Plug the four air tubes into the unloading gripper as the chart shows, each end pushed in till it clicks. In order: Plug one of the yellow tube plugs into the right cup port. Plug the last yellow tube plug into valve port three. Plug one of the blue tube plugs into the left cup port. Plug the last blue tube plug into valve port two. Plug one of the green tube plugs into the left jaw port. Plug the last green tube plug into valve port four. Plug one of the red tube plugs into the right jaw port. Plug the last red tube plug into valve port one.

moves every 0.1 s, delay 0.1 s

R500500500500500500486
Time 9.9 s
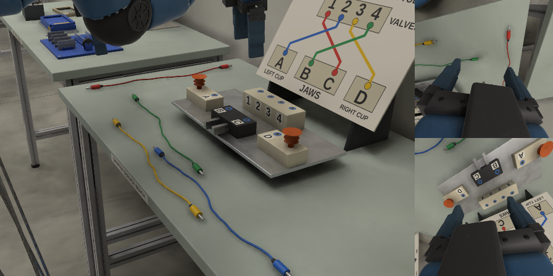C525 R521565493507599510480491598094e467535430 L434585566510599513488488599094e381543496

R501498497
R501495494501501499473
R503492487505504496500
R506487478510507493481
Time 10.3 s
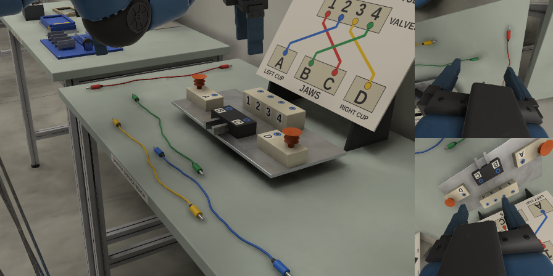C525 R521564491508599512481490598067e467535430 L434586567510599513488488599094e381543496

R509483470515513490500
R512480463520519487486
R514479460523525488500
R514479459525530491486
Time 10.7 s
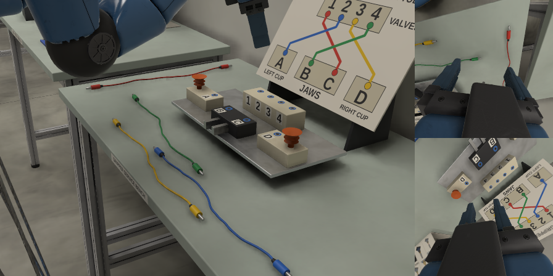C525 R526556477530590531500467594040e458542415 L434585566511599513488488599094e381543496

R515479459525533495500
R515480459524534500500
R515480459522535503500
R515481458521535506500
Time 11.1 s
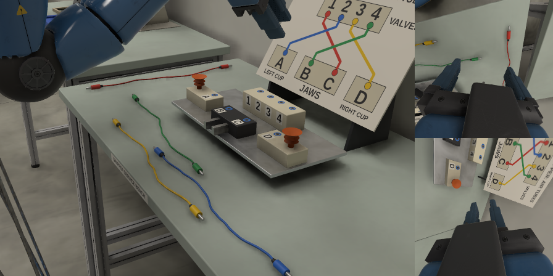C525 R532547458553575541540436566026e443545401 L434585566511599513488488599094e381543496

R515482458520536507500
R515485457518536508500
R513490460515532508500
R511496465513528506500
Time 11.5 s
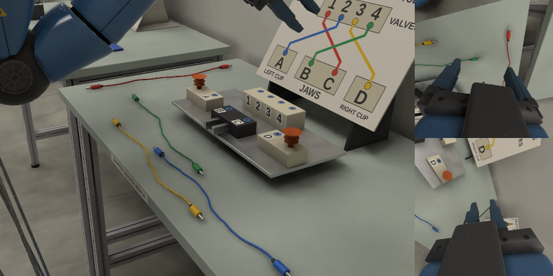C525 R538539440564570530570430515026e439545399 L434585566511599513488488599094e381543496

R508501475509521504500
R504503484505513503500
R502503492502507501500
hold
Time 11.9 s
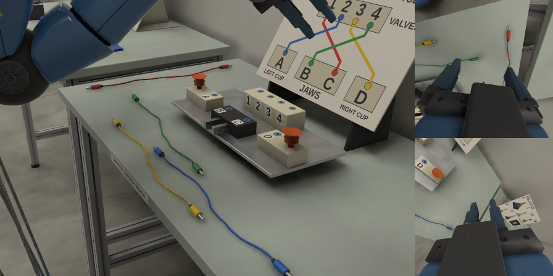C525 R541540430567571521574434486026e439545399 L434585566511599513488488599094e381543496

R500500500500500500500
hold
hold
R500503500 L500502500
R500509500e500509500 L500508500e500509500
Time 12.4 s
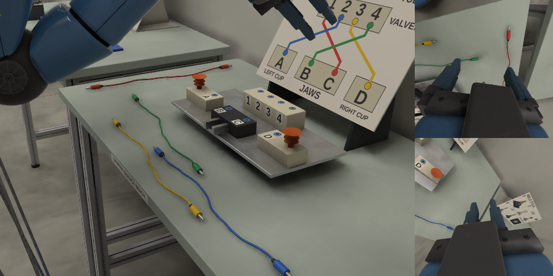C525 R541540429568571520574434485026e439545399 L434585566511599513488488599094e381543496

R500517500e501518500 L500517500e500518500
R500523500e499522500 L500523500e500522499
R500525500e497521499 L500525500e499521499
R500523500e498520499 L500523500e499521499
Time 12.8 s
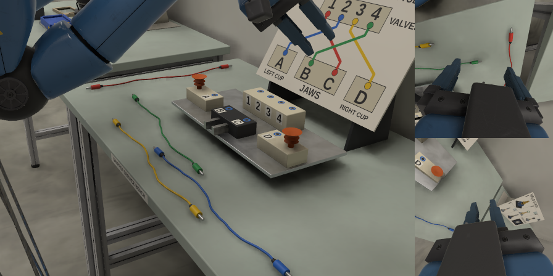C525 R541547429568571520573434486026e438551398 L434592566511599513488488599094e381549496

R500521500e499520500 L500521500e500520500
R500519500e500520500 L500519500e500520500
R499518500e501520500 L500517500e500520500
R499513500e504520501 L500513500e501520501
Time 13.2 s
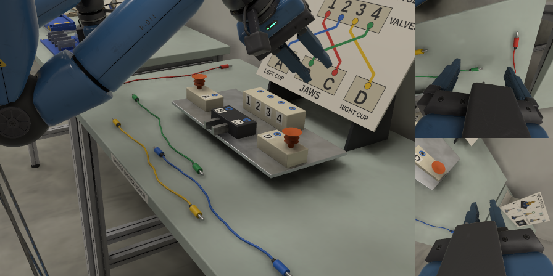C525 R541557430568571520574434486026e438560398 L434602566510599513488488599094e381558496

R500506500e504512501 L500506500e500512501
hold
hold
hold
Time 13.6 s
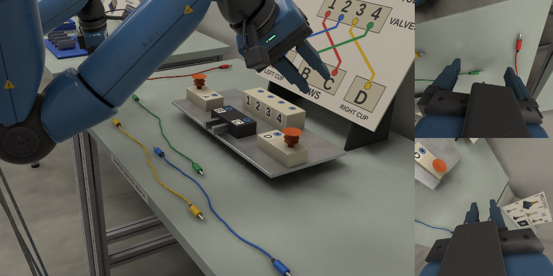C525 R541561430568571520573434486026e439565399 L434606567511599513488488599094e381564496

hold
L502499494500500499489
L506498486501501498478
L512497473502503494500
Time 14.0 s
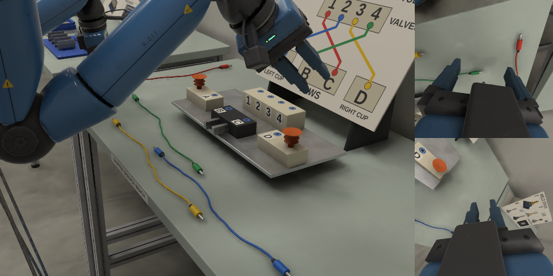C525 R541561430568571520574434486026e439565399 L434606565511599513488488599094e381564495

L518497461504504489467
L524498449506507483500
L528498441508510479470
L529499437509513477500
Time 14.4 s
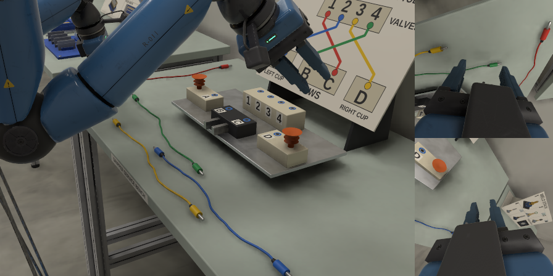C525 R541561430568571520574434486026e439565399 L442605549528595517492484598065e371565482

L529500436509515477487
L530500436508519479500
L530500436506523483489
L530501436503526490500
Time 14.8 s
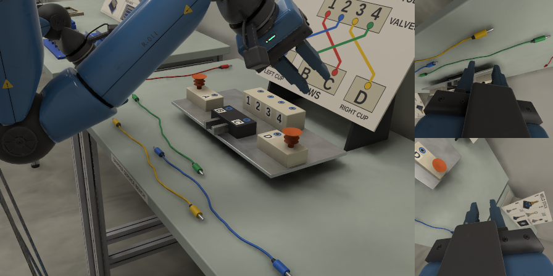C525 R541561429568571520573434486026e439565399 L454604521560578519508471595038e350562470

L530501436501529496500
L530500436497530501500
L530500435494529506500
L530500435492528508500
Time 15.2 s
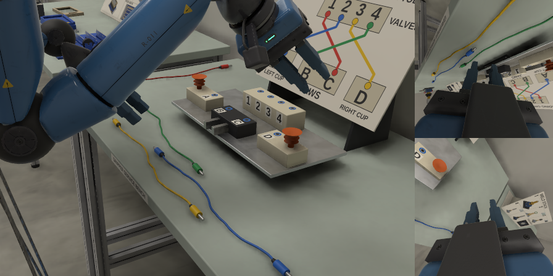C525 R541561430568571520573434486026e439565399 L467604493568573492543469585027e350563476

L530501435489528508500
L529502436487527508500
L528502438487524507500
L525504445489520505500
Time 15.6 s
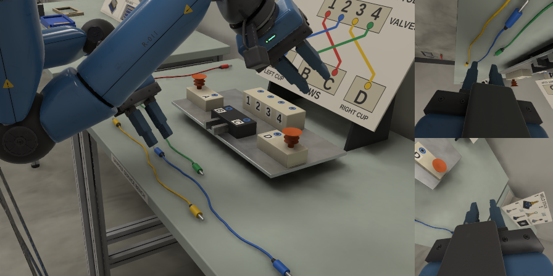C525 R541561430568571520574434486026e439565399 L479605464549576457576487563027e371565482

L520507456491515504500
L513508471493509503500
L507506483496504501500
L503503493
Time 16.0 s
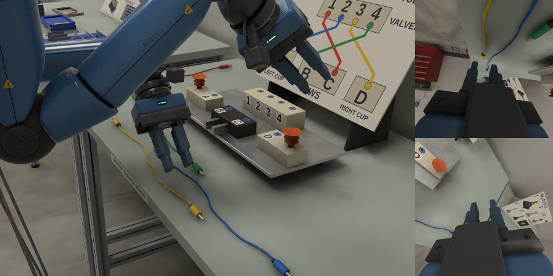C525 R541561429568571520574434486026e439565399 L488608445532571438589499545027e389563482

hold
hold
hold
L501500500500501500500
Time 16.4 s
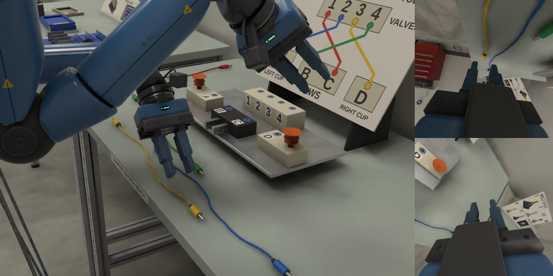C525 R541561430568571520573434486026e439565399 L488609443532571437590500545027e390563482

hold
L501501498500500500500
L503502494
L506505488500499500500
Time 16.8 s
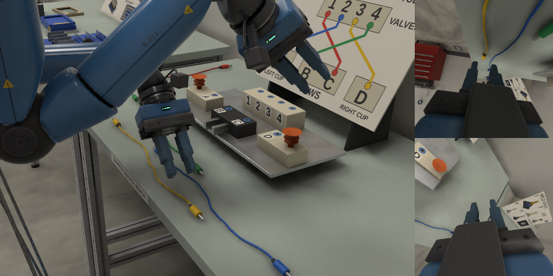C525 R541561430568571520574434486026e439565399 L489609443531571436590500544027e391563482

L510509481
L512515478500499500500
L511520480
L507520486
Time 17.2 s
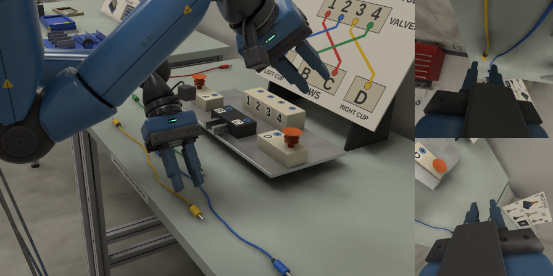C525 R541561430568571520574434486026e439565399 L493614435532571437589500545027e395562480

L503514493
L501508498
L500503500
hold
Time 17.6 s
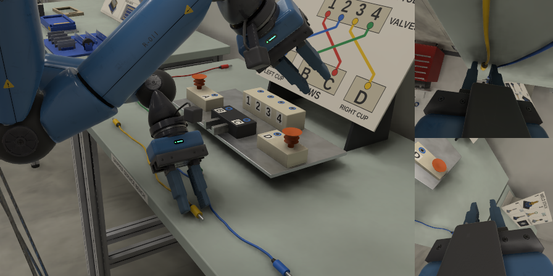C525 R541561430568571520574434486026e439565399 L495620431532571437589500545027e399561478

hold
L499501500500499500473
hold
hold
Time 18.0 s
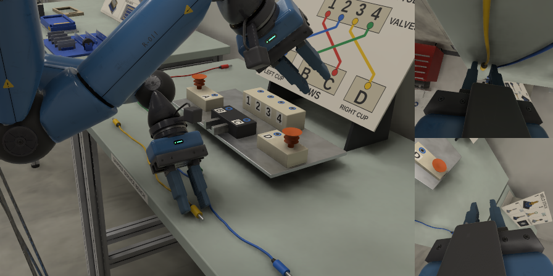C525 R541561430568571520574434486026e439565399 L495620431533570437589500546027e399561478

hold
L501501500
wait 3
L501496500501501499500
L502491501502501498500
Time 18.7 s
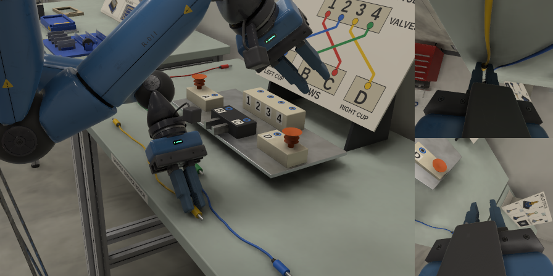C525 R541561430568571520573434486026e439565399 L495620431533570437589500546011e398561478

L506484505506503494500
L510479511511505489500
L516476519517507483500
L522477525522510479500
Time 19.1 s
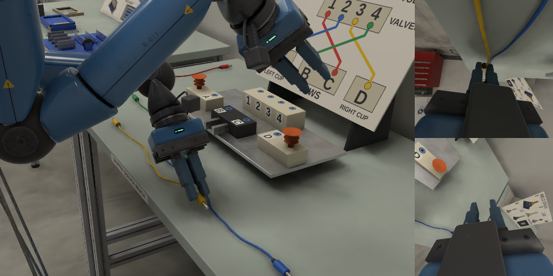C525 R541561430568571520574434486026e439565399 L497614434537573442590487541011e397561478

L525480528527513479500
L527483530530513480500
L527484530532514482500
L526484529534515485500
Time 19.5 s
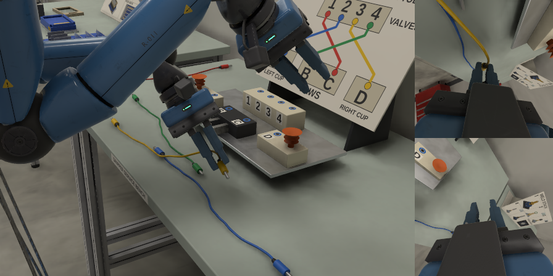C525 R541561430568571520573434486026e439565399 L508605446552577463585448511011e398561478

L525484529535515488500
L524485529536515491500
L524485528536515494500
L524485527536515497500
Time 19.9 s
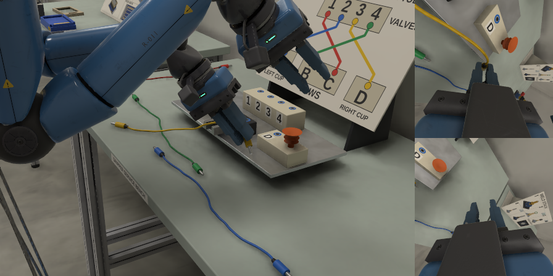C525 R541561430568571520574434486026e439565399 L519598459562578491570440462011e404559477

L523488527537514501500
L523492526536513504500
L520498522531511505500
L516504516524509505500
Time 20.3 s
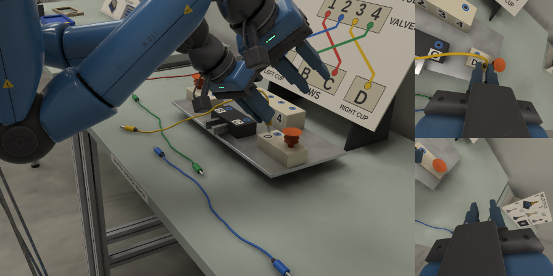C525 R541561430568571520574434486026e439565399 L530593471564575520556473422011e414554474

L510508509516506505500
L504508503510503503500
L501505501505502501500
L500501500
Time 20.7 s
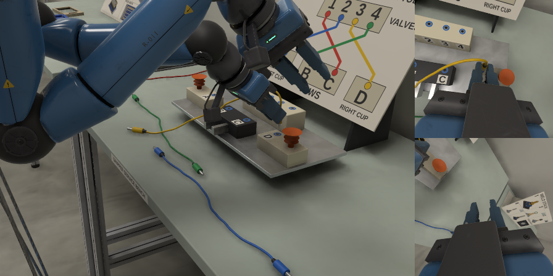C525 R541561430568571520574434486026e439565399 L535596475562571534549499413011e421550472

hold
hold
hold
L499502500
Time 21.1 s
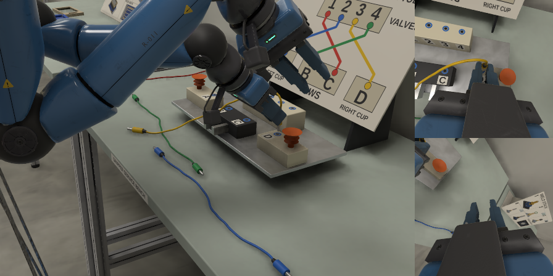C525 R541561430568571520574434486026e439565399 L535596475562571534548500412011e421550472

L498504500
L498505500
L499505500
L499505500
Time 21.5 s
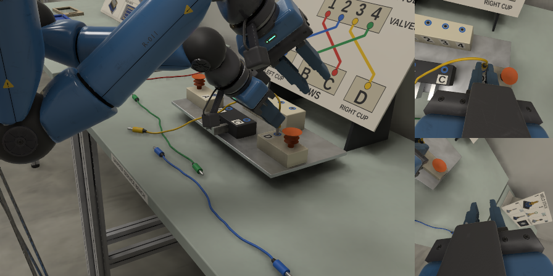C525 R541561430568571520574434486026e439565399 L535598475562571534548500412011e420550472

L499505500
L499507500
L498507500
L498508500
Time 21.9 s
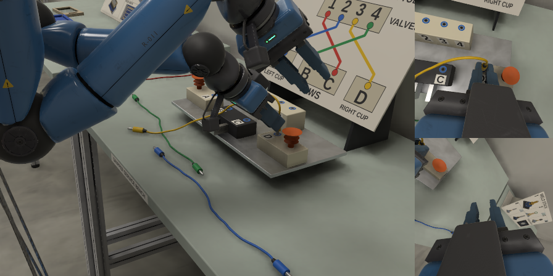C525 R541561429568571520573434486026e439565399 L535600475563570534548500412011e420550472

L498508500
L497510500
L497512500
L497513501
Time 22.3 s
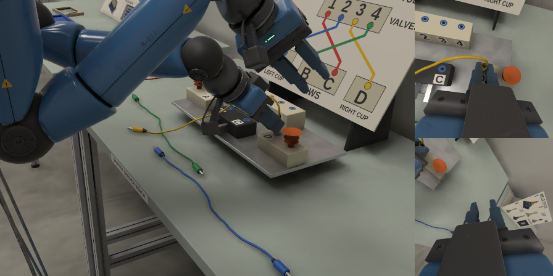C525 R541561429568571520573434486026e439565399 L535601475564569534548499412011e420550472

L496515501
hold
hold
L499504501
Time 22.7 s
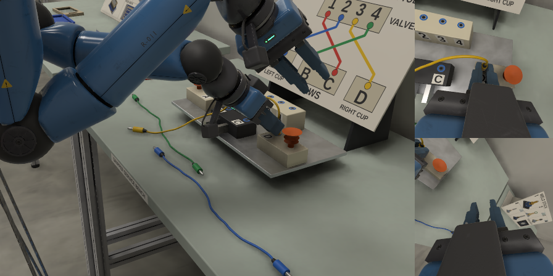C525 R541561429568571520573434486026e439565399 L535602475564569534548499412011e420550472

L501498500
L501497500
hold
hold
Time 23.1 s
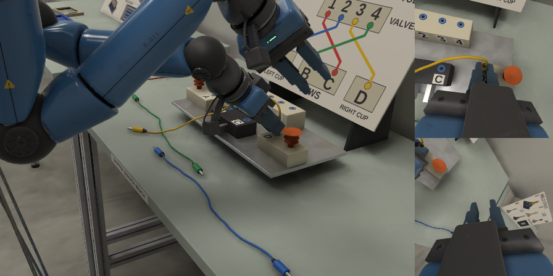C525 R541561430568571520574434486026e439565399 L535602475561572534548500412011e421550472

L501498500500500499514
L501499500
hold
hold
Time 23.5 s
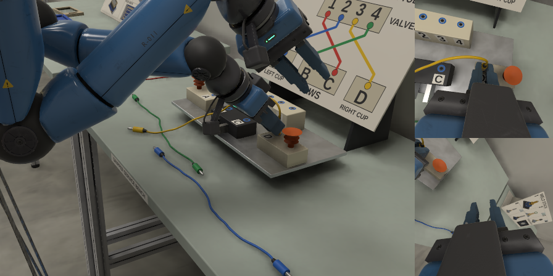C525 R541561430568571520573434486026e439565399 L535601475562571533548500412019e421549472

L499502500
hold
hold
L498499500
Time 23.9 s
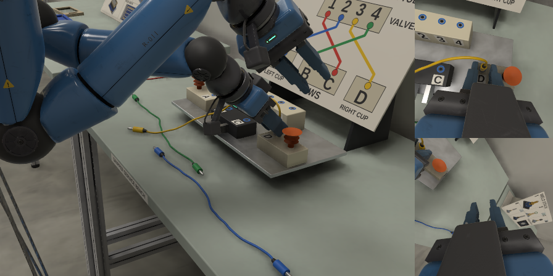C525 R541561430568571520574434486026e439565399 L535602475562571534548500412025e421549472

R497500504501500500500 L495496498
R493502509503501502500 L489494496499502499500
R486505517508503505500 L477493494498506496500
R479509525514505508500 L464495492496509493500
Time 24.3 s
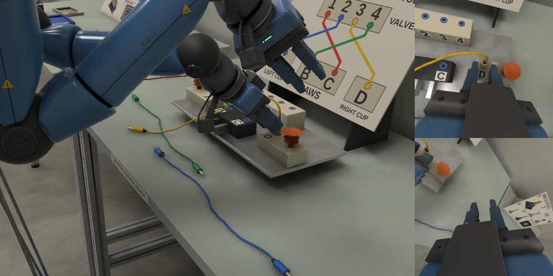C525 R539562432566571522575436482026e438565398 L532600474564571531546498411025e418552472

R472513531520507513500 L452498492492513488500
R469515535524509518500 L443501493489515484500
R467517537525512523500 L438502496483511484500
R467519538526514527500 L438502498477504487500
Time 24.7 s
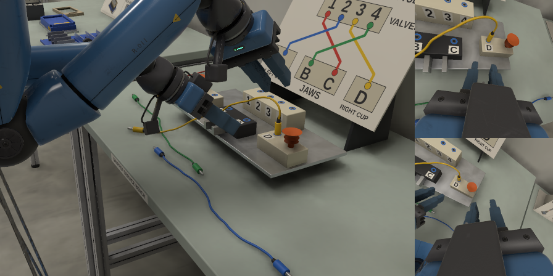C525 R527568447554575538582464456026e434565396 L509599471579560509526479406025e389563479

R467521538524515530500 L439500500473496494500
R468521537520515532500 L438498501473489501500
R467521537516515534500 L438495503474485507500
R466521538512515536500 L439493506476483510500
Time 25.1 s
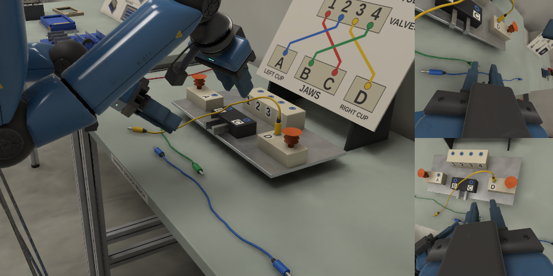C525 R513577464530579554572519433026e433565395 L482599472582556494533444424025e357564484

R467522538507516537500 L439490509480482511500
R467522537503516538500 L439489510484482511500
R467522537498515538500 L440488512488485509500
R467522537493514538500 L442488512492490506500
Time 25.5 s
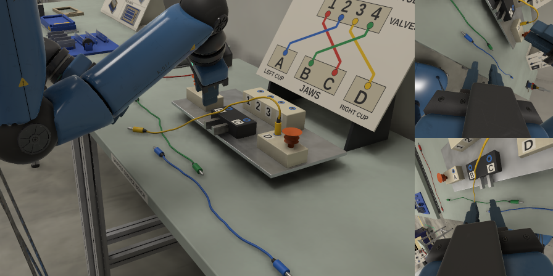C525 R498587480498581558532555423026e439565398 L455594476574567497559434454025e335558486

R468522537488513537500 L448493511495494504500
R468523537484512536500 L456498509
R468524536481510534500 L470502506
R470525535479509532500 L482505503
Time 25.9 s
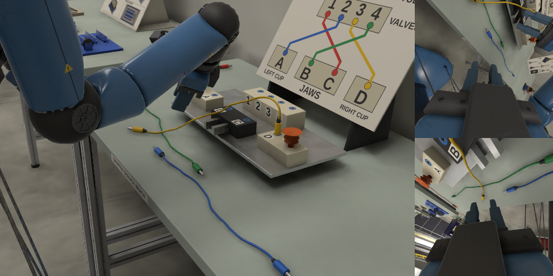C525 R484597497463581546486544411026e450564410 L434591480571571498565434463025e314545485

R475524531479507527500 L492504502
R481522524481504521500
R488516516486502514500
R493510509492501508500
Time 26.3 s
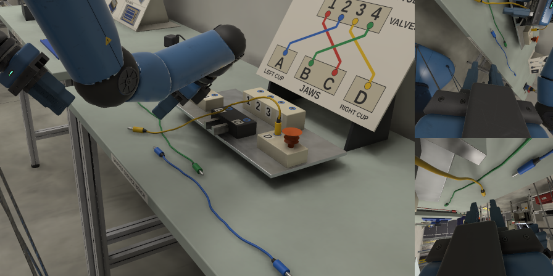C525 R474607509437573527468507406026e462558428 L431592481571571498565434463025e310541483

R497505503496501503500
hold
R500500500500500500500
R500500500
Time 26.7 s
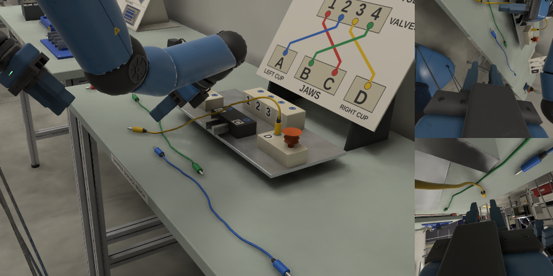C525 R472609511434571523467500406026e465555433 L430592481571571498565434463025e310542483

L500500500
R497501501
R492502503
R484506505
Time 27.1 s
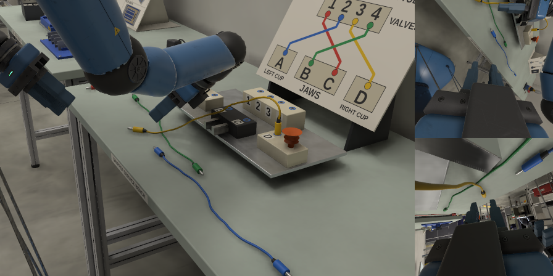C525 R471610511433571523467500406026e465555433 L431593481571571498565434463025e310542483

R478511507
R478517507
R483521506
R490518504
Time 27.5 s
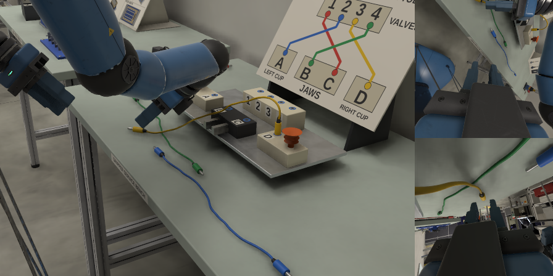C525 R463616514433571523467500406026e461555434 L430593481571571498565434463025e310541483

R496512501
R499506500
hold
R500501500500500500474
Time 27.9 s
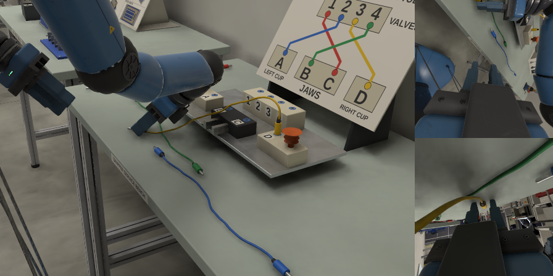C525 R461620515433571523467500406026e461555435 L431593481571571498565434463025e310541483

hold
hold
hold
hold
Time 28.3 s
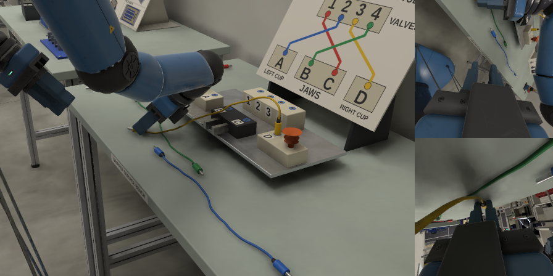C525 R461620515433571524467500406012e461555435 L430593481571571498565434463025e310541483

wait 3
R500496495501501499500
R501490489502501498500
R500483481505502496500
R498478474507503494500
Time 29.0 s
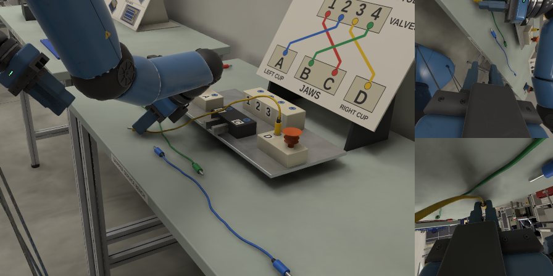C525 R461618513435571525466502406012e459557431 L431593481571571498565434463025e310542483

R497473470509504492500
R499467470512505490500
R500463470514506489500
R508456477515507485500
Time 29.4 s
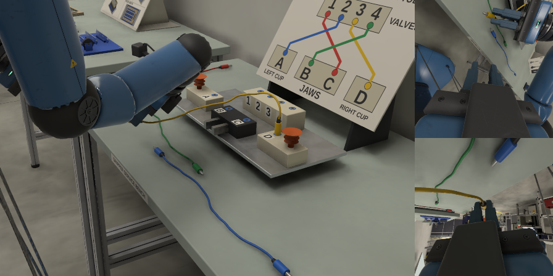C525 R461606500447575539461520410012e448564411 L430593481571571498565434463025e310542483

R519446488518507480500
R531443498518507476500
R541447506516506472500
R549456510512505470500
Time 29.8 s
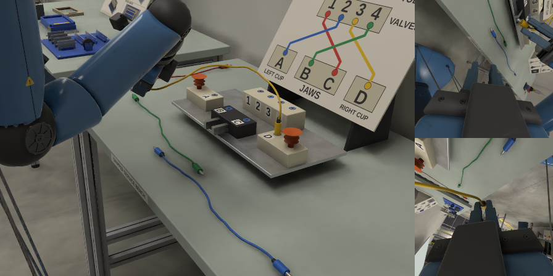C525 R468584494474574562463552423012e438565396 L430592481571571498565434463025e310541483

R556465511507504469500
R560475510501503468500
R562484510495502468500
R563491511490501469500
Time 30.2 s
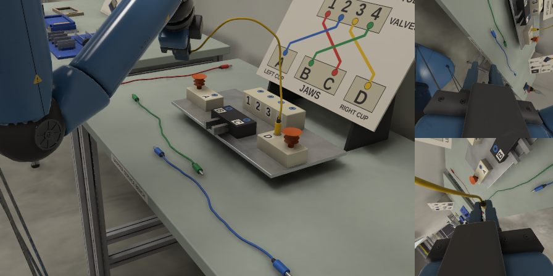C525 R492569498511570570489571431012e441565401 L430593481571571498565434463025e310541483

R563495512485500471500
R562501513481500473500
R561508515478500475500
R556520515476500478500
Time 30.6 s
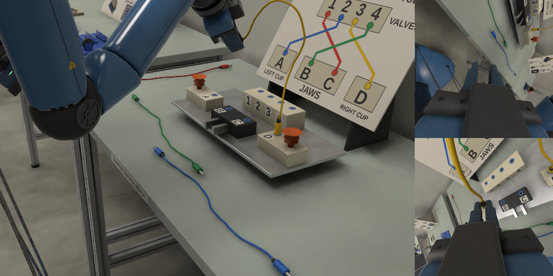C525 R519567502542572555517553417012e451563414 L430593481571571498565434463025e310541483

R547535514475500481500
R532544511477500485500
R516545507482500489500
R506536504488499493500
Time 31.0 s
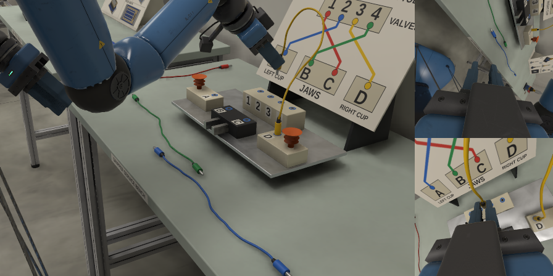C525 R540580508563572529527514405012e459559427 L431593481571571498565434463025e310541483

R501524502493499496500
R500513501
R500505500499500500500
R500501500
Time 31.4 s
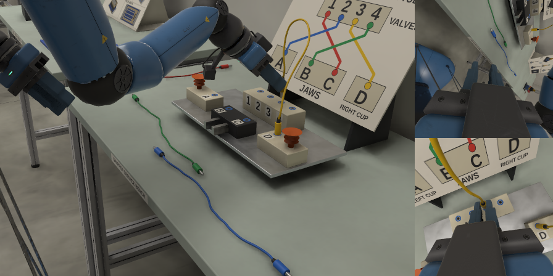C525 R541592509568571521529500404012e459558430 L430593481571571498565434463025e310541483

hold
hold
R499502499
R500504499
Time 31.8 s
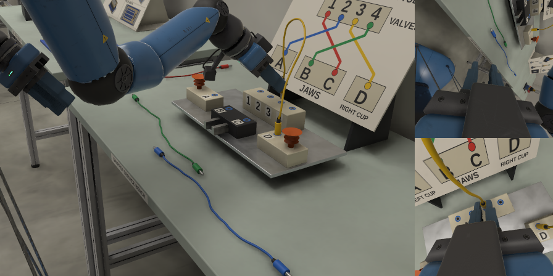C525 R542592509568571520528500404012e459558430 L430593481571571498565434463025e310541483

R500505499
R500505499 L500500500
R500506499
R500505500
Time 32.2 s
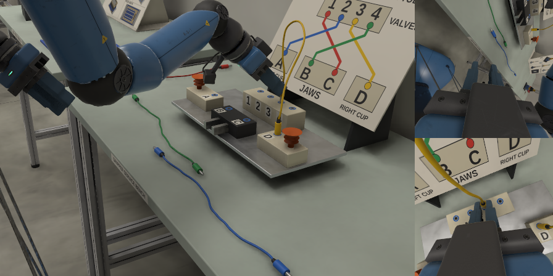C525 R541594509567571520528500404012e459558430 L430593481571571498565434463025e310541483

R499506499
R499507499
R499508499
R499509499
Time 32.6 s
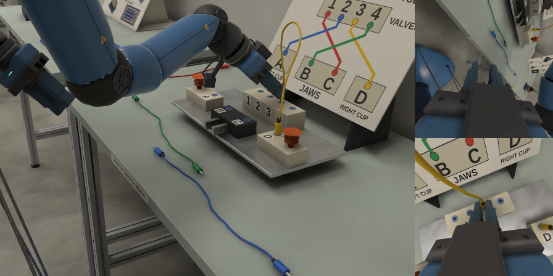C525 R542596509568570521529500404012e459558429 L430593481571571498565434463025e310541483

R499509498
R499511498
R499513497
R498514497
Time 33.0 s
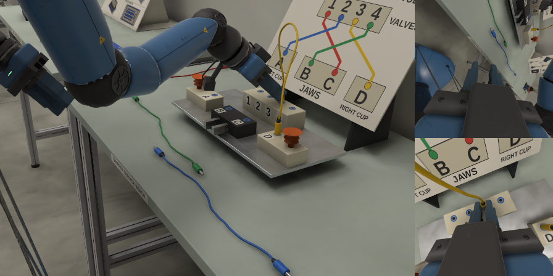C525 R541597509569569521529501404012e459558429 L430593481571571498565434463025e310541483

R498516497
hold
hold
R500505499
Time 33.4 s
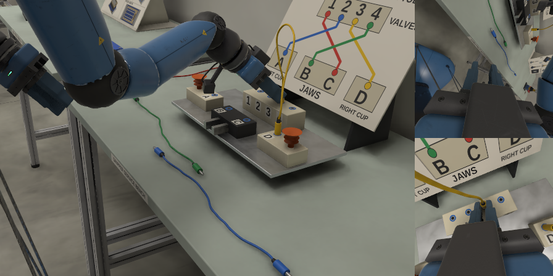C525 R541598509570568521529501404012e458558429 L430593481571571498565434463025e310541483

R501499500
R501497501
hold
hold
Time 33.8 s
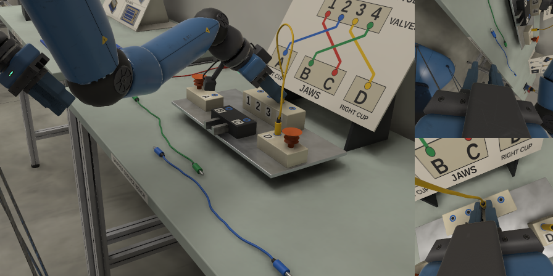C525 R542598509567571520528500404012e459558430 L431593481571571498565434463025e310542483

hold
R500498500501500499514
R500499500
R500500500
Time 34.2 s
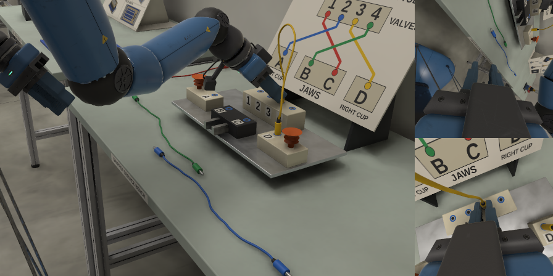C525 R542598509567571520528500404012e459558430 L430593481571571498565434463025e310542483

hold
hold
hold
hold
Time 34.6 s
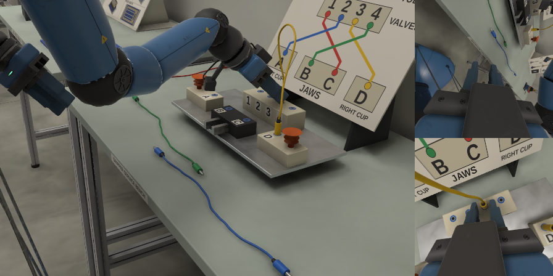C525 R542598509568571520528500404026e459558429 L430593481571571498565434463025e310541483

R499499500
R496496499
R492491497502501501500
R485483495508502504500
R477476492515504507500
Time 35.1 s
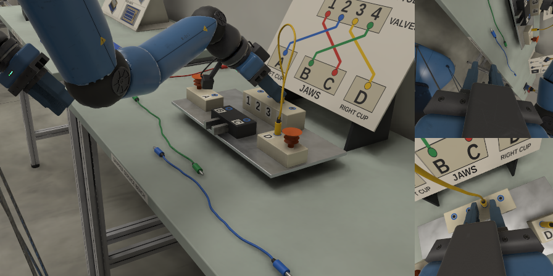C525 R540596509567571521528502404026e458558428 L431593481571571498565434463025e310541483

R470469488521507512500
R465463485526509517500
R463463482528510522500
R461467479527510525500
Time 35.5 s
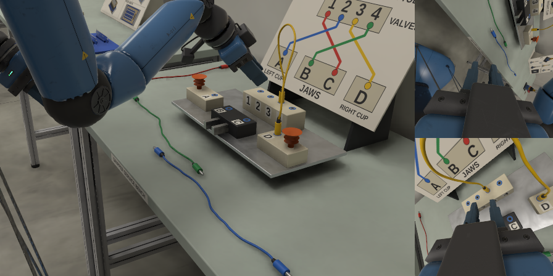C525 R527583504558573537515535408026e452563418 L430593481571571498565434463025e310541483

R460479474524511529500
R459493470521511532500
R460512471517511534500
R463529474513511536500
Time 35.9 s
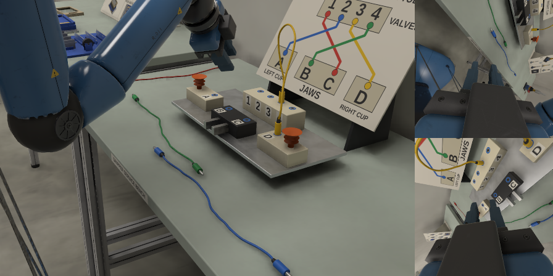C525 R509573493534574557479565427026e444565404 L430593481571571498565434463025e310541483

R466539477509511538500
R469543480505510538500
R471545482501508538500
R472544483497507537500
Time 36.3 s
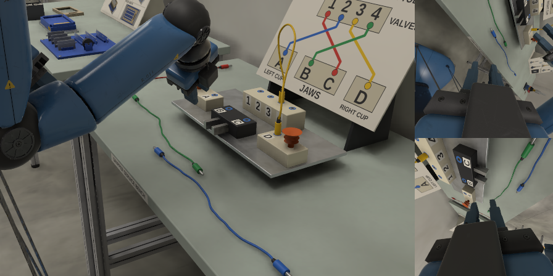C525 R494589483502575566434551444026e434565394 L430593481571571498565434463025e310541483

R476538485495506532500
R481531487494504526500
R487521490495502518500
R491512494497500510500
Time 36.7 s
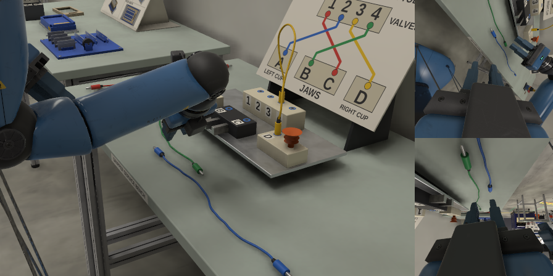C525 R483606476471572563414510450026e433565395 L430593481571571498565434463025e310541483

R496506497498500504500
hold
hold
hold
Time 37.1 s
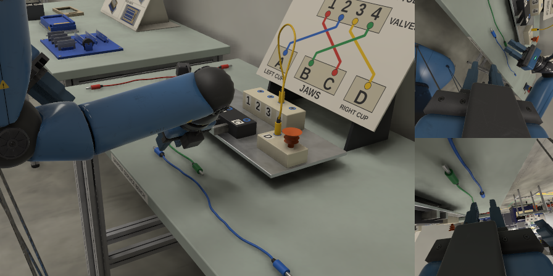C525 R481609474465571561413500450026e434565395 L430593481571571498565434463025e310541483

R498501504
R496503509
R492507516
R489512522
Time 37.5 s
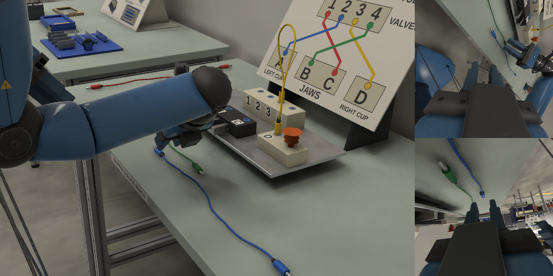C525 R479610477465571561413500450026e434565395 L430593481571571498565434463025e310541483

R489518521
R491521517
R495518510
R498512504
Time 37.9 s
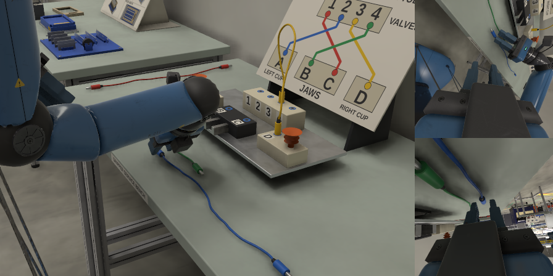C525 R475618486465571561413500450026e437565397 L430593481571571498565434463025e310541483

hold
R500501499
R500501499500500500474
hold
hold
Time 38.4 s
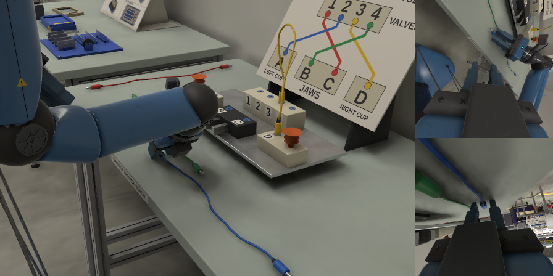C525 R475620486465571561413500450025e438565397 L430593481571571498565434463025e310541483

hold
hold
hold
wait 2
R499497500500500499500
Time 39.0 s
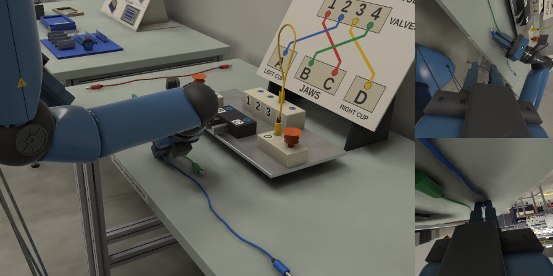C525 R475620486465571561413500450011e438565397 L430593481571571498565434463025e310541483

R499492501501499497500
R499483504503497492500
R498476507504495485500
R498472515505493477500
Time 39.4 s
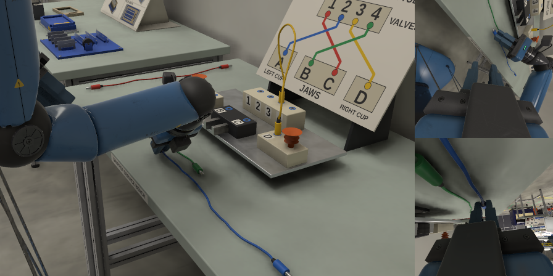C525 R475616487468572562415506448011e436565396 L431593481571571498565434463025e310542483

R500470523505490470500
R506473529504488466500
R514477532502487464500
R520480532499485463500
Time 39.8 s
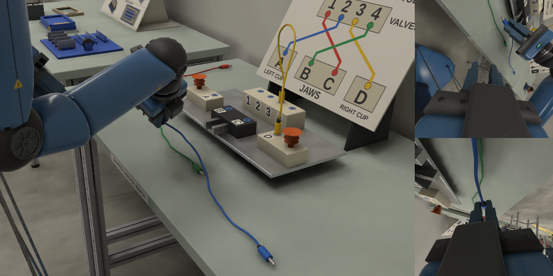C525 R475604496491577563434543439011e436565393 L430593481571571498565434463025e310542483

R523482530496485463500
R525484528492485465500
R526485528489485466500
R526488528486485466500
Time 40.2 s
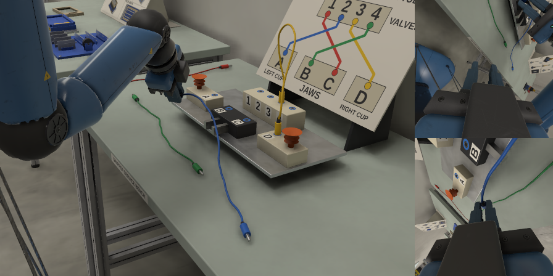C525 R485596509521578559481563424011e441565403 L431593481571571498565434463025e310542483

R526490527483485467500
R526493527480485470500
R525498527479486472500
R521504523480488477500
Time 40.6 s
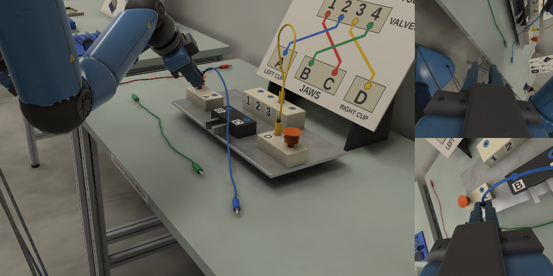C525 R497592522546575547528538412011e446563419 L430593481571571498565434463025e310541483

R516508517482491482500
R509509510487494488500
R504507504493496493500
R501504501497498497500
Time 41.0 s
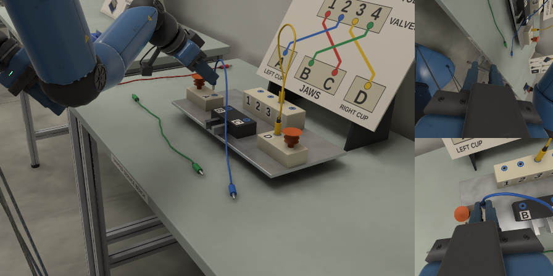C525 R505595530561571535547504412011e448559432 L430593481571571498565434463025e310541483

hold
hold
hold
hold
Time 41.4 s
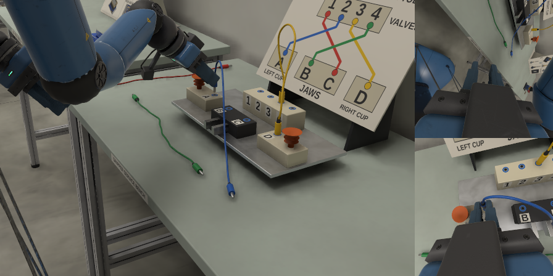C525 R505596530562571534549500413011e448558433 L430593481571571498565434463025e310541483

hold
R500501499
R500503498
R500505499
R500506499
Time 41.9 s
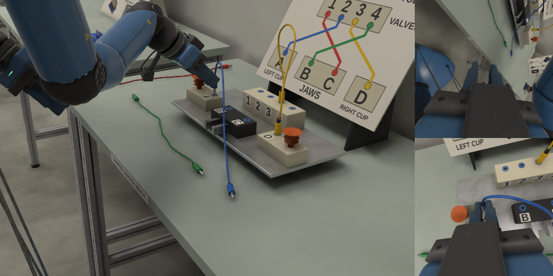C525 R505597530562571534548500413011e448559432 L430593481571571498565434463025e310541483

R500506499
R500505500
R499507499
R499507498
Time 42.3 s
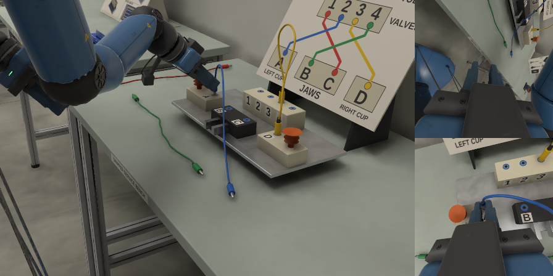C525 R505599530562570535549500413011e448559432 L430593481571571498565434463025e310541483

R499509498
R500508498
R500510498
R500512497
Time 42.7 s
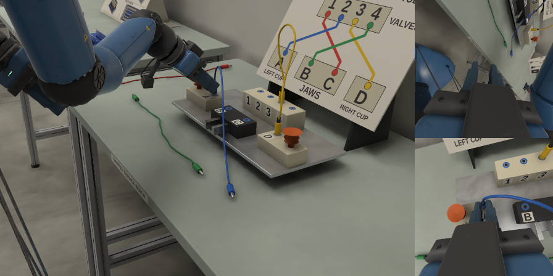C525 R505600530563569535549501413011e448559432 L430593481571571498565434463025e310541483

R500514497
R499515496
R499515496
hold
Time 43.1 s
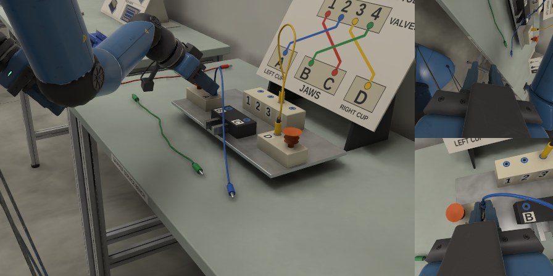C525 R505601530564568536549501413011e448559431 L430593481571571498565434463025e310541483

hold
R500504498
R500498500
R500497500
R500497500
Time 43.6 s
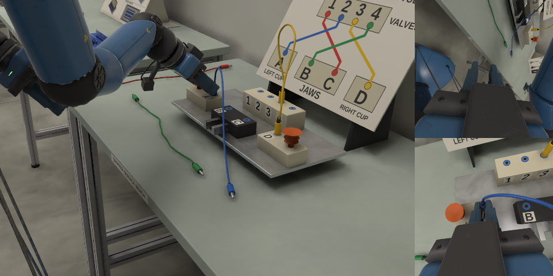C525 R505602530562570535549500413011e448559432 L430593481571571498565434463025e310542483

R500497500
hold
R500497500501500500515
R500498500
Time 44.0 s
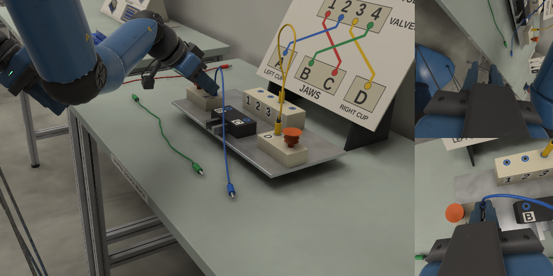C525 R505602530562571534549500413011e448559432 L430593481571571498565434463025e310542483

R500499500500500499500
hold
hold
hold
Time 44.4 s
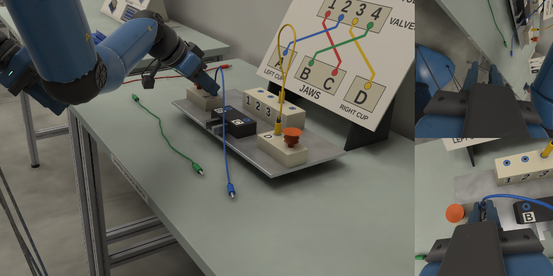C525 R505601530562571534548500413022e448558432 L430593481571571498565434463025e310541483

hold
hold
R499500499
R495497497
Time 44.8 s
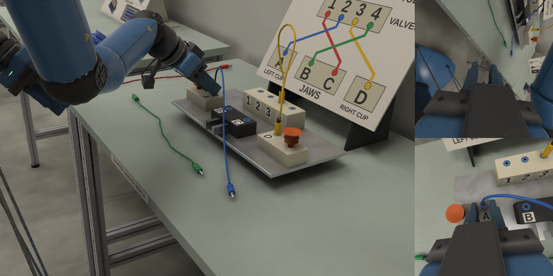C525 R505601530562571534548500413026e448558432 L430593481571571498565434463025e310541483

R490492493
R482488483502500502500
R474486473504499504500
R468490459506497506500
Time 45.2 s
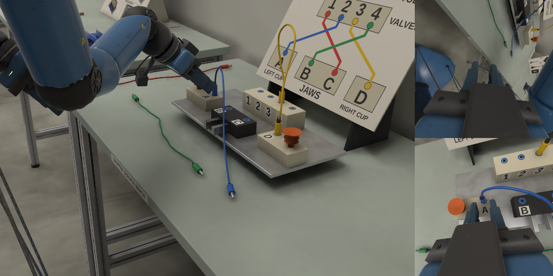C525 R500598526561571535549502413026e446560428 L431593481571571498565434463025e310541483

R466494448509497508500
R467497442512498511500
R469498440513499513500
R473497438513501514500
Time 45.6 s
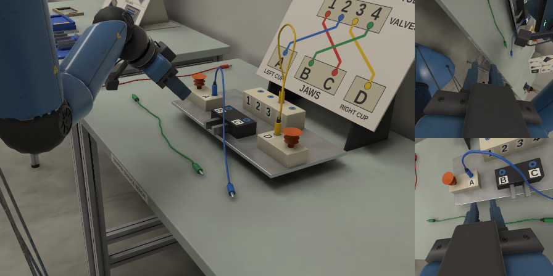C525 R485595505550572547551519416026e440565400 L430593481571571498565434463025e310542483

R475495437513503514500
R477494437512506514500
R479494437511508515500
R480494436509509514500
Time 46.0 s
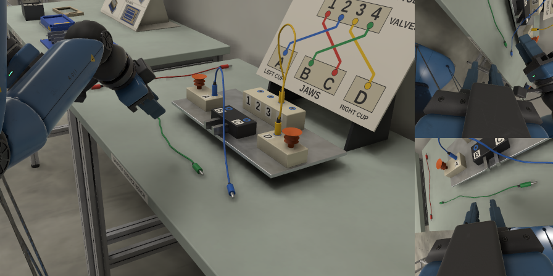C525 R474593478538571559540545420026e431559366 L431593481571571498565434463025e310541483

R482495437507510512500
R484498445505509510500
R487502455504507507500
R491505470502504504500
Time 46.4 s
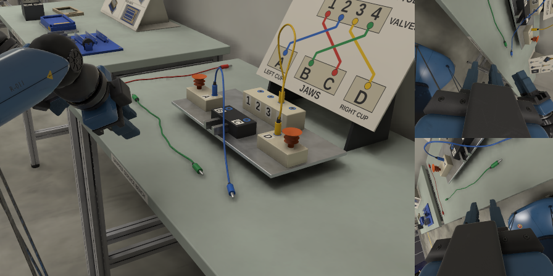C525 R465591451533571563520560422026e417540341 L430593481571571498565434463025e310541483

R495506483501502502500
R498504493
hold
hold
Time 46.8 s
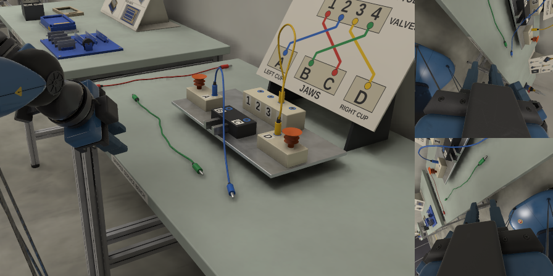C525 R462593442533570563514562423026e406532337 L430593481571571498565434463025e310541483

hold
B502502496
B509508484
R500500501 B519517467
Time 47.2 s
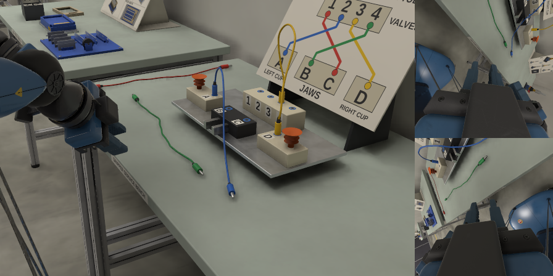C525 R462593442533570563514562423026e406532337 L431593481571571498565434462025e310541484

B527525453
B533530443
B538532436
B538532435
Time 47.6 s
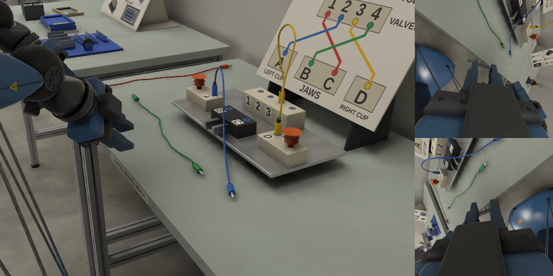C525 R466593447541570558503562422026e396532350 L440592489570571489559434454025e320541508

B535530439
B529525448
B522519461
B512511478
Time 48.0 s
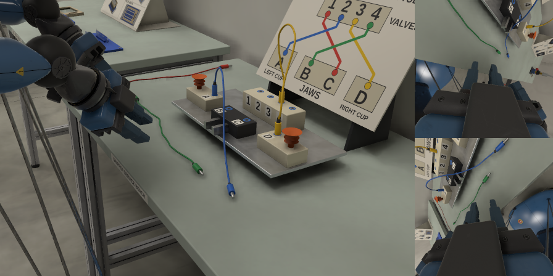C525 R473593453551571549489562422026e386532371 L455593500566571476550434444025e341542539

hold
hold
hold
hold
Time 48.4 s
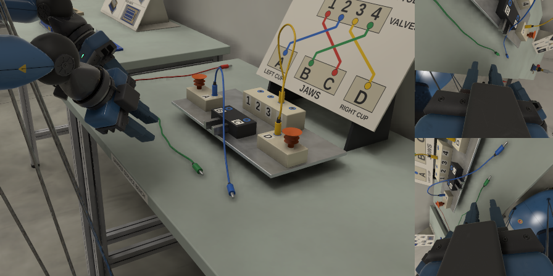C525 R474593454553571547486562423026e384532375 L458593501565571473548434442025e346542545

hold
hold
L506500498499500501500
L512500492497499501500
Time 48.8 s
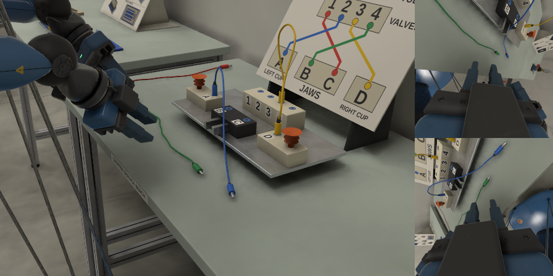C525 R474593453553571547486562423026e384532375 L458593501565571473548434442025e346541545

L521501484492496504500
L531504477486494508500
L542508471479491514500
L548512466474489520500
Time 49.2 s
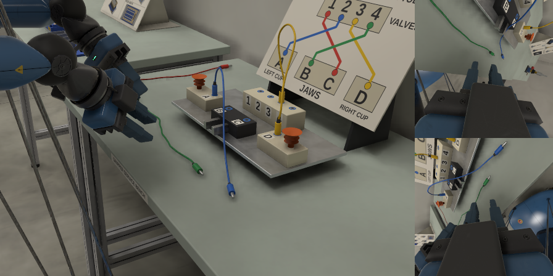C525 R474593453553570547486562423026e384532375 L467594494562571468555431453025e355550540

L550513463473489525500
L550513463473489529500
L550513464476490532500
L549514465479492534500
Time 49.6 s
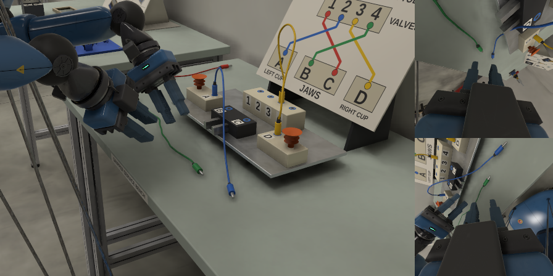C525 R474593453553571547486562423026e384532375 L488600478542574448584446491025e386564527

L542515471483494531500
L533516478488496526500
L521514486493498518500
L511510493497499511500
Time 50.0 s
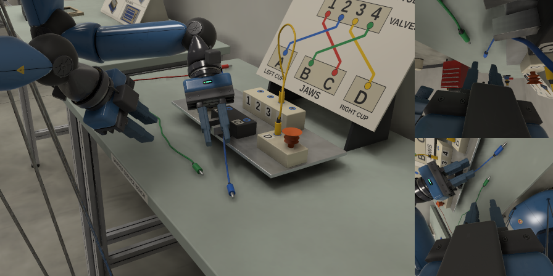C525 R474593453553571547486562423026e384532375 L507606465513572432599490509025e421563520

L503506498499500505500
hold
L500500500
hold
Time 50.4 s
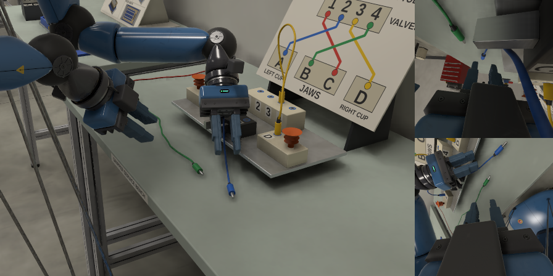C525 R474593453553571547486562423026e384532375 L510609463506571429600500509025e428562518

hold
hold
hold
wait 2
L500502495
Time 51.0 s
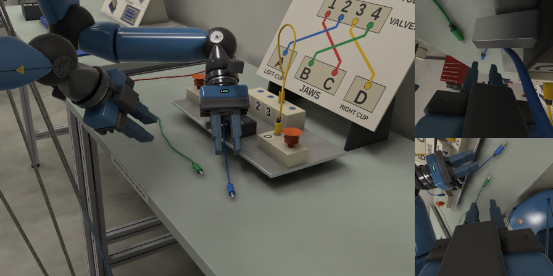C525 R474593453553571547486562423026e384532375 L510609463506571430600500509025e428562518

L500504489
L501507481
L501511474
L501517474
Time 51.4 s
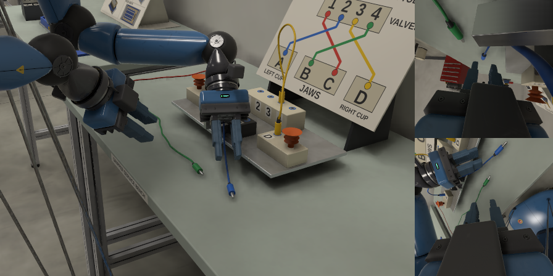C525 R474593453553571547486562423026e384532375 L510611458506571430600500509025e429561517

L502520479500499500500
L501517488
L500511495
L500506499
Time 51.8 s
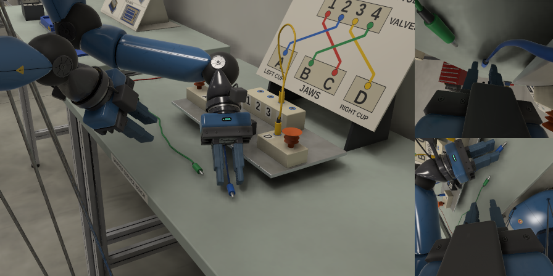C525 R474593453553571547486562423026e384532375 L511619449507571430600500510025e433560514

hold
hold
L500501501500500500474
hold
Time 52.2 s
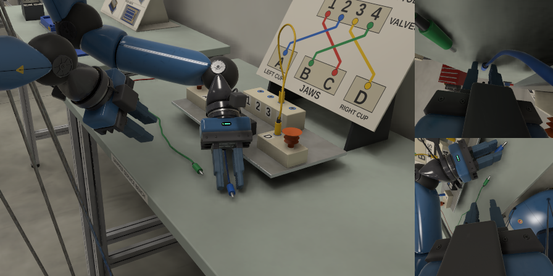C525 R474593453553571547486562423026e384532375 L511620449507571430600500510025e433560513

hold
hold
hold
hold
hold
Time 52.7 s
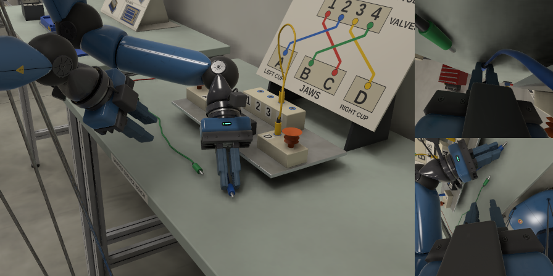C525 R474593453553571547486562423026e384532375 L511620449507571429600500510012e433560513

hold
L495497502
L489492505
L479485509
L468479512
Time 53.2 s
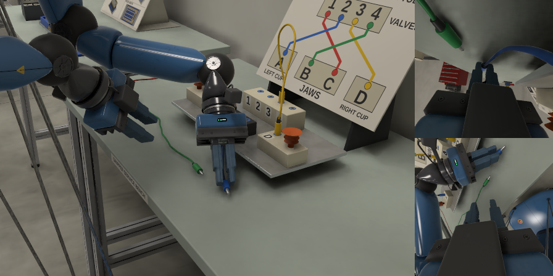C525 R474593453553571547486562423026e384532375 L508618450507571430599500510012e430561515

L458472514
L456464515
L472453512500501497500
L493443507501502494500
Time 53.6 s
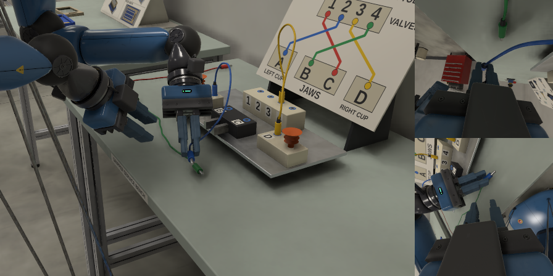C525 R474593454553570547486562423026e384532375 L491604457508571430599499510012e411565520

L514440506504503489500
L529442508506504483500
L534445516510505478500
L533448525513505474500
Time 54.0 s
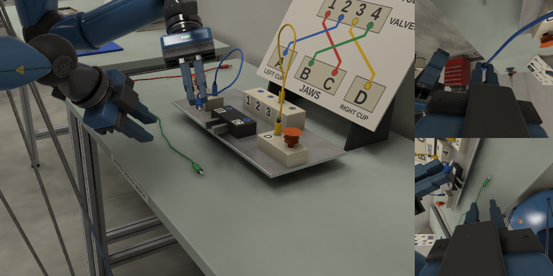C525 R474593453553571547486562423026e384532375 L498579461520573434597477505012e413565520

L528454536516506473500
L524461545519507475500
L522469552521507477500
L522477556523507480500
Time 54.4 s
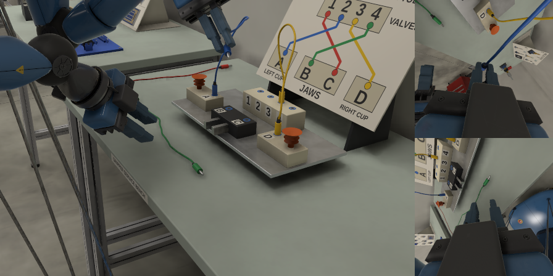C525 R474593453553570547486562423026e384532375 L510559478544575450581443485012e421563519

L524484556526507482500
L526491555528507485500
L529502552529506488500
L531513547531506491500
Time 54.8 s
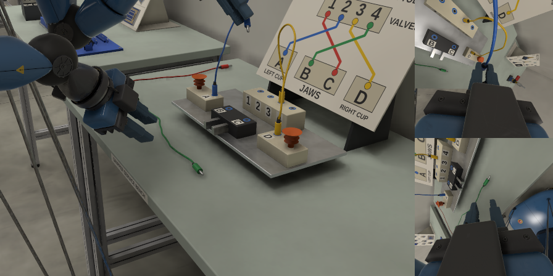C525 R474593453553571547486562423026e384532375 L521553502559576474561436453012e426562521

L530528538532506494500
L526542528532505496500
L519553516532504499500
L512558507531504501500
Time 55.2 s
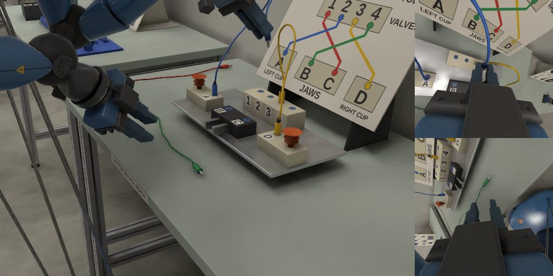C525 R474593453553571547486562423026e384532375 L534568517565576505551462423012e427562521

L507554500527504503500
L503546497521503503500
L501532497514501503500
L500521498508500502500
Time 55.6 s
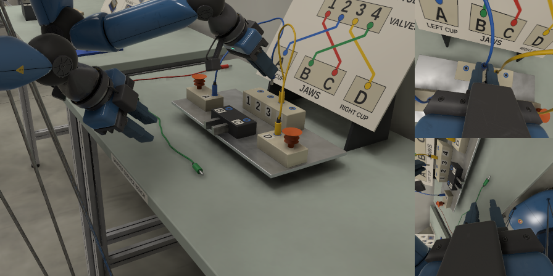C525 R474593453553571547486562423026e384532375 L537589518562572530548495413012e424563518

L500510498504500501500
hold
hold
L500500500
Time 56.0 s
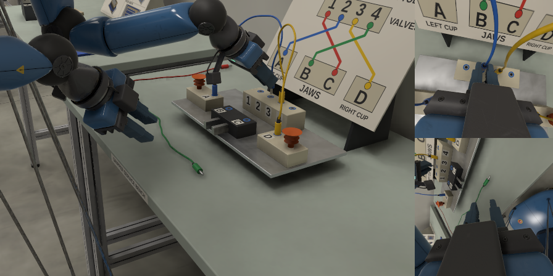C525 R474593453553571547486562423026e384532375 L537592517562571534548500413012e424563517

hold
hold
L500501500
L499503501
L499505501
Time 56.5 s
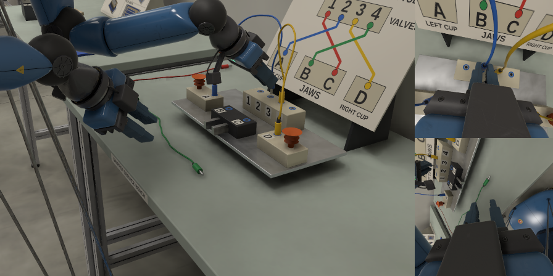C525 R474593453553571547486562423026e384532375 L537593517562571534548500413012e424563517

L499506501
L500506500
L500505500
L499505500
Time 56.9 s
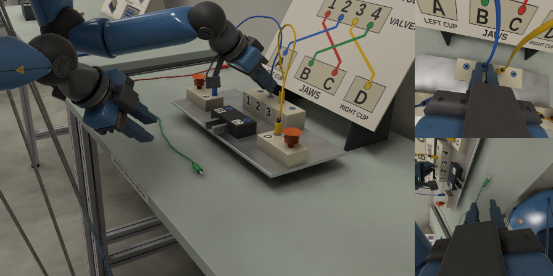C525 R474593453553571547486562423026e384532375 L537595518562571534548500413012e424563518

L499507500
L499509500
L499509500
L498509500
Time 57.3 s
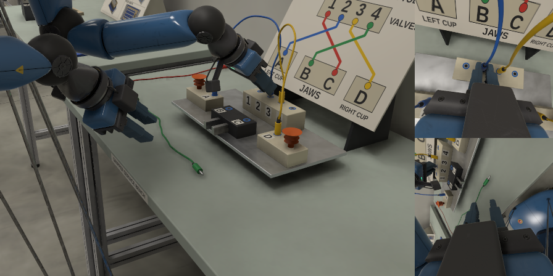C525 R474593453553570547486562423026e384532375 L537597518562570534548500413012e423563518

L498511501
L498513501
L497514501
L497513501
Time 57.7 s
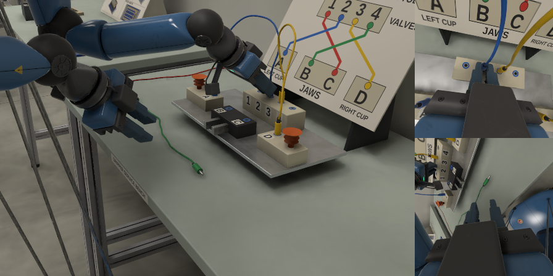C525 R474593453553570547486562423026e384532375 L536598518563569535548500413012e423563518

hold
hold
hold
hold
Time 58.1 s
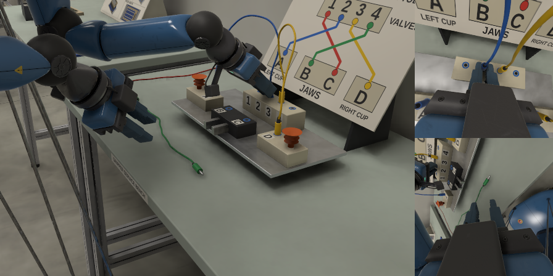C525 R474593453553570547486562423026e384532375 L537598518564569535548499412012e422563518

L500505501
L502499500
L502497500
hold
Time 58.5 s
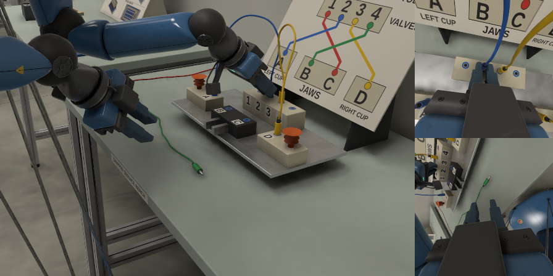C525 R474593453553571547486562423026e384532375 L537598518561571534549500413012e423563518

hold
L501499500500501499514
L501500500
L501500500500500499500
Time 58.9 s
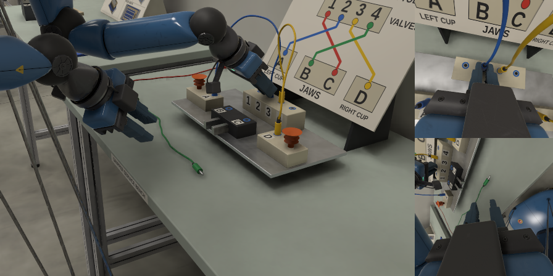C525 R474593453553570547486562423026e384532375 L537598518561571534548500412012e424563518

hold
hold
hold
hold
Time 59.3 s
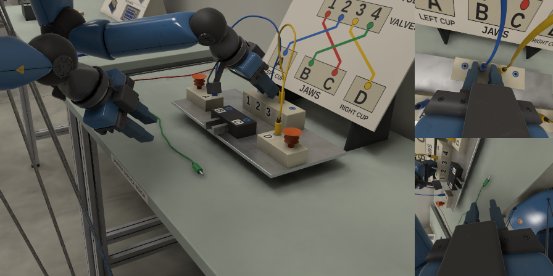C525 R474593453553571547486562423026e384532375 L537598518562571534548500412026e424563518

L499499500
L496496498499500500500
L493492496497499499500
L487485492492497497500
L480477487486495496500
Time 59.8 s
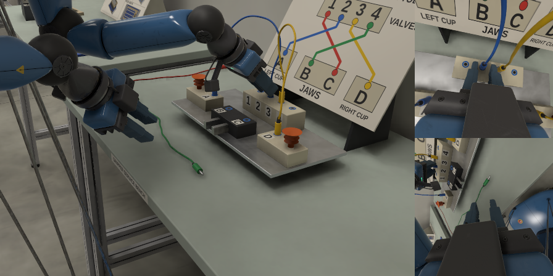C525 R474593453553571547486562423026e384532375 L536596517562571533549498413026e422563518

L475469482478493494500
L472465478471491493500
L470465475466488495500
L469467472463487498500
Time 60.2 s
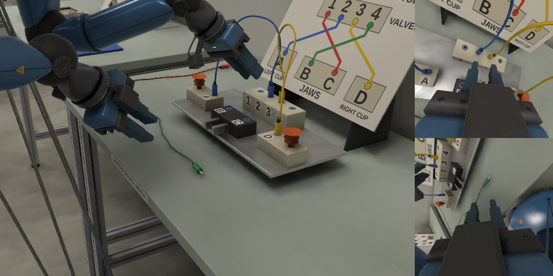C525 R474593453553571547486562423026e384532375 L525584509566574516556467424026e413565520

L468475469463486502500
L467485466464486505500
L467505467465486509500
L468524471466486513500
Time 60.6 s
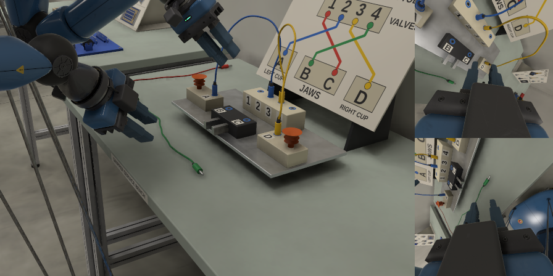C525 R474593453553571547486562423026e384532375 L511572496564576488569436465026e405565522

L472538478467485517500
L476545484469485520500
L479548488472486523500
L481549490475487525500
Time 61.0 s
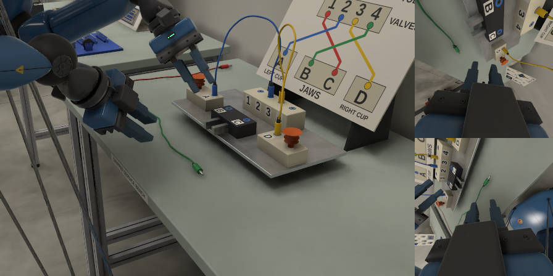C525 R474593453553571547486562423026e384532375 L498587486550578463586450512026e394565525

L485542492481489524500
L488534494486492521500
L491523496491494515500
L494514497496497509500
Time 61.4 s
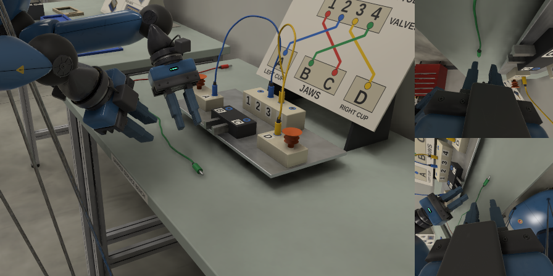C525 R474593453553571547486562423026e384532375 L491606482530579446592491537026e395565524

L497506499499499504500
hold
L500500500500500500500
L500500500
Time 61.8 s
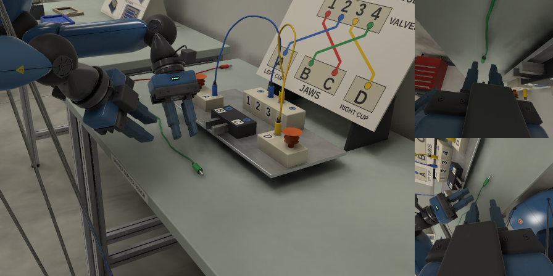C525 R474593453553571547486562423026e384532375 L489609482525579444592500540026e396565524

L500500499
L502501496
L504503492
L508507484
L511512477
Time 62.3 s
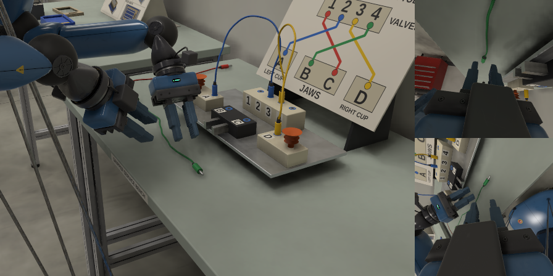C525 R474593453553571547486562423026e384532375 L490610480525579444592500540026e397565524

L510517478500501500500
L509520482
L505518490
L501512496
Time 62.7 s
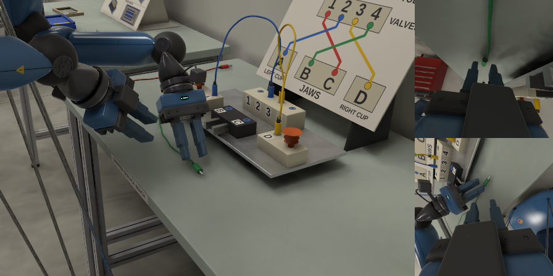C525 R474593453553571547486562423026e384532375 L495617470524579443592500539026e403565523

L499506500
L500501500
hold
L500500500500500500474
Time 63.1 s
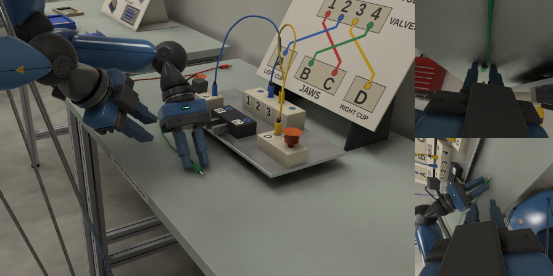C525 R474593453553571547486562423026e384532375 L495621469524579443592500539025e404565523

hold
hold
hold
hold
hold
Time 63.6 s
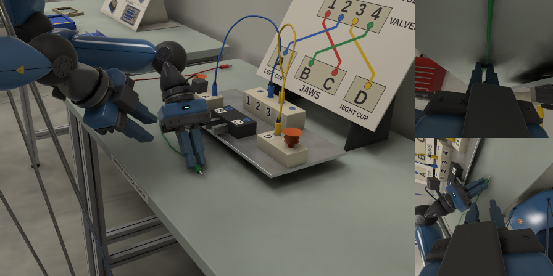C525 R474593453553571547486562423026e384532375 L495621469525579443592500540011e404565523

hold
hold
L500497500500500499500
L500492501501501497500
L501485503505504493500
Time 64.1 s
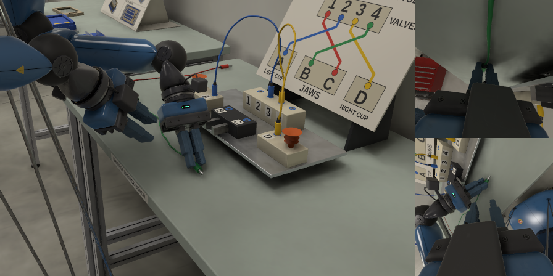C525 R474593453553571547486562423026e384532375 L495620470525579443592499539011e404565523

L503478505508507487500
L506473511513511481500
L507471518518514476500
L509473524522516475500
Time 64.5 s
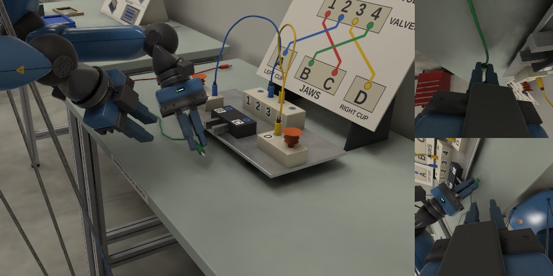C525 R474593453553571547486562423026e384532375 L497610473537580452593472524011e399565524

L510476527526518475500
L512480529529518477500
L512483530531518480500
L512485529532518482500
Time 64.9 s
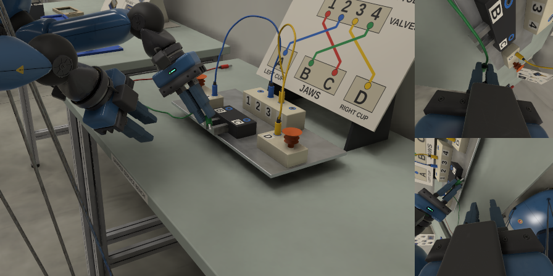C525 R474593453553571547486562423026e384532375 L501600486555578471577439481011e394565526

L511487529534517485500
L510489528535516487500
L511490527536516489500
L511493525537515492500
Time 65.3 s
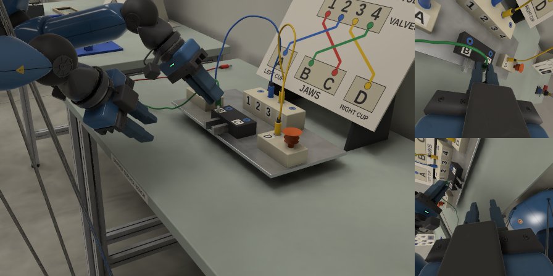C525 R474593453553571547486562423026e384532375 L506594498568573494551447433011e392565527

L511497524536513495500
L511502520532511497500
L509506514526509499500
L505507507518506500500
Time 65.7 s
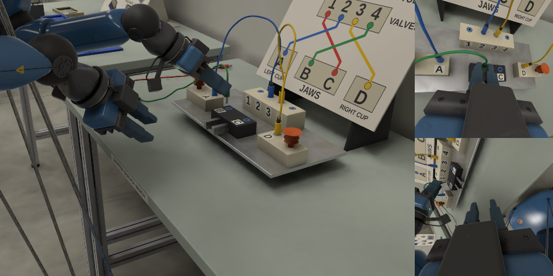C525 R474593453553571547486562423026e384532375 L511594508575565516532486406011e393565527

L502506502511503500500
L501504501
hold
hold
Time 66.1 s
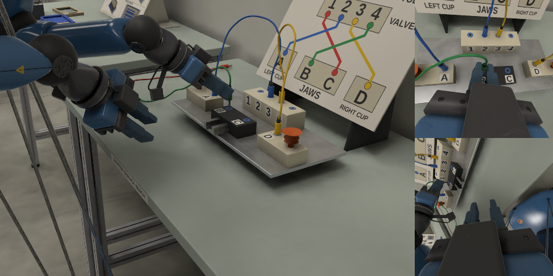C525 R474593453553571547486562423026e384532375 L513596509575562522528500404012e394565526

L500499500500500500500
L500500500
L500502500
L499504500
L499505500
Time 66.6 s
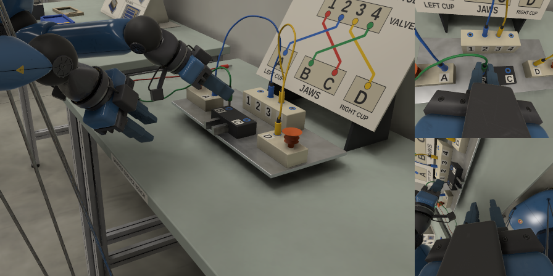C525 R474593453553571547486562423026e384532375 L513596509575562522528500404012e394565526

L500505500
L500505500
L500505500
L499506500
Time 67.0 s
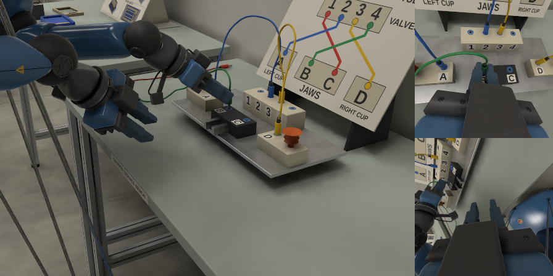C525 R474593453553571547486562423026e384532375 L512599509576562522528500404012e394565526

L499507500
L499509500
L498508501
L498509501
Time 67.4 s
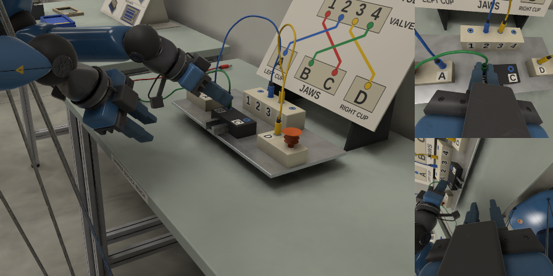C525 R474593453553570547486562423026e384532375 L512600509576561522528500404012e394565527

L498511501
L498513501
L497514501
hold
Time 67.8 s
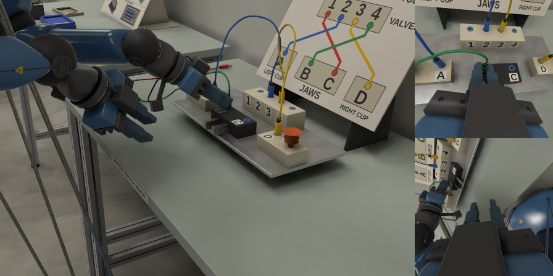C525 R474593453553570547486562423026e384532375 L512601509577560522528500404012e394565527

hold
L499504501
L501498500
L501497500
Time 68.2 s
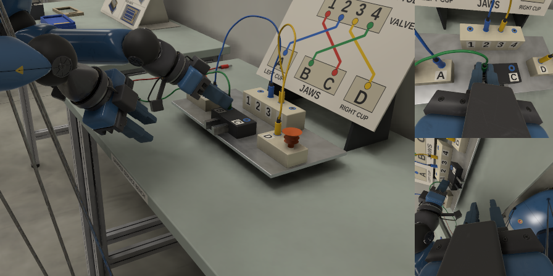C525 R474593453553570547486562423026e384532375 L512601509576561522528500404012e394565527

hold
hold
L500498500500500499514
L500499500
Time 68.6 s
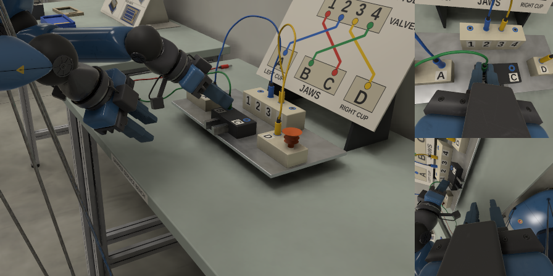C525 R474593453553571547486562423026e384532375 L512601509575563522528500404011e394565526

hold
hold
L500500500
hold
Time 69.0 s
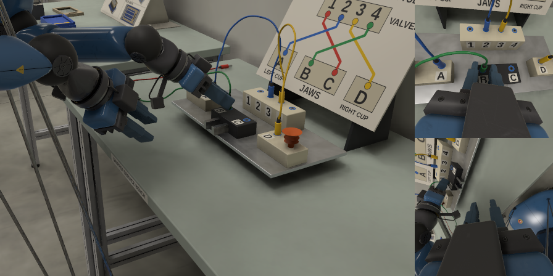C525 R474593453553571547486562423026e384532375 L513601509575562522528500404025e394565526

hold
L499500500
L495497499499499500500
R500500501 L490492498498498499500
R499500506500500501500 L482485499493494499500
R498499514501500502500 L473480503487489498500
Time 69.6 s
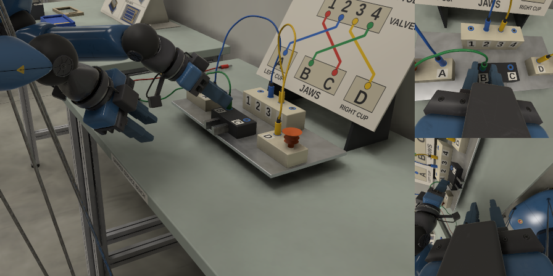C525 R474593454553571547486562423026e385532374 L511599509576562522529498404025e393565527

R498499528505500504500 L469477516481483496500
R498500541508501508500 L470478532476478495500
R495504554511502515500 L478484547473474495500
R491507563513501521500 L487492556472472494500
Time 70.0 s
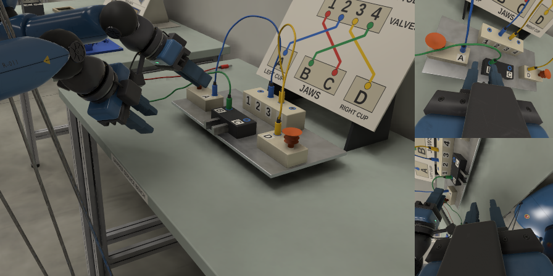C525 R473593465548571552481566427026e408540365 L498590516573564523550471419025e381562531

R490507568513500525500 L494498559472471493500
R491507568512500529500 L498500558472471493500
R491508567509499531500 L502502558472471492500
R491507567506498532500 L504503559473470492500
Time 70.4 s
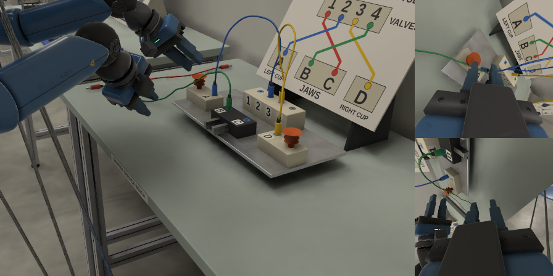C525 R470596494523572565455567441026e418556386 L494588541569568524572439467025e375561521

R492507567502497532500 L505504559474470492500
R492507567499496532500 L506504559474470491500
R492508567496495531500 L506505560474470491500
R493508565494494530500 L505505560474470491500
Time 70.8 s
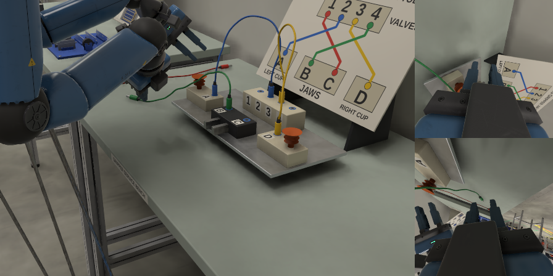C525 R466600524486571569430542442026e434565415 L497589566567570526565429527025e388564515

R494509556493493526500 L505505559474470490500
R496511544494494520500 L506505557474471490500
R498511529496496514500 L506505557474471489500
R500509516498498508500 L506505557475470489500
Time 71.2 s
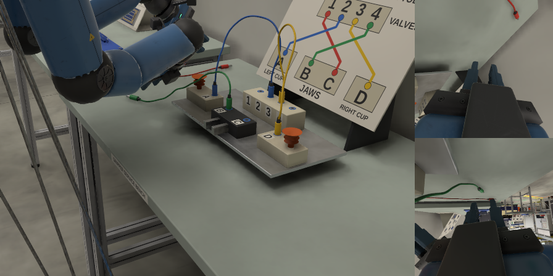C525 R463604549453565559426507433026e451561445 L500592593565571526530444577025e404565524

R501505506499499504500 L506507557475470489500
R501501501500500501500 L505508555476471489500
L504509548479475491500
R500500499 L503510538483480492500
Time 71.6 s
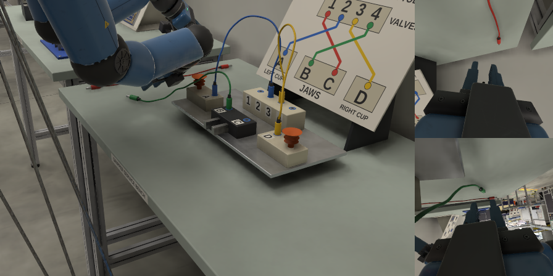C525 R463606553446563556428500431026e455558452 L502595618565571527483478596025e415563539

L502509525489487495500
L501507514494492497500
L500503505497496499500
L500500501
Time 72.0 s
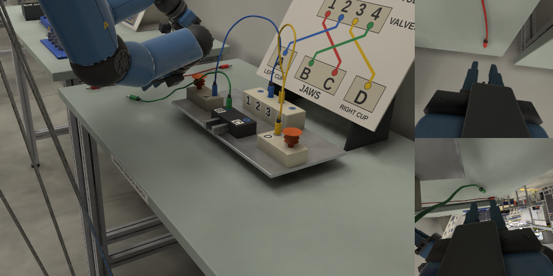C525 R463607553446563557428500431026e455558451 L503599631565571528461500592025e420560548

hold
hold
hold
hold
R498501502499499499500
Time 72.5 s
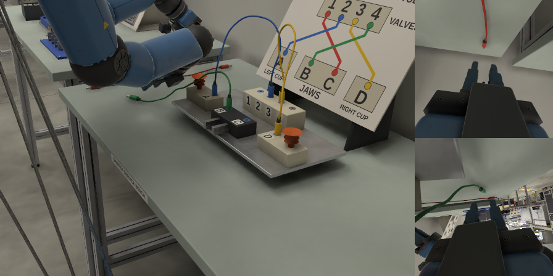C525 R463607553446563557427500431026e455558451 L504599631565571528460500592025e420560549

R496502505498497498500
R493503509497495496500
R490506512496493494500
R486509515494491492500
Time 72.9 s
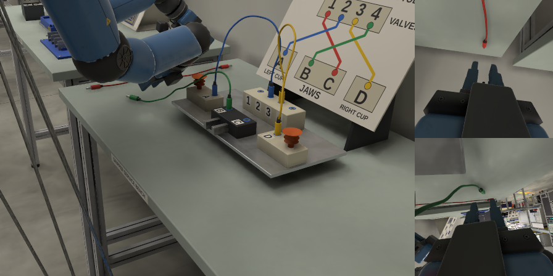C525 R462607555446566553431501428026e456557455 L504599631565571528460500592025e420560549

R485512517493490492500
R486514517494491493500
R487517516496493494500
R490517511497496496500
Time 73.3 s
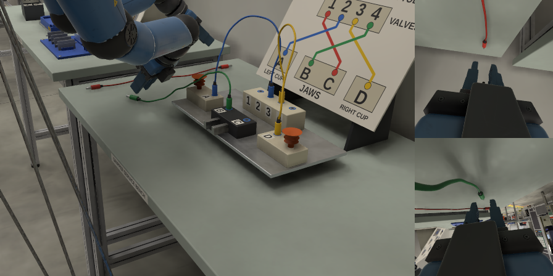C525 R455613563447576538441501419026e457550468 L504599631565571528460500592025e420560549

R495516506498498498500
R498512503
R499507501
hold
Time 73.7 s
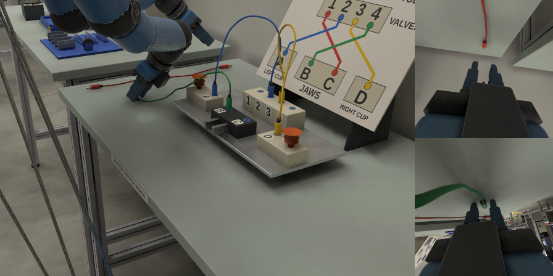C525 R452620566449579534445500416026e458543477 L504599631565571528460500592025e420560549

R500501500
R500501500500500500474
hold
hold
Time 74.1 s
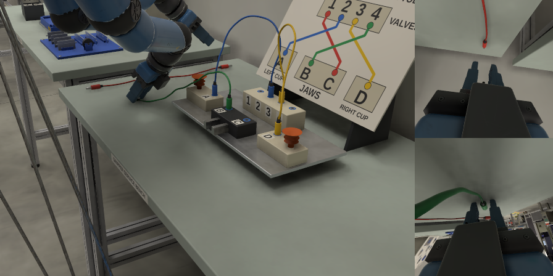C525 R452620566449579534445500416026e458543477 L504599631565571528460500592025e420560549

hold
hold
hold
hold
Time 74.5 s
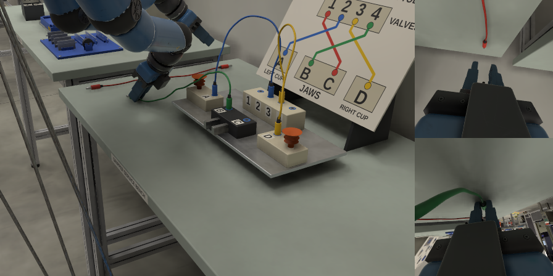C525 R453620566449579534445500416011e458543477 L504599631565571528460500592025e420560549

hold
R500495500
R501487499
R504473496502499498500
R507462492505497496500
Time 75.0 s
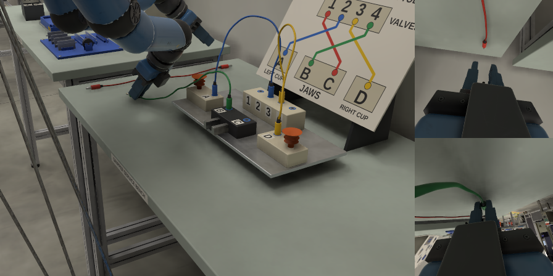C525 R453618566449579534445500416011e457544475 L504599631565571528460500592025e420560549

R512454487508495493500
R516449484510494489500
R519447480512492486500
R522445475515489482500
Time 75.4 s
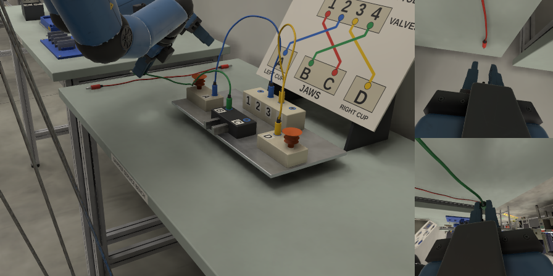C525 R458599561456580540451516414011e454553463 L504599631565571528460500592025e420560549

R524446471516487480500
R525448467515486479500
R526452463514486479500
R526455459514486478500
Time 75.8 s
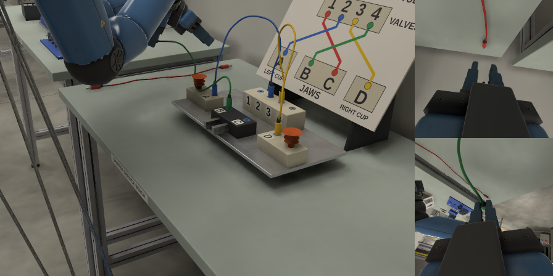C525 R468575549472581552476547415011e452559452 L504599631565571528460500592025e420560549

R526461455513485478500
R526467451512484478500
R527474449511483478500
R529479447510483477500
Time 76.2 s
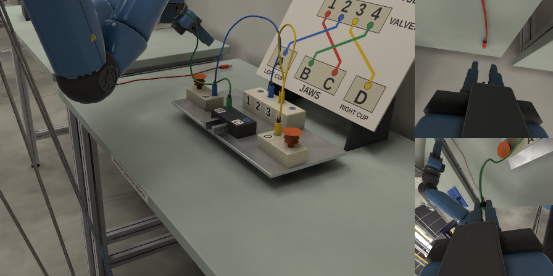C525 R479558529485576563513565425011e451562440 L504599631565571528460500592025e420560549

R532485448509483477500
R535491450507482478500
R541496456507481478500
R548501464507480478500
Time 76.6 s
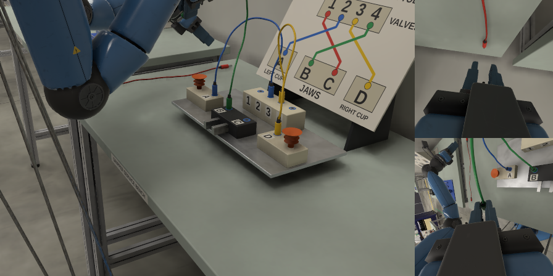C525 R493551506492571570553563443011e450564430 L503599631565571528460500592025e420560549

R554505476506480479500
R559507488505479480500
R560512498505478480500
R558518505505478480500
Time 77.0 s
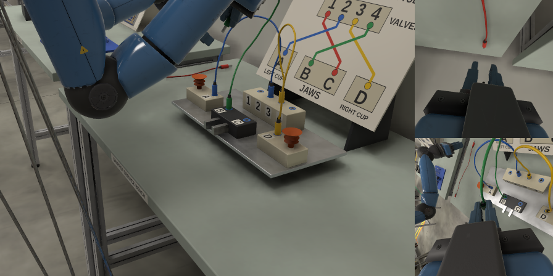C525 R515552494491566575584545470011e461562429 L503599631565571528460500592025e420560549

R553527509505478482500
R548536511505477483500
R538545510505477484500
R528552508505477486500
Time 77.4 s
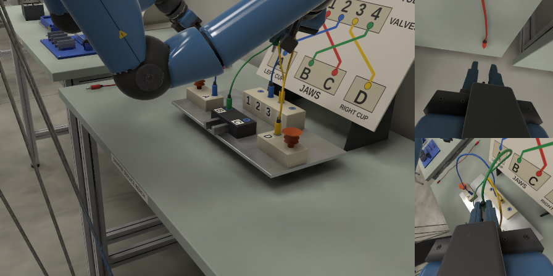C525 R538564498481564575598521506011e477555433 L504599631565571528460500592025e420560549

R518552505505479489500
R510547503505482491500
R504536501503488494500
R501523500502493497500
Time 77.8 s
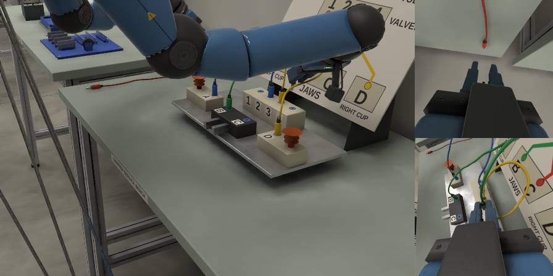C525 R547586500468561572592503538011e489548436 L504599631565571528460500592025e420560549

R500512499501497498500
R500504499500499499500
hold
hold
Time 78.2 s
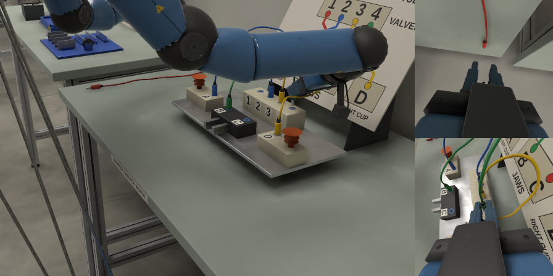C525 R547592500465561571590500544011e491546436 L504599631565571528460500592025e420560549

hold
R500500500
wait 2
R500500499
R500501499
R501503500
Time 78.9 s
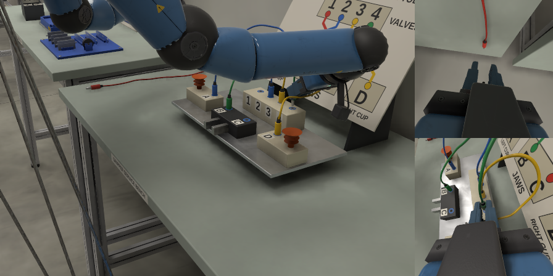C525 R547592500465561571590500544011e492546436 L504599631565571528460500592025e420560549

R501504500
R500505500
R499506499
R499505499
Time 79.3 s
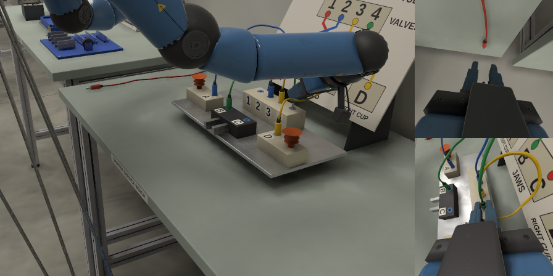C525 R548594500465561571590500544011e492545437 L504599631565571528460500592025e420560549

R499506499
R499507499
R499508499
R499508499
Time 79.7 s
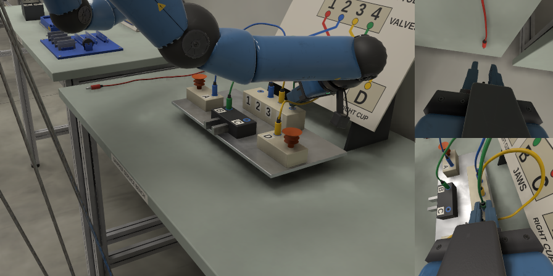C525 R547596500465561571590499544011e492545437 L503599631565571528460500592025e420560549

R498509499
R498511499
R498513499
R497512499
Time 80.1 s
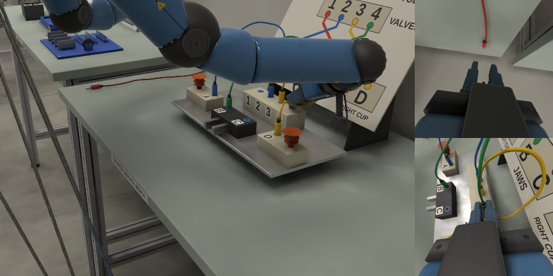C525 R547597500466560572590499544011e493545436 L503599631565571528460500592025e420560549

hold
hold
hold
R500504499
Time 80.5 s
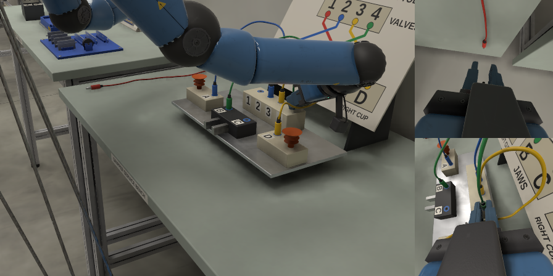C525 R547598500465559573590498544011e493545436 L503599631565571528460500592025e420560549

R502498499
R503497499
hold
hold
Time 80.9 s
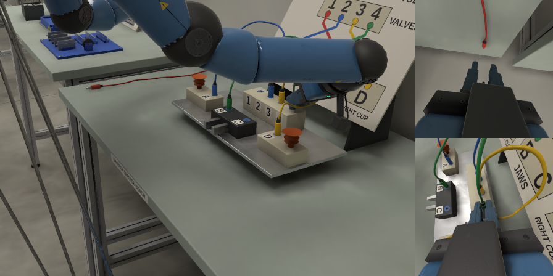C525 R548598500464561571589501545011e493545437 L504600631565571528460500592025e420560549

R502498499500500499515
R502499499
hold
hold
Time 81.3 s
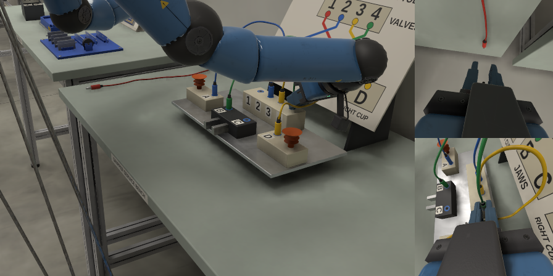C525 R548597500464561571589501545011e493544437 L503599631565571528460500592025e420560549

hold
hold
hold
R500499500
R502496496500501499500 L500504500
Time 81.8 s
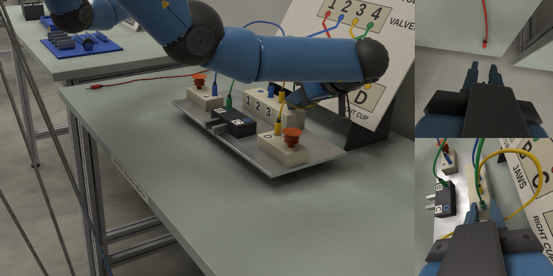C525 R548597500465561571590500545026e494544437 L504599631565571528460500592025e420560549

R504491491 L500510499
R508483484498503496500 L500516499
R513473479497505493500 L500520499
R515463473497506493500 L500517499
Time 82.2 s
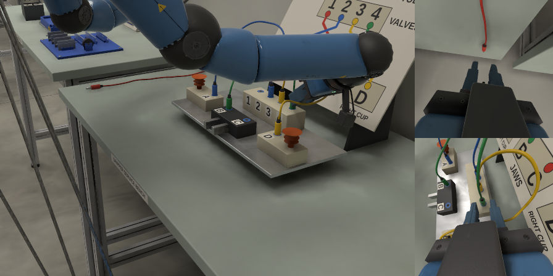C525 R550593496469563571591498542026e492546435 L504604631565571528460500592025e420560548

R516458470498505495500 L500511499
R515464469501499501500 L500505500
R513474471504493508500 L500502500
R511487478503493509500
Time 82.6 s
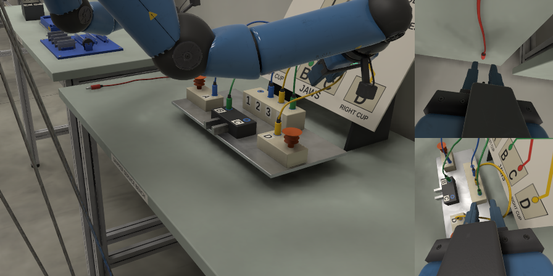C525 R557577483476567571592493538026e492547429 L504609630565571528460500592025e421560549

R507496486502496505500
R503499493501498502500
hold
hold
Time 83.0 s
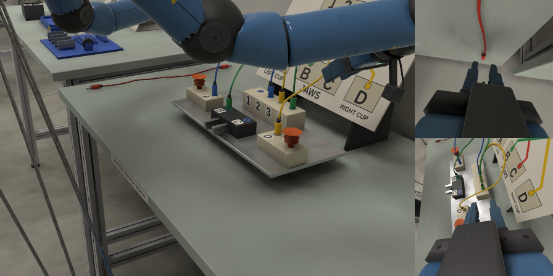C525 R560574476465561571590500544026e501540427 L504609630565571528460500592025e421560549

R499500500500500500500
hold
L504501501
L509503503500498500500
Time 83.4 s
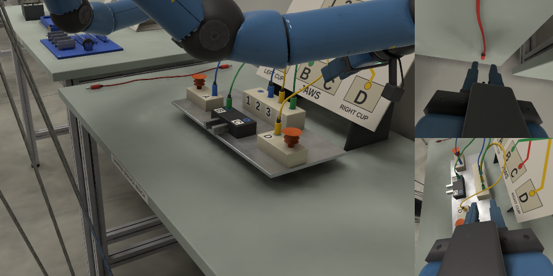C525 R560574476465561571590500544026e501540427 L504609631565571528460500592025e420560549

L516507507500497500500
L522512510500496500500
L522517510
L517520508500498500500
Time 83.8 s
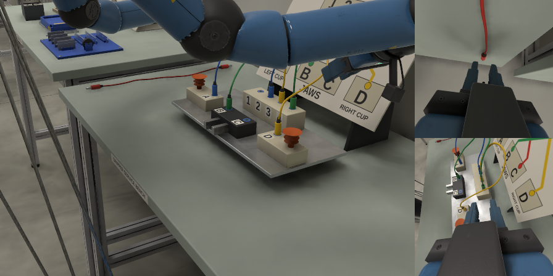C525 R560574476465561571590500544026e501540427 L511613633563571530457500590025e426557553

L510517504
L504511501
L500505500
hold
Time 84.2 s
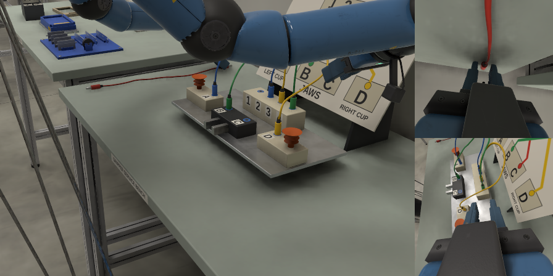C525 R560574476465561571590500544026e501540427 L516620635563571531455500589025e431553558

hold
L499500500500500500474
hold
hold
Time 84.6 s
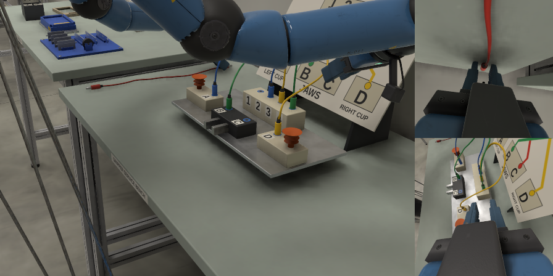C525 R560574476465561571590500544026e501540427 L516620635563571532455500589025e431553558

hold
hold
hold
hold
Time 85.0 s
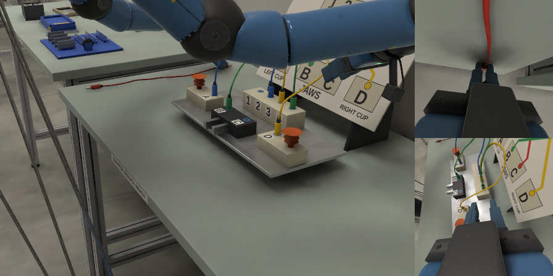C525 R560574476465561571590500544026e501540427 L516620635563571532455500589011e431554558

hold
L500496496
L499490491
L496484480501503501500
L493481468502507502500
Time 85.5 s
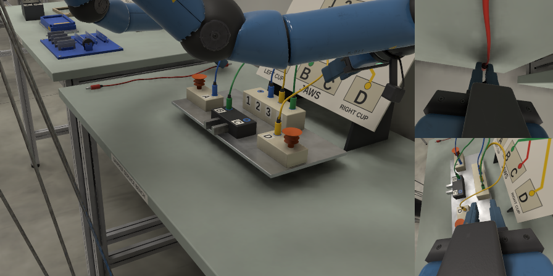C525 R560574476465561571590500544026e501540427 L515617633563571531456500590011e429555555

L490479456503512504500
L489478448504518507500
L488479445505523508500
L489480445506528507500
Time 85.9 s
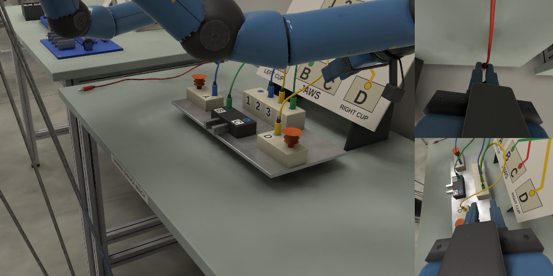C525 R560574476465561571590500544026e501540427 L510608613563575522476492597011e420561542

L490482446507530506500
L490483445507531505500
L491484444508531504500
L492484444508531502500
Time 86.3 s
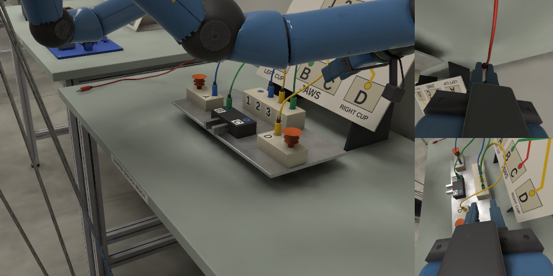C525 R560574476465561571590500544026e501540427 L505600589562579503521480596011e413564533

L492485444509531500500
L493485443509531498500
L494485442510531497500
L495486441511530496500
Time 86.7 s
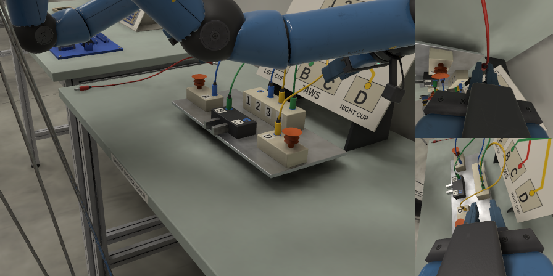C525 R560574476465561571590500544026e501540427 L502593564560579487560467573011e406565525

L495486441512530494500
L495485440512529493500
L495486439513528493500
L496486438514528492500
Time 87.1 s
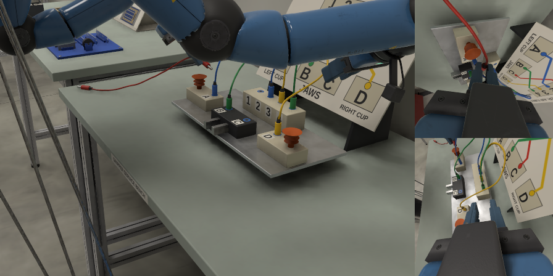C525 R560574476465561571590500544026e501540427 L499587538558578476580450534011e397565520

L497485437515527491500
L497485437517526491500
L496485435518525491500
L497485434519524491500
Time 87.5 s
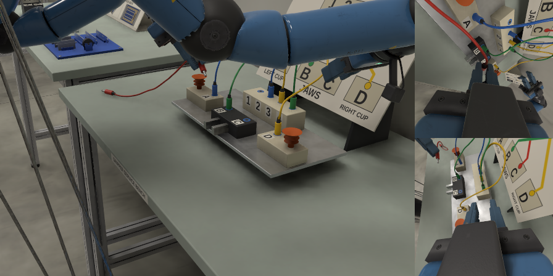C525 R560574476465561571590500544026e501540427 L497581511558577473577438488011e389564521

L498485434520522491500
L501486436521520491500
L510490440523519492500
L521496448524518493500
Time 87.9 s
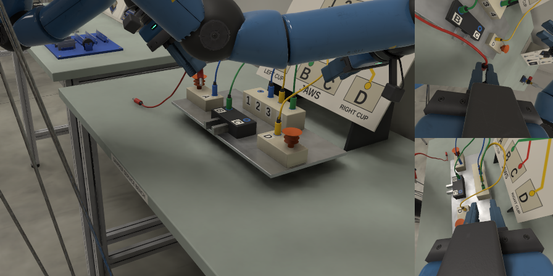C525 R560574476465561571590500544026e501540427 L497575483561577479558439446011e394565527

L531506481526516494500
L536517517527514495500
L534525537528512496500
L529529541529509496500
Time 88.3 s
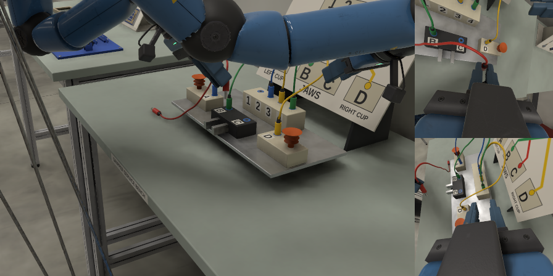C525 R560574475465561571590500544026e501540427 L510580479564577496537464415011e408565520

L523530534526506497500
L517529524521504498500
L511523514514502499500
L506517506508501499500
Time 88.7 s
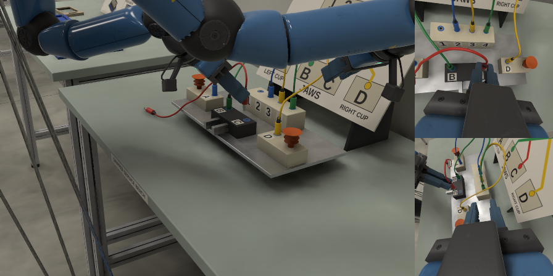C525 R560574476465562571590500544026e501540427 L520593492567572517529495404011e410565519

L502509502
L500503501501500500500
hold
hold
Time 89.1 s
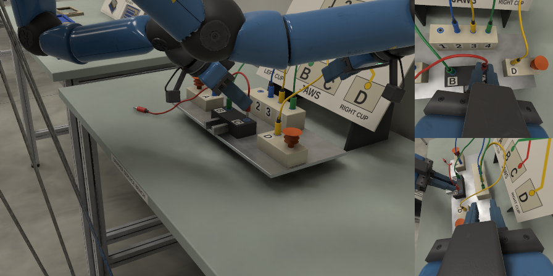C525 R560574476465561571590500544026e501540427 L521596493568571520528500404011e411565519

hold
L499501501
L499503501
L499505501
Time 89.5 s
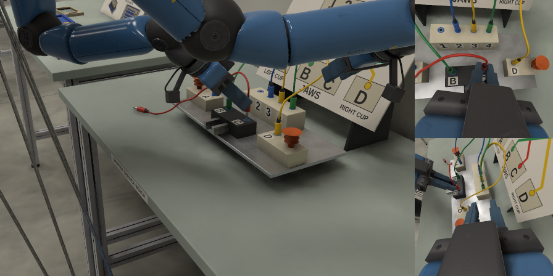C525 R560574476465561571590500544026e501540427 L521596493568571520528500404011e411565519

L499505501
L499505500
L499506500
L499507501
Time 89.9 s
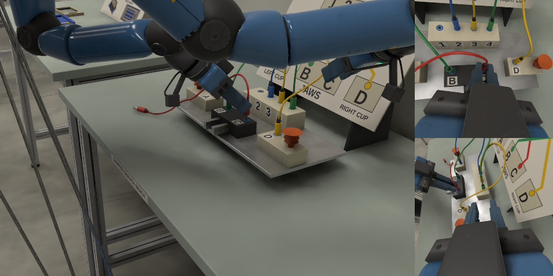C525 R560574476465561571590500544026e501540427 L521598493568570520528499404011e410565519

L498507501
L498508501
L498508502
L498510502
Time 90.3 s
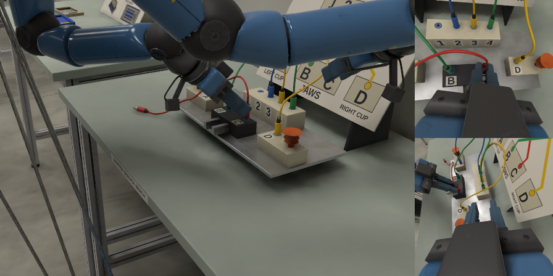C525 R560574476465561571590500544026e501540427 L521600493569569520528499404011e410565519

L497511502
L497513502
L497515503
L497513503
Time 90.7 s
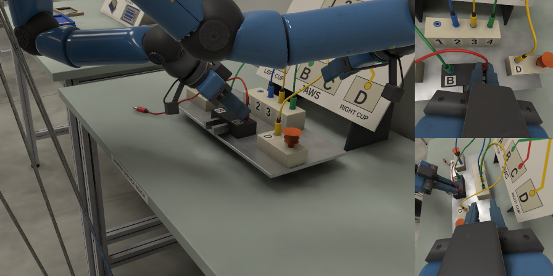C525 R560573476465561571590500544026e501540427 L521601493570568519528499404011e409565520

hold
hold
hold
L499504502
L501498501
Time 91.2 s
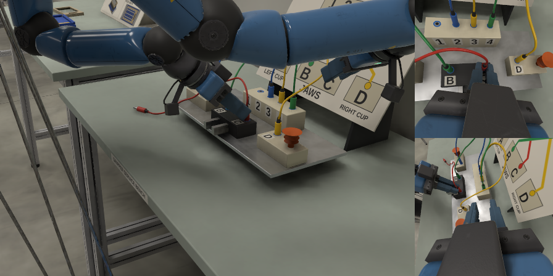C525 R560573476465561571590500544026e501540427 L521601493571568520528499404011e409565520

L501497501
hold
hold
L500498500501500499515
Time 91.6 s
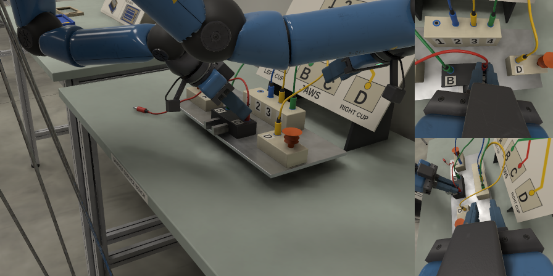C525 R560574476465561571590500544026e501540427 L521601493567571519528500404011e410565519

L501499500
hold
hold
L500500501
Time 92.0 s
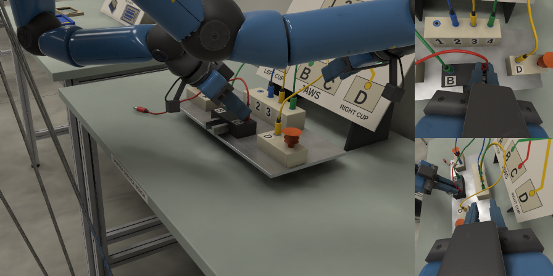C525 R560573476465561571590500544026e501540427 L521601493568571520528500404018e410565519

hold
hold
R499500501 L499499499
R495500503500501500500 L495495498
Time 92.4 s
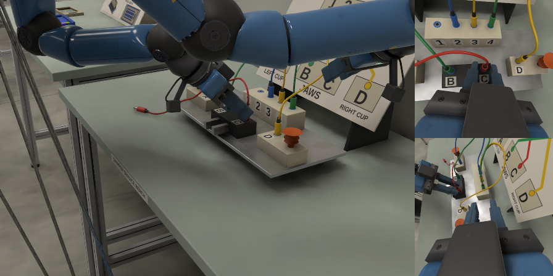C525 R560574476465561571590500544026e501540427 L521601494568570520528500404026e410565519

R489500505499503500500 L489490498
R479501509498509500500 L478481501
R469501512497516501500 L468475506
R459502513497523504500 L464479521499500501500
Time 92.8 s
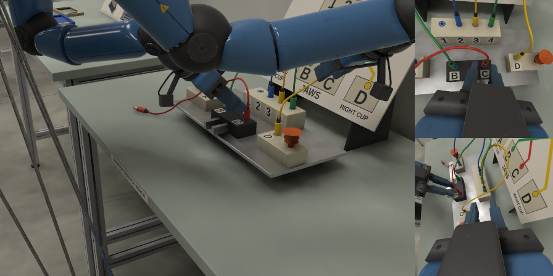C525 R556574478470563572593501538026e494546427 L516597493568571520528500404026e407565521

R454504514497529507500 L465486538499500501506
R451506516497532511500 L469493553499500501500
R450507517498535516500 L475498562499500501516
R451508518499534520500 L481501564499500501500
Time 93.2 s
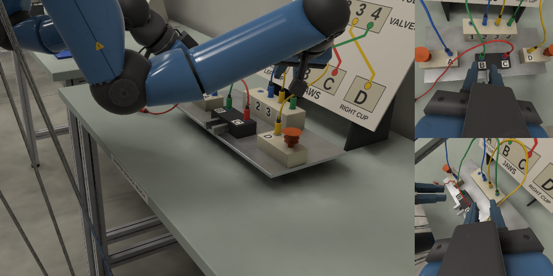C525 R536576484495565576599511497026e464561426 L501590508567572518527499404031e390564528

R454510519500531523500 L484501562499500501500
R457511521499528525500 L486500562499500501510
R459512523498526527500 L487499562500499500500
R460514526496524529500 L487499563501499499510
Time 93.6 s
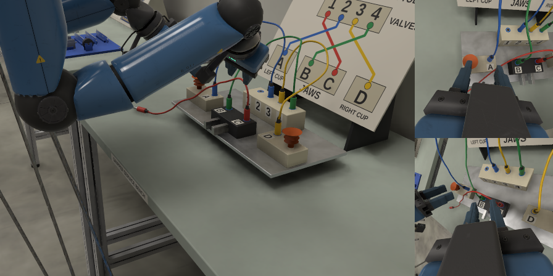C525 R516580494509568573577541452026e440565422 L494590536566574516526497404052e377561521

R461515529494523531500 L487499565502499499500
R462516532493523532500 L487499567502499499509
R463517535491522533500 L487500568502499499500
R464519536488521534500 L487502566502499499509
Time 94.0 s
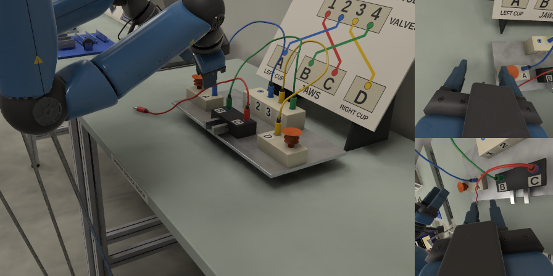C525 R498586506502576565530561427026e437565421 L488589564567572517527498404071e384562510

R466520538486520534500 L488505558502499500500
R467521538484518534500 L490507546
R468522538482517533500 L493507530501499500500
R470522536482516531500 L495506516
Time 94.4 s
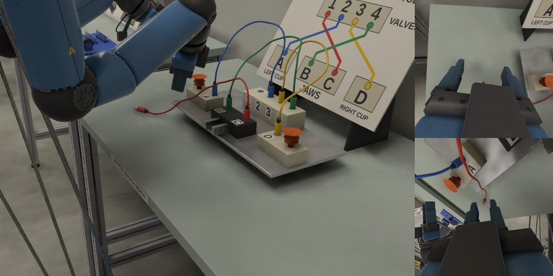C525 R483596523478583551477546414026e447564432 L483591589568571519528499404080e397565515

R475521529483513527500 L498503506
R481518521486509521500
R488513514491506514500
R493508507495503508500
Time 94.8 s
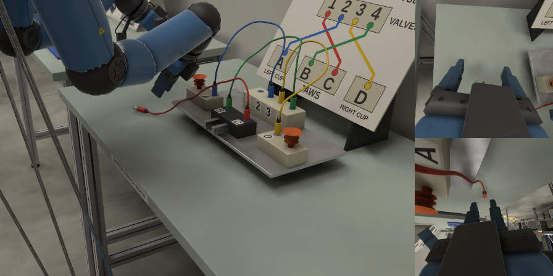C525 R472605536454581536448508415026e455559448 L482593593568571520528500404080e398565516

R498503502497501504500
hold
hold
R500500500
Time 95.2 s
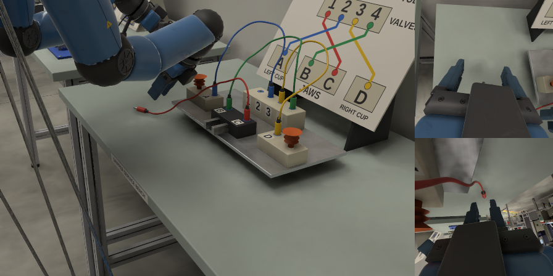C525 R470607538448579533445499416026e457558451 L482593593568571520528500404080e398565516

R499501501
R496503503
R491506506501501500500
R484511510501502500500
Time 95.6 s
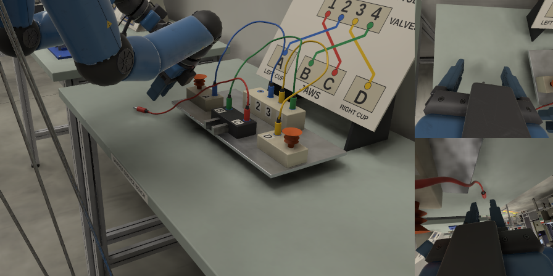C525 R469608539448579534445500416026e457558452 L482593593568571520528500404080e398565516

R480517512500502500500
R482522511
R486522509500501499500
R492517505
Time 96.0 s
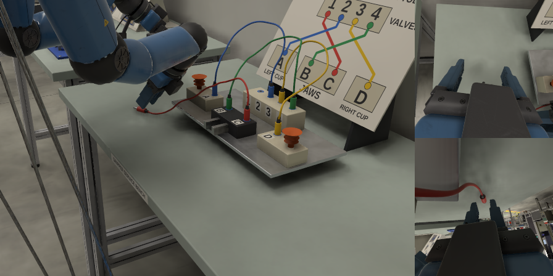C525 R461617544449579535443500418026e455558453 L482593593568571520528500404080e398565516

R498511501
R500505500
hold
hold
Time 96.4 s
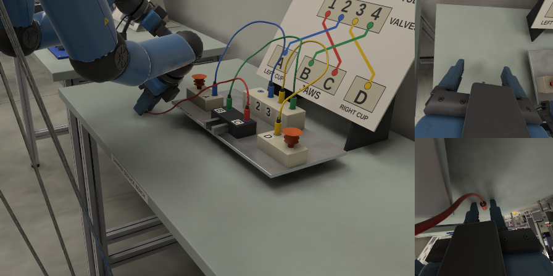C525 R460620545450579535443500418026e454557454 L482593593568571520528500404080e398565516

R500501500500500500474 L500500501
hold
hold
hold
hold
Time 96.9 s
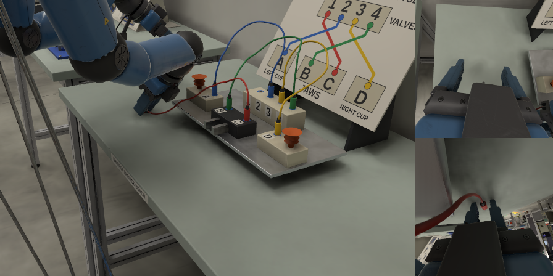C525 R460620545449579535443500418021e454557454 L482593593568571520528500404080e398565516

hold
hold
hold
R500495500
R500486500
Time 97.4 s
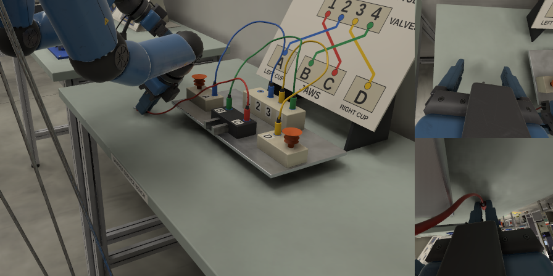C525 R460620545450579535443500418012e454557454 L482593593568571520528500404080e398565516

R501471500503501497500
R502459499507501494500
R505447498511501488500
R508439497514502483500
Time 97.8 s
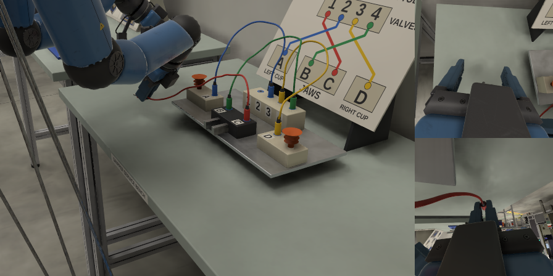C525 R461609545454579540442507419012e452559450 L482593594568571520528500404080e398565516

R514436496515502478500
R521436496516501473500
R530439496513500469500
R539443495508500467500
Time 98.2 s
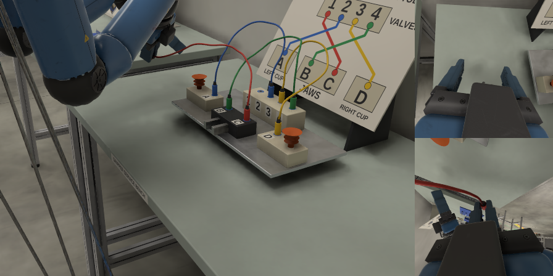C525 R467582543482579558449543426012e446563440 L482593593568571520528500404080e398565516

R548453494502500466500
R555463493496500466500
R558475490490500467500
R560486488485500468500
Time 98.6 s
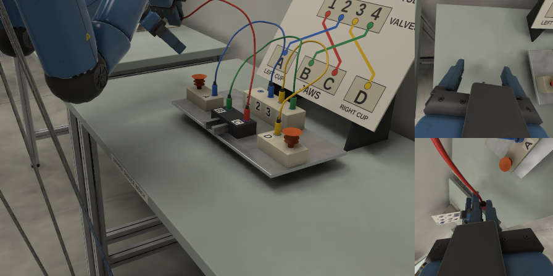C525 R486561540521576562478565427012e448562444 L482593593568571520528500404080e398565516

R560498485481501470500
R557507483478502473500
R553518483475502475500
R548529484473502477500
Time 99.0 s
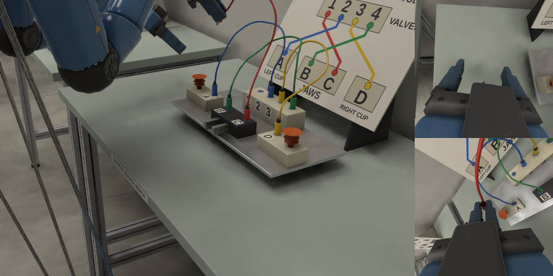C525 R512559534554574541503547412012e451560449 L482593593568571520528500404080e398565516

R540541487475503481500
R531550490479503485500
R519551494485502490500
R510546497490501494500
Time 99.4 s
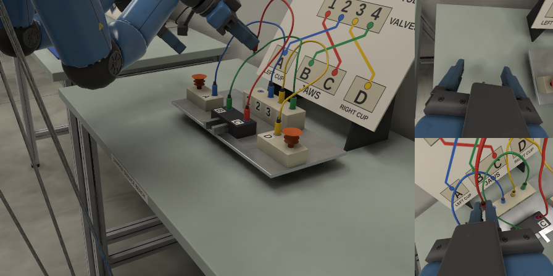C525 R529576528575565512507510401012e452559451 L482593593568571520528500404080e398565516

R504533498495500497500
R501521499
R500511499
hold
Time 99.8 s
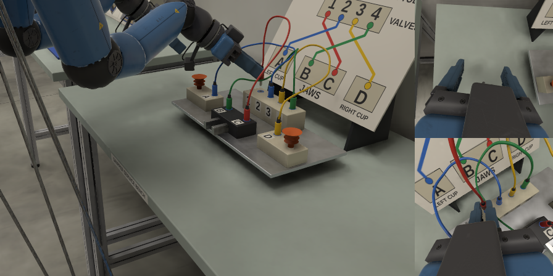C525 R532591527579562506507501400012e452559451 L482593593568571520528500404080e398565516

hold
hold
hold
hold
R500501500
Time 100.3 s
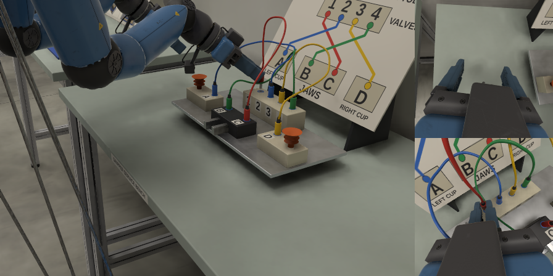C525 R532592527579562506507501400012e452559451 L482593593568571520528500404080e398565516

R500503499
R500504499
R500505499
R500505500
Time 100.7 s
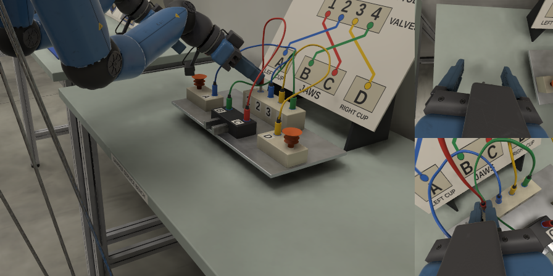C525 R532593527579562506507501400012e452559451 L482593593568571520528500404080e398565516

R500505500
R499506500
R499507499
R499508499
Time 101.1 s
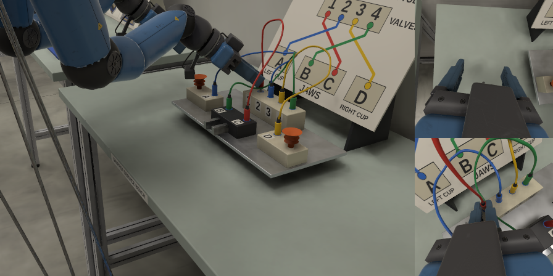C525 R532595527579561506507501400012e452559451 L482593593568571520528500404080e398565516

R499508498499500501500
R499509498 L500500500
R499511498
R499513497
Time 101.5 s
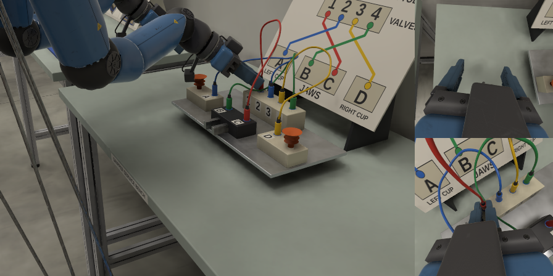C525 R532596527580560506507501400012e451559451 L481593593568571520528500404080e398565516

R499514497
R499513497
hold
hold
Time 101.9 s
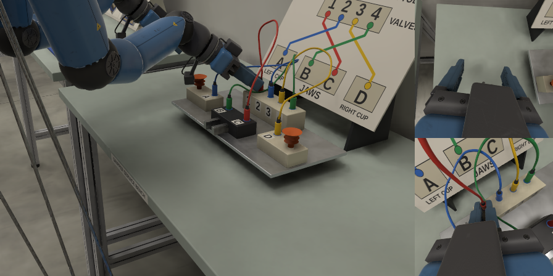C525 R532597527580559506507501400012e451559450 L481593593568571520528500404080e398565516

hold
R500504499
R501498500
R501497501
hold
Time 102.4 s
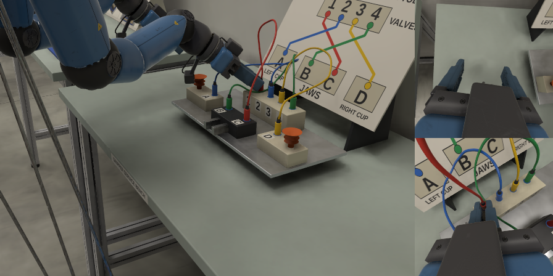C525 R532597527579561506507500400012e452559451 L482593593568571520528500404080e398565516

hold
hold
hold
R501498500501500499514
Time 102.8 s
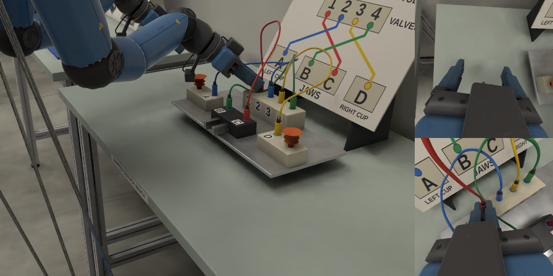C525 R532597527578562505507500400012e452559451 L482593593568571520528500404080e398565516

R501499500
hold
R500499500500500499500
R500500500
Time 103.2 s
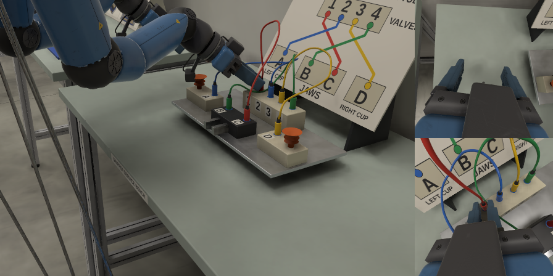C525 R532597527579562506507501400024e452559451 L482593593568571520528500404080e398565516

hold
hold
R498500500
R494496499500499501500
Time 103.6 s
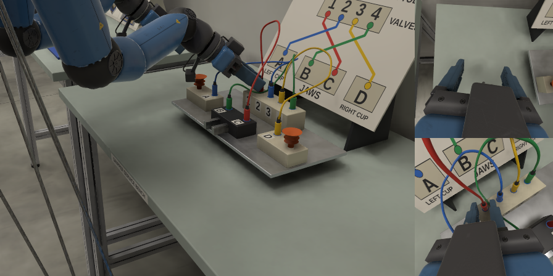C525 R533597527579561506507500400026e452559451 L482593593568571520528500404080e398565516

R488491499499498501500
R477483497499497502500
R467474494499495503500
R457468488499493504500
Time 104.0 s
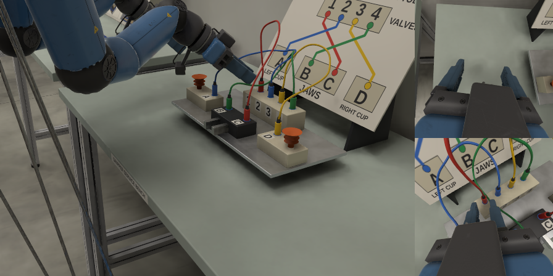C525 R525591526577564508511500401026e449560449 L482593593568571520528500404080e398565516

R450465479498491505509
R450468467498491505500
R454474456499491505529
R461481447499491505500
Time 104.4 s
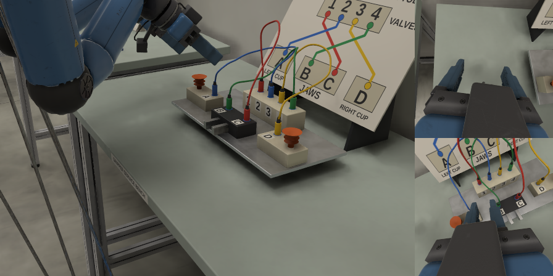C525 R503577515570569517524499403026e442564436 L482593593568571520528500404080e398565516

R467487443498491504540
R475492447499492503535
R482496454499493503529
R488498468499495502500
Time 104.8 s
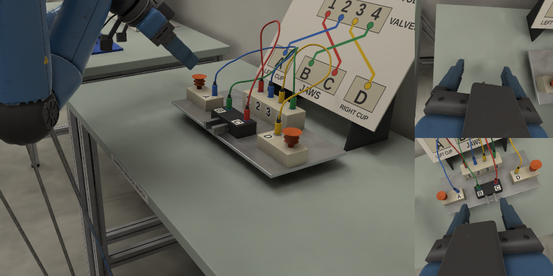C525 R490572492563573525537500407073e435565411 L482593593568571520528500404080e398565516

R493499481
R497500492
R500500498500500500500
hold
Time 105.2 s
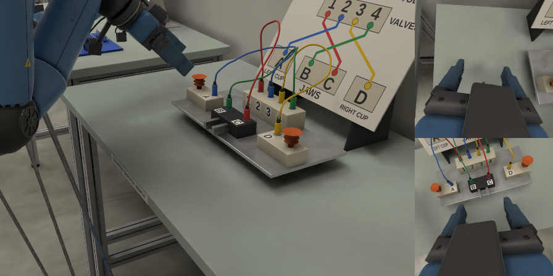C525 R487571485562574527540500408080e432562399 L482593593568571520528500404080e398565516

hold
hold
hold
hold
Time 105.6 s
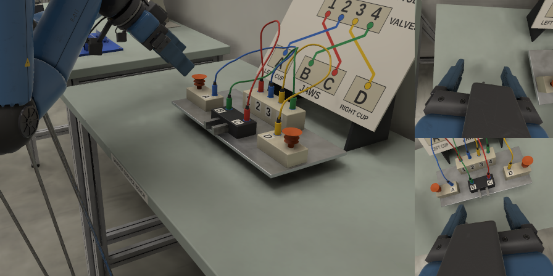C525 R487571485562574527540500408080e431562399 L482593593568571520528500404080e398565516

hold
hold
hold
hold
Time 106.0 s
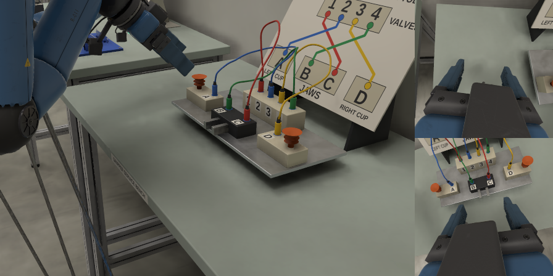C525 R487571485562574527540500408080e431562399 L482593593568571520528500404080e398565516

done
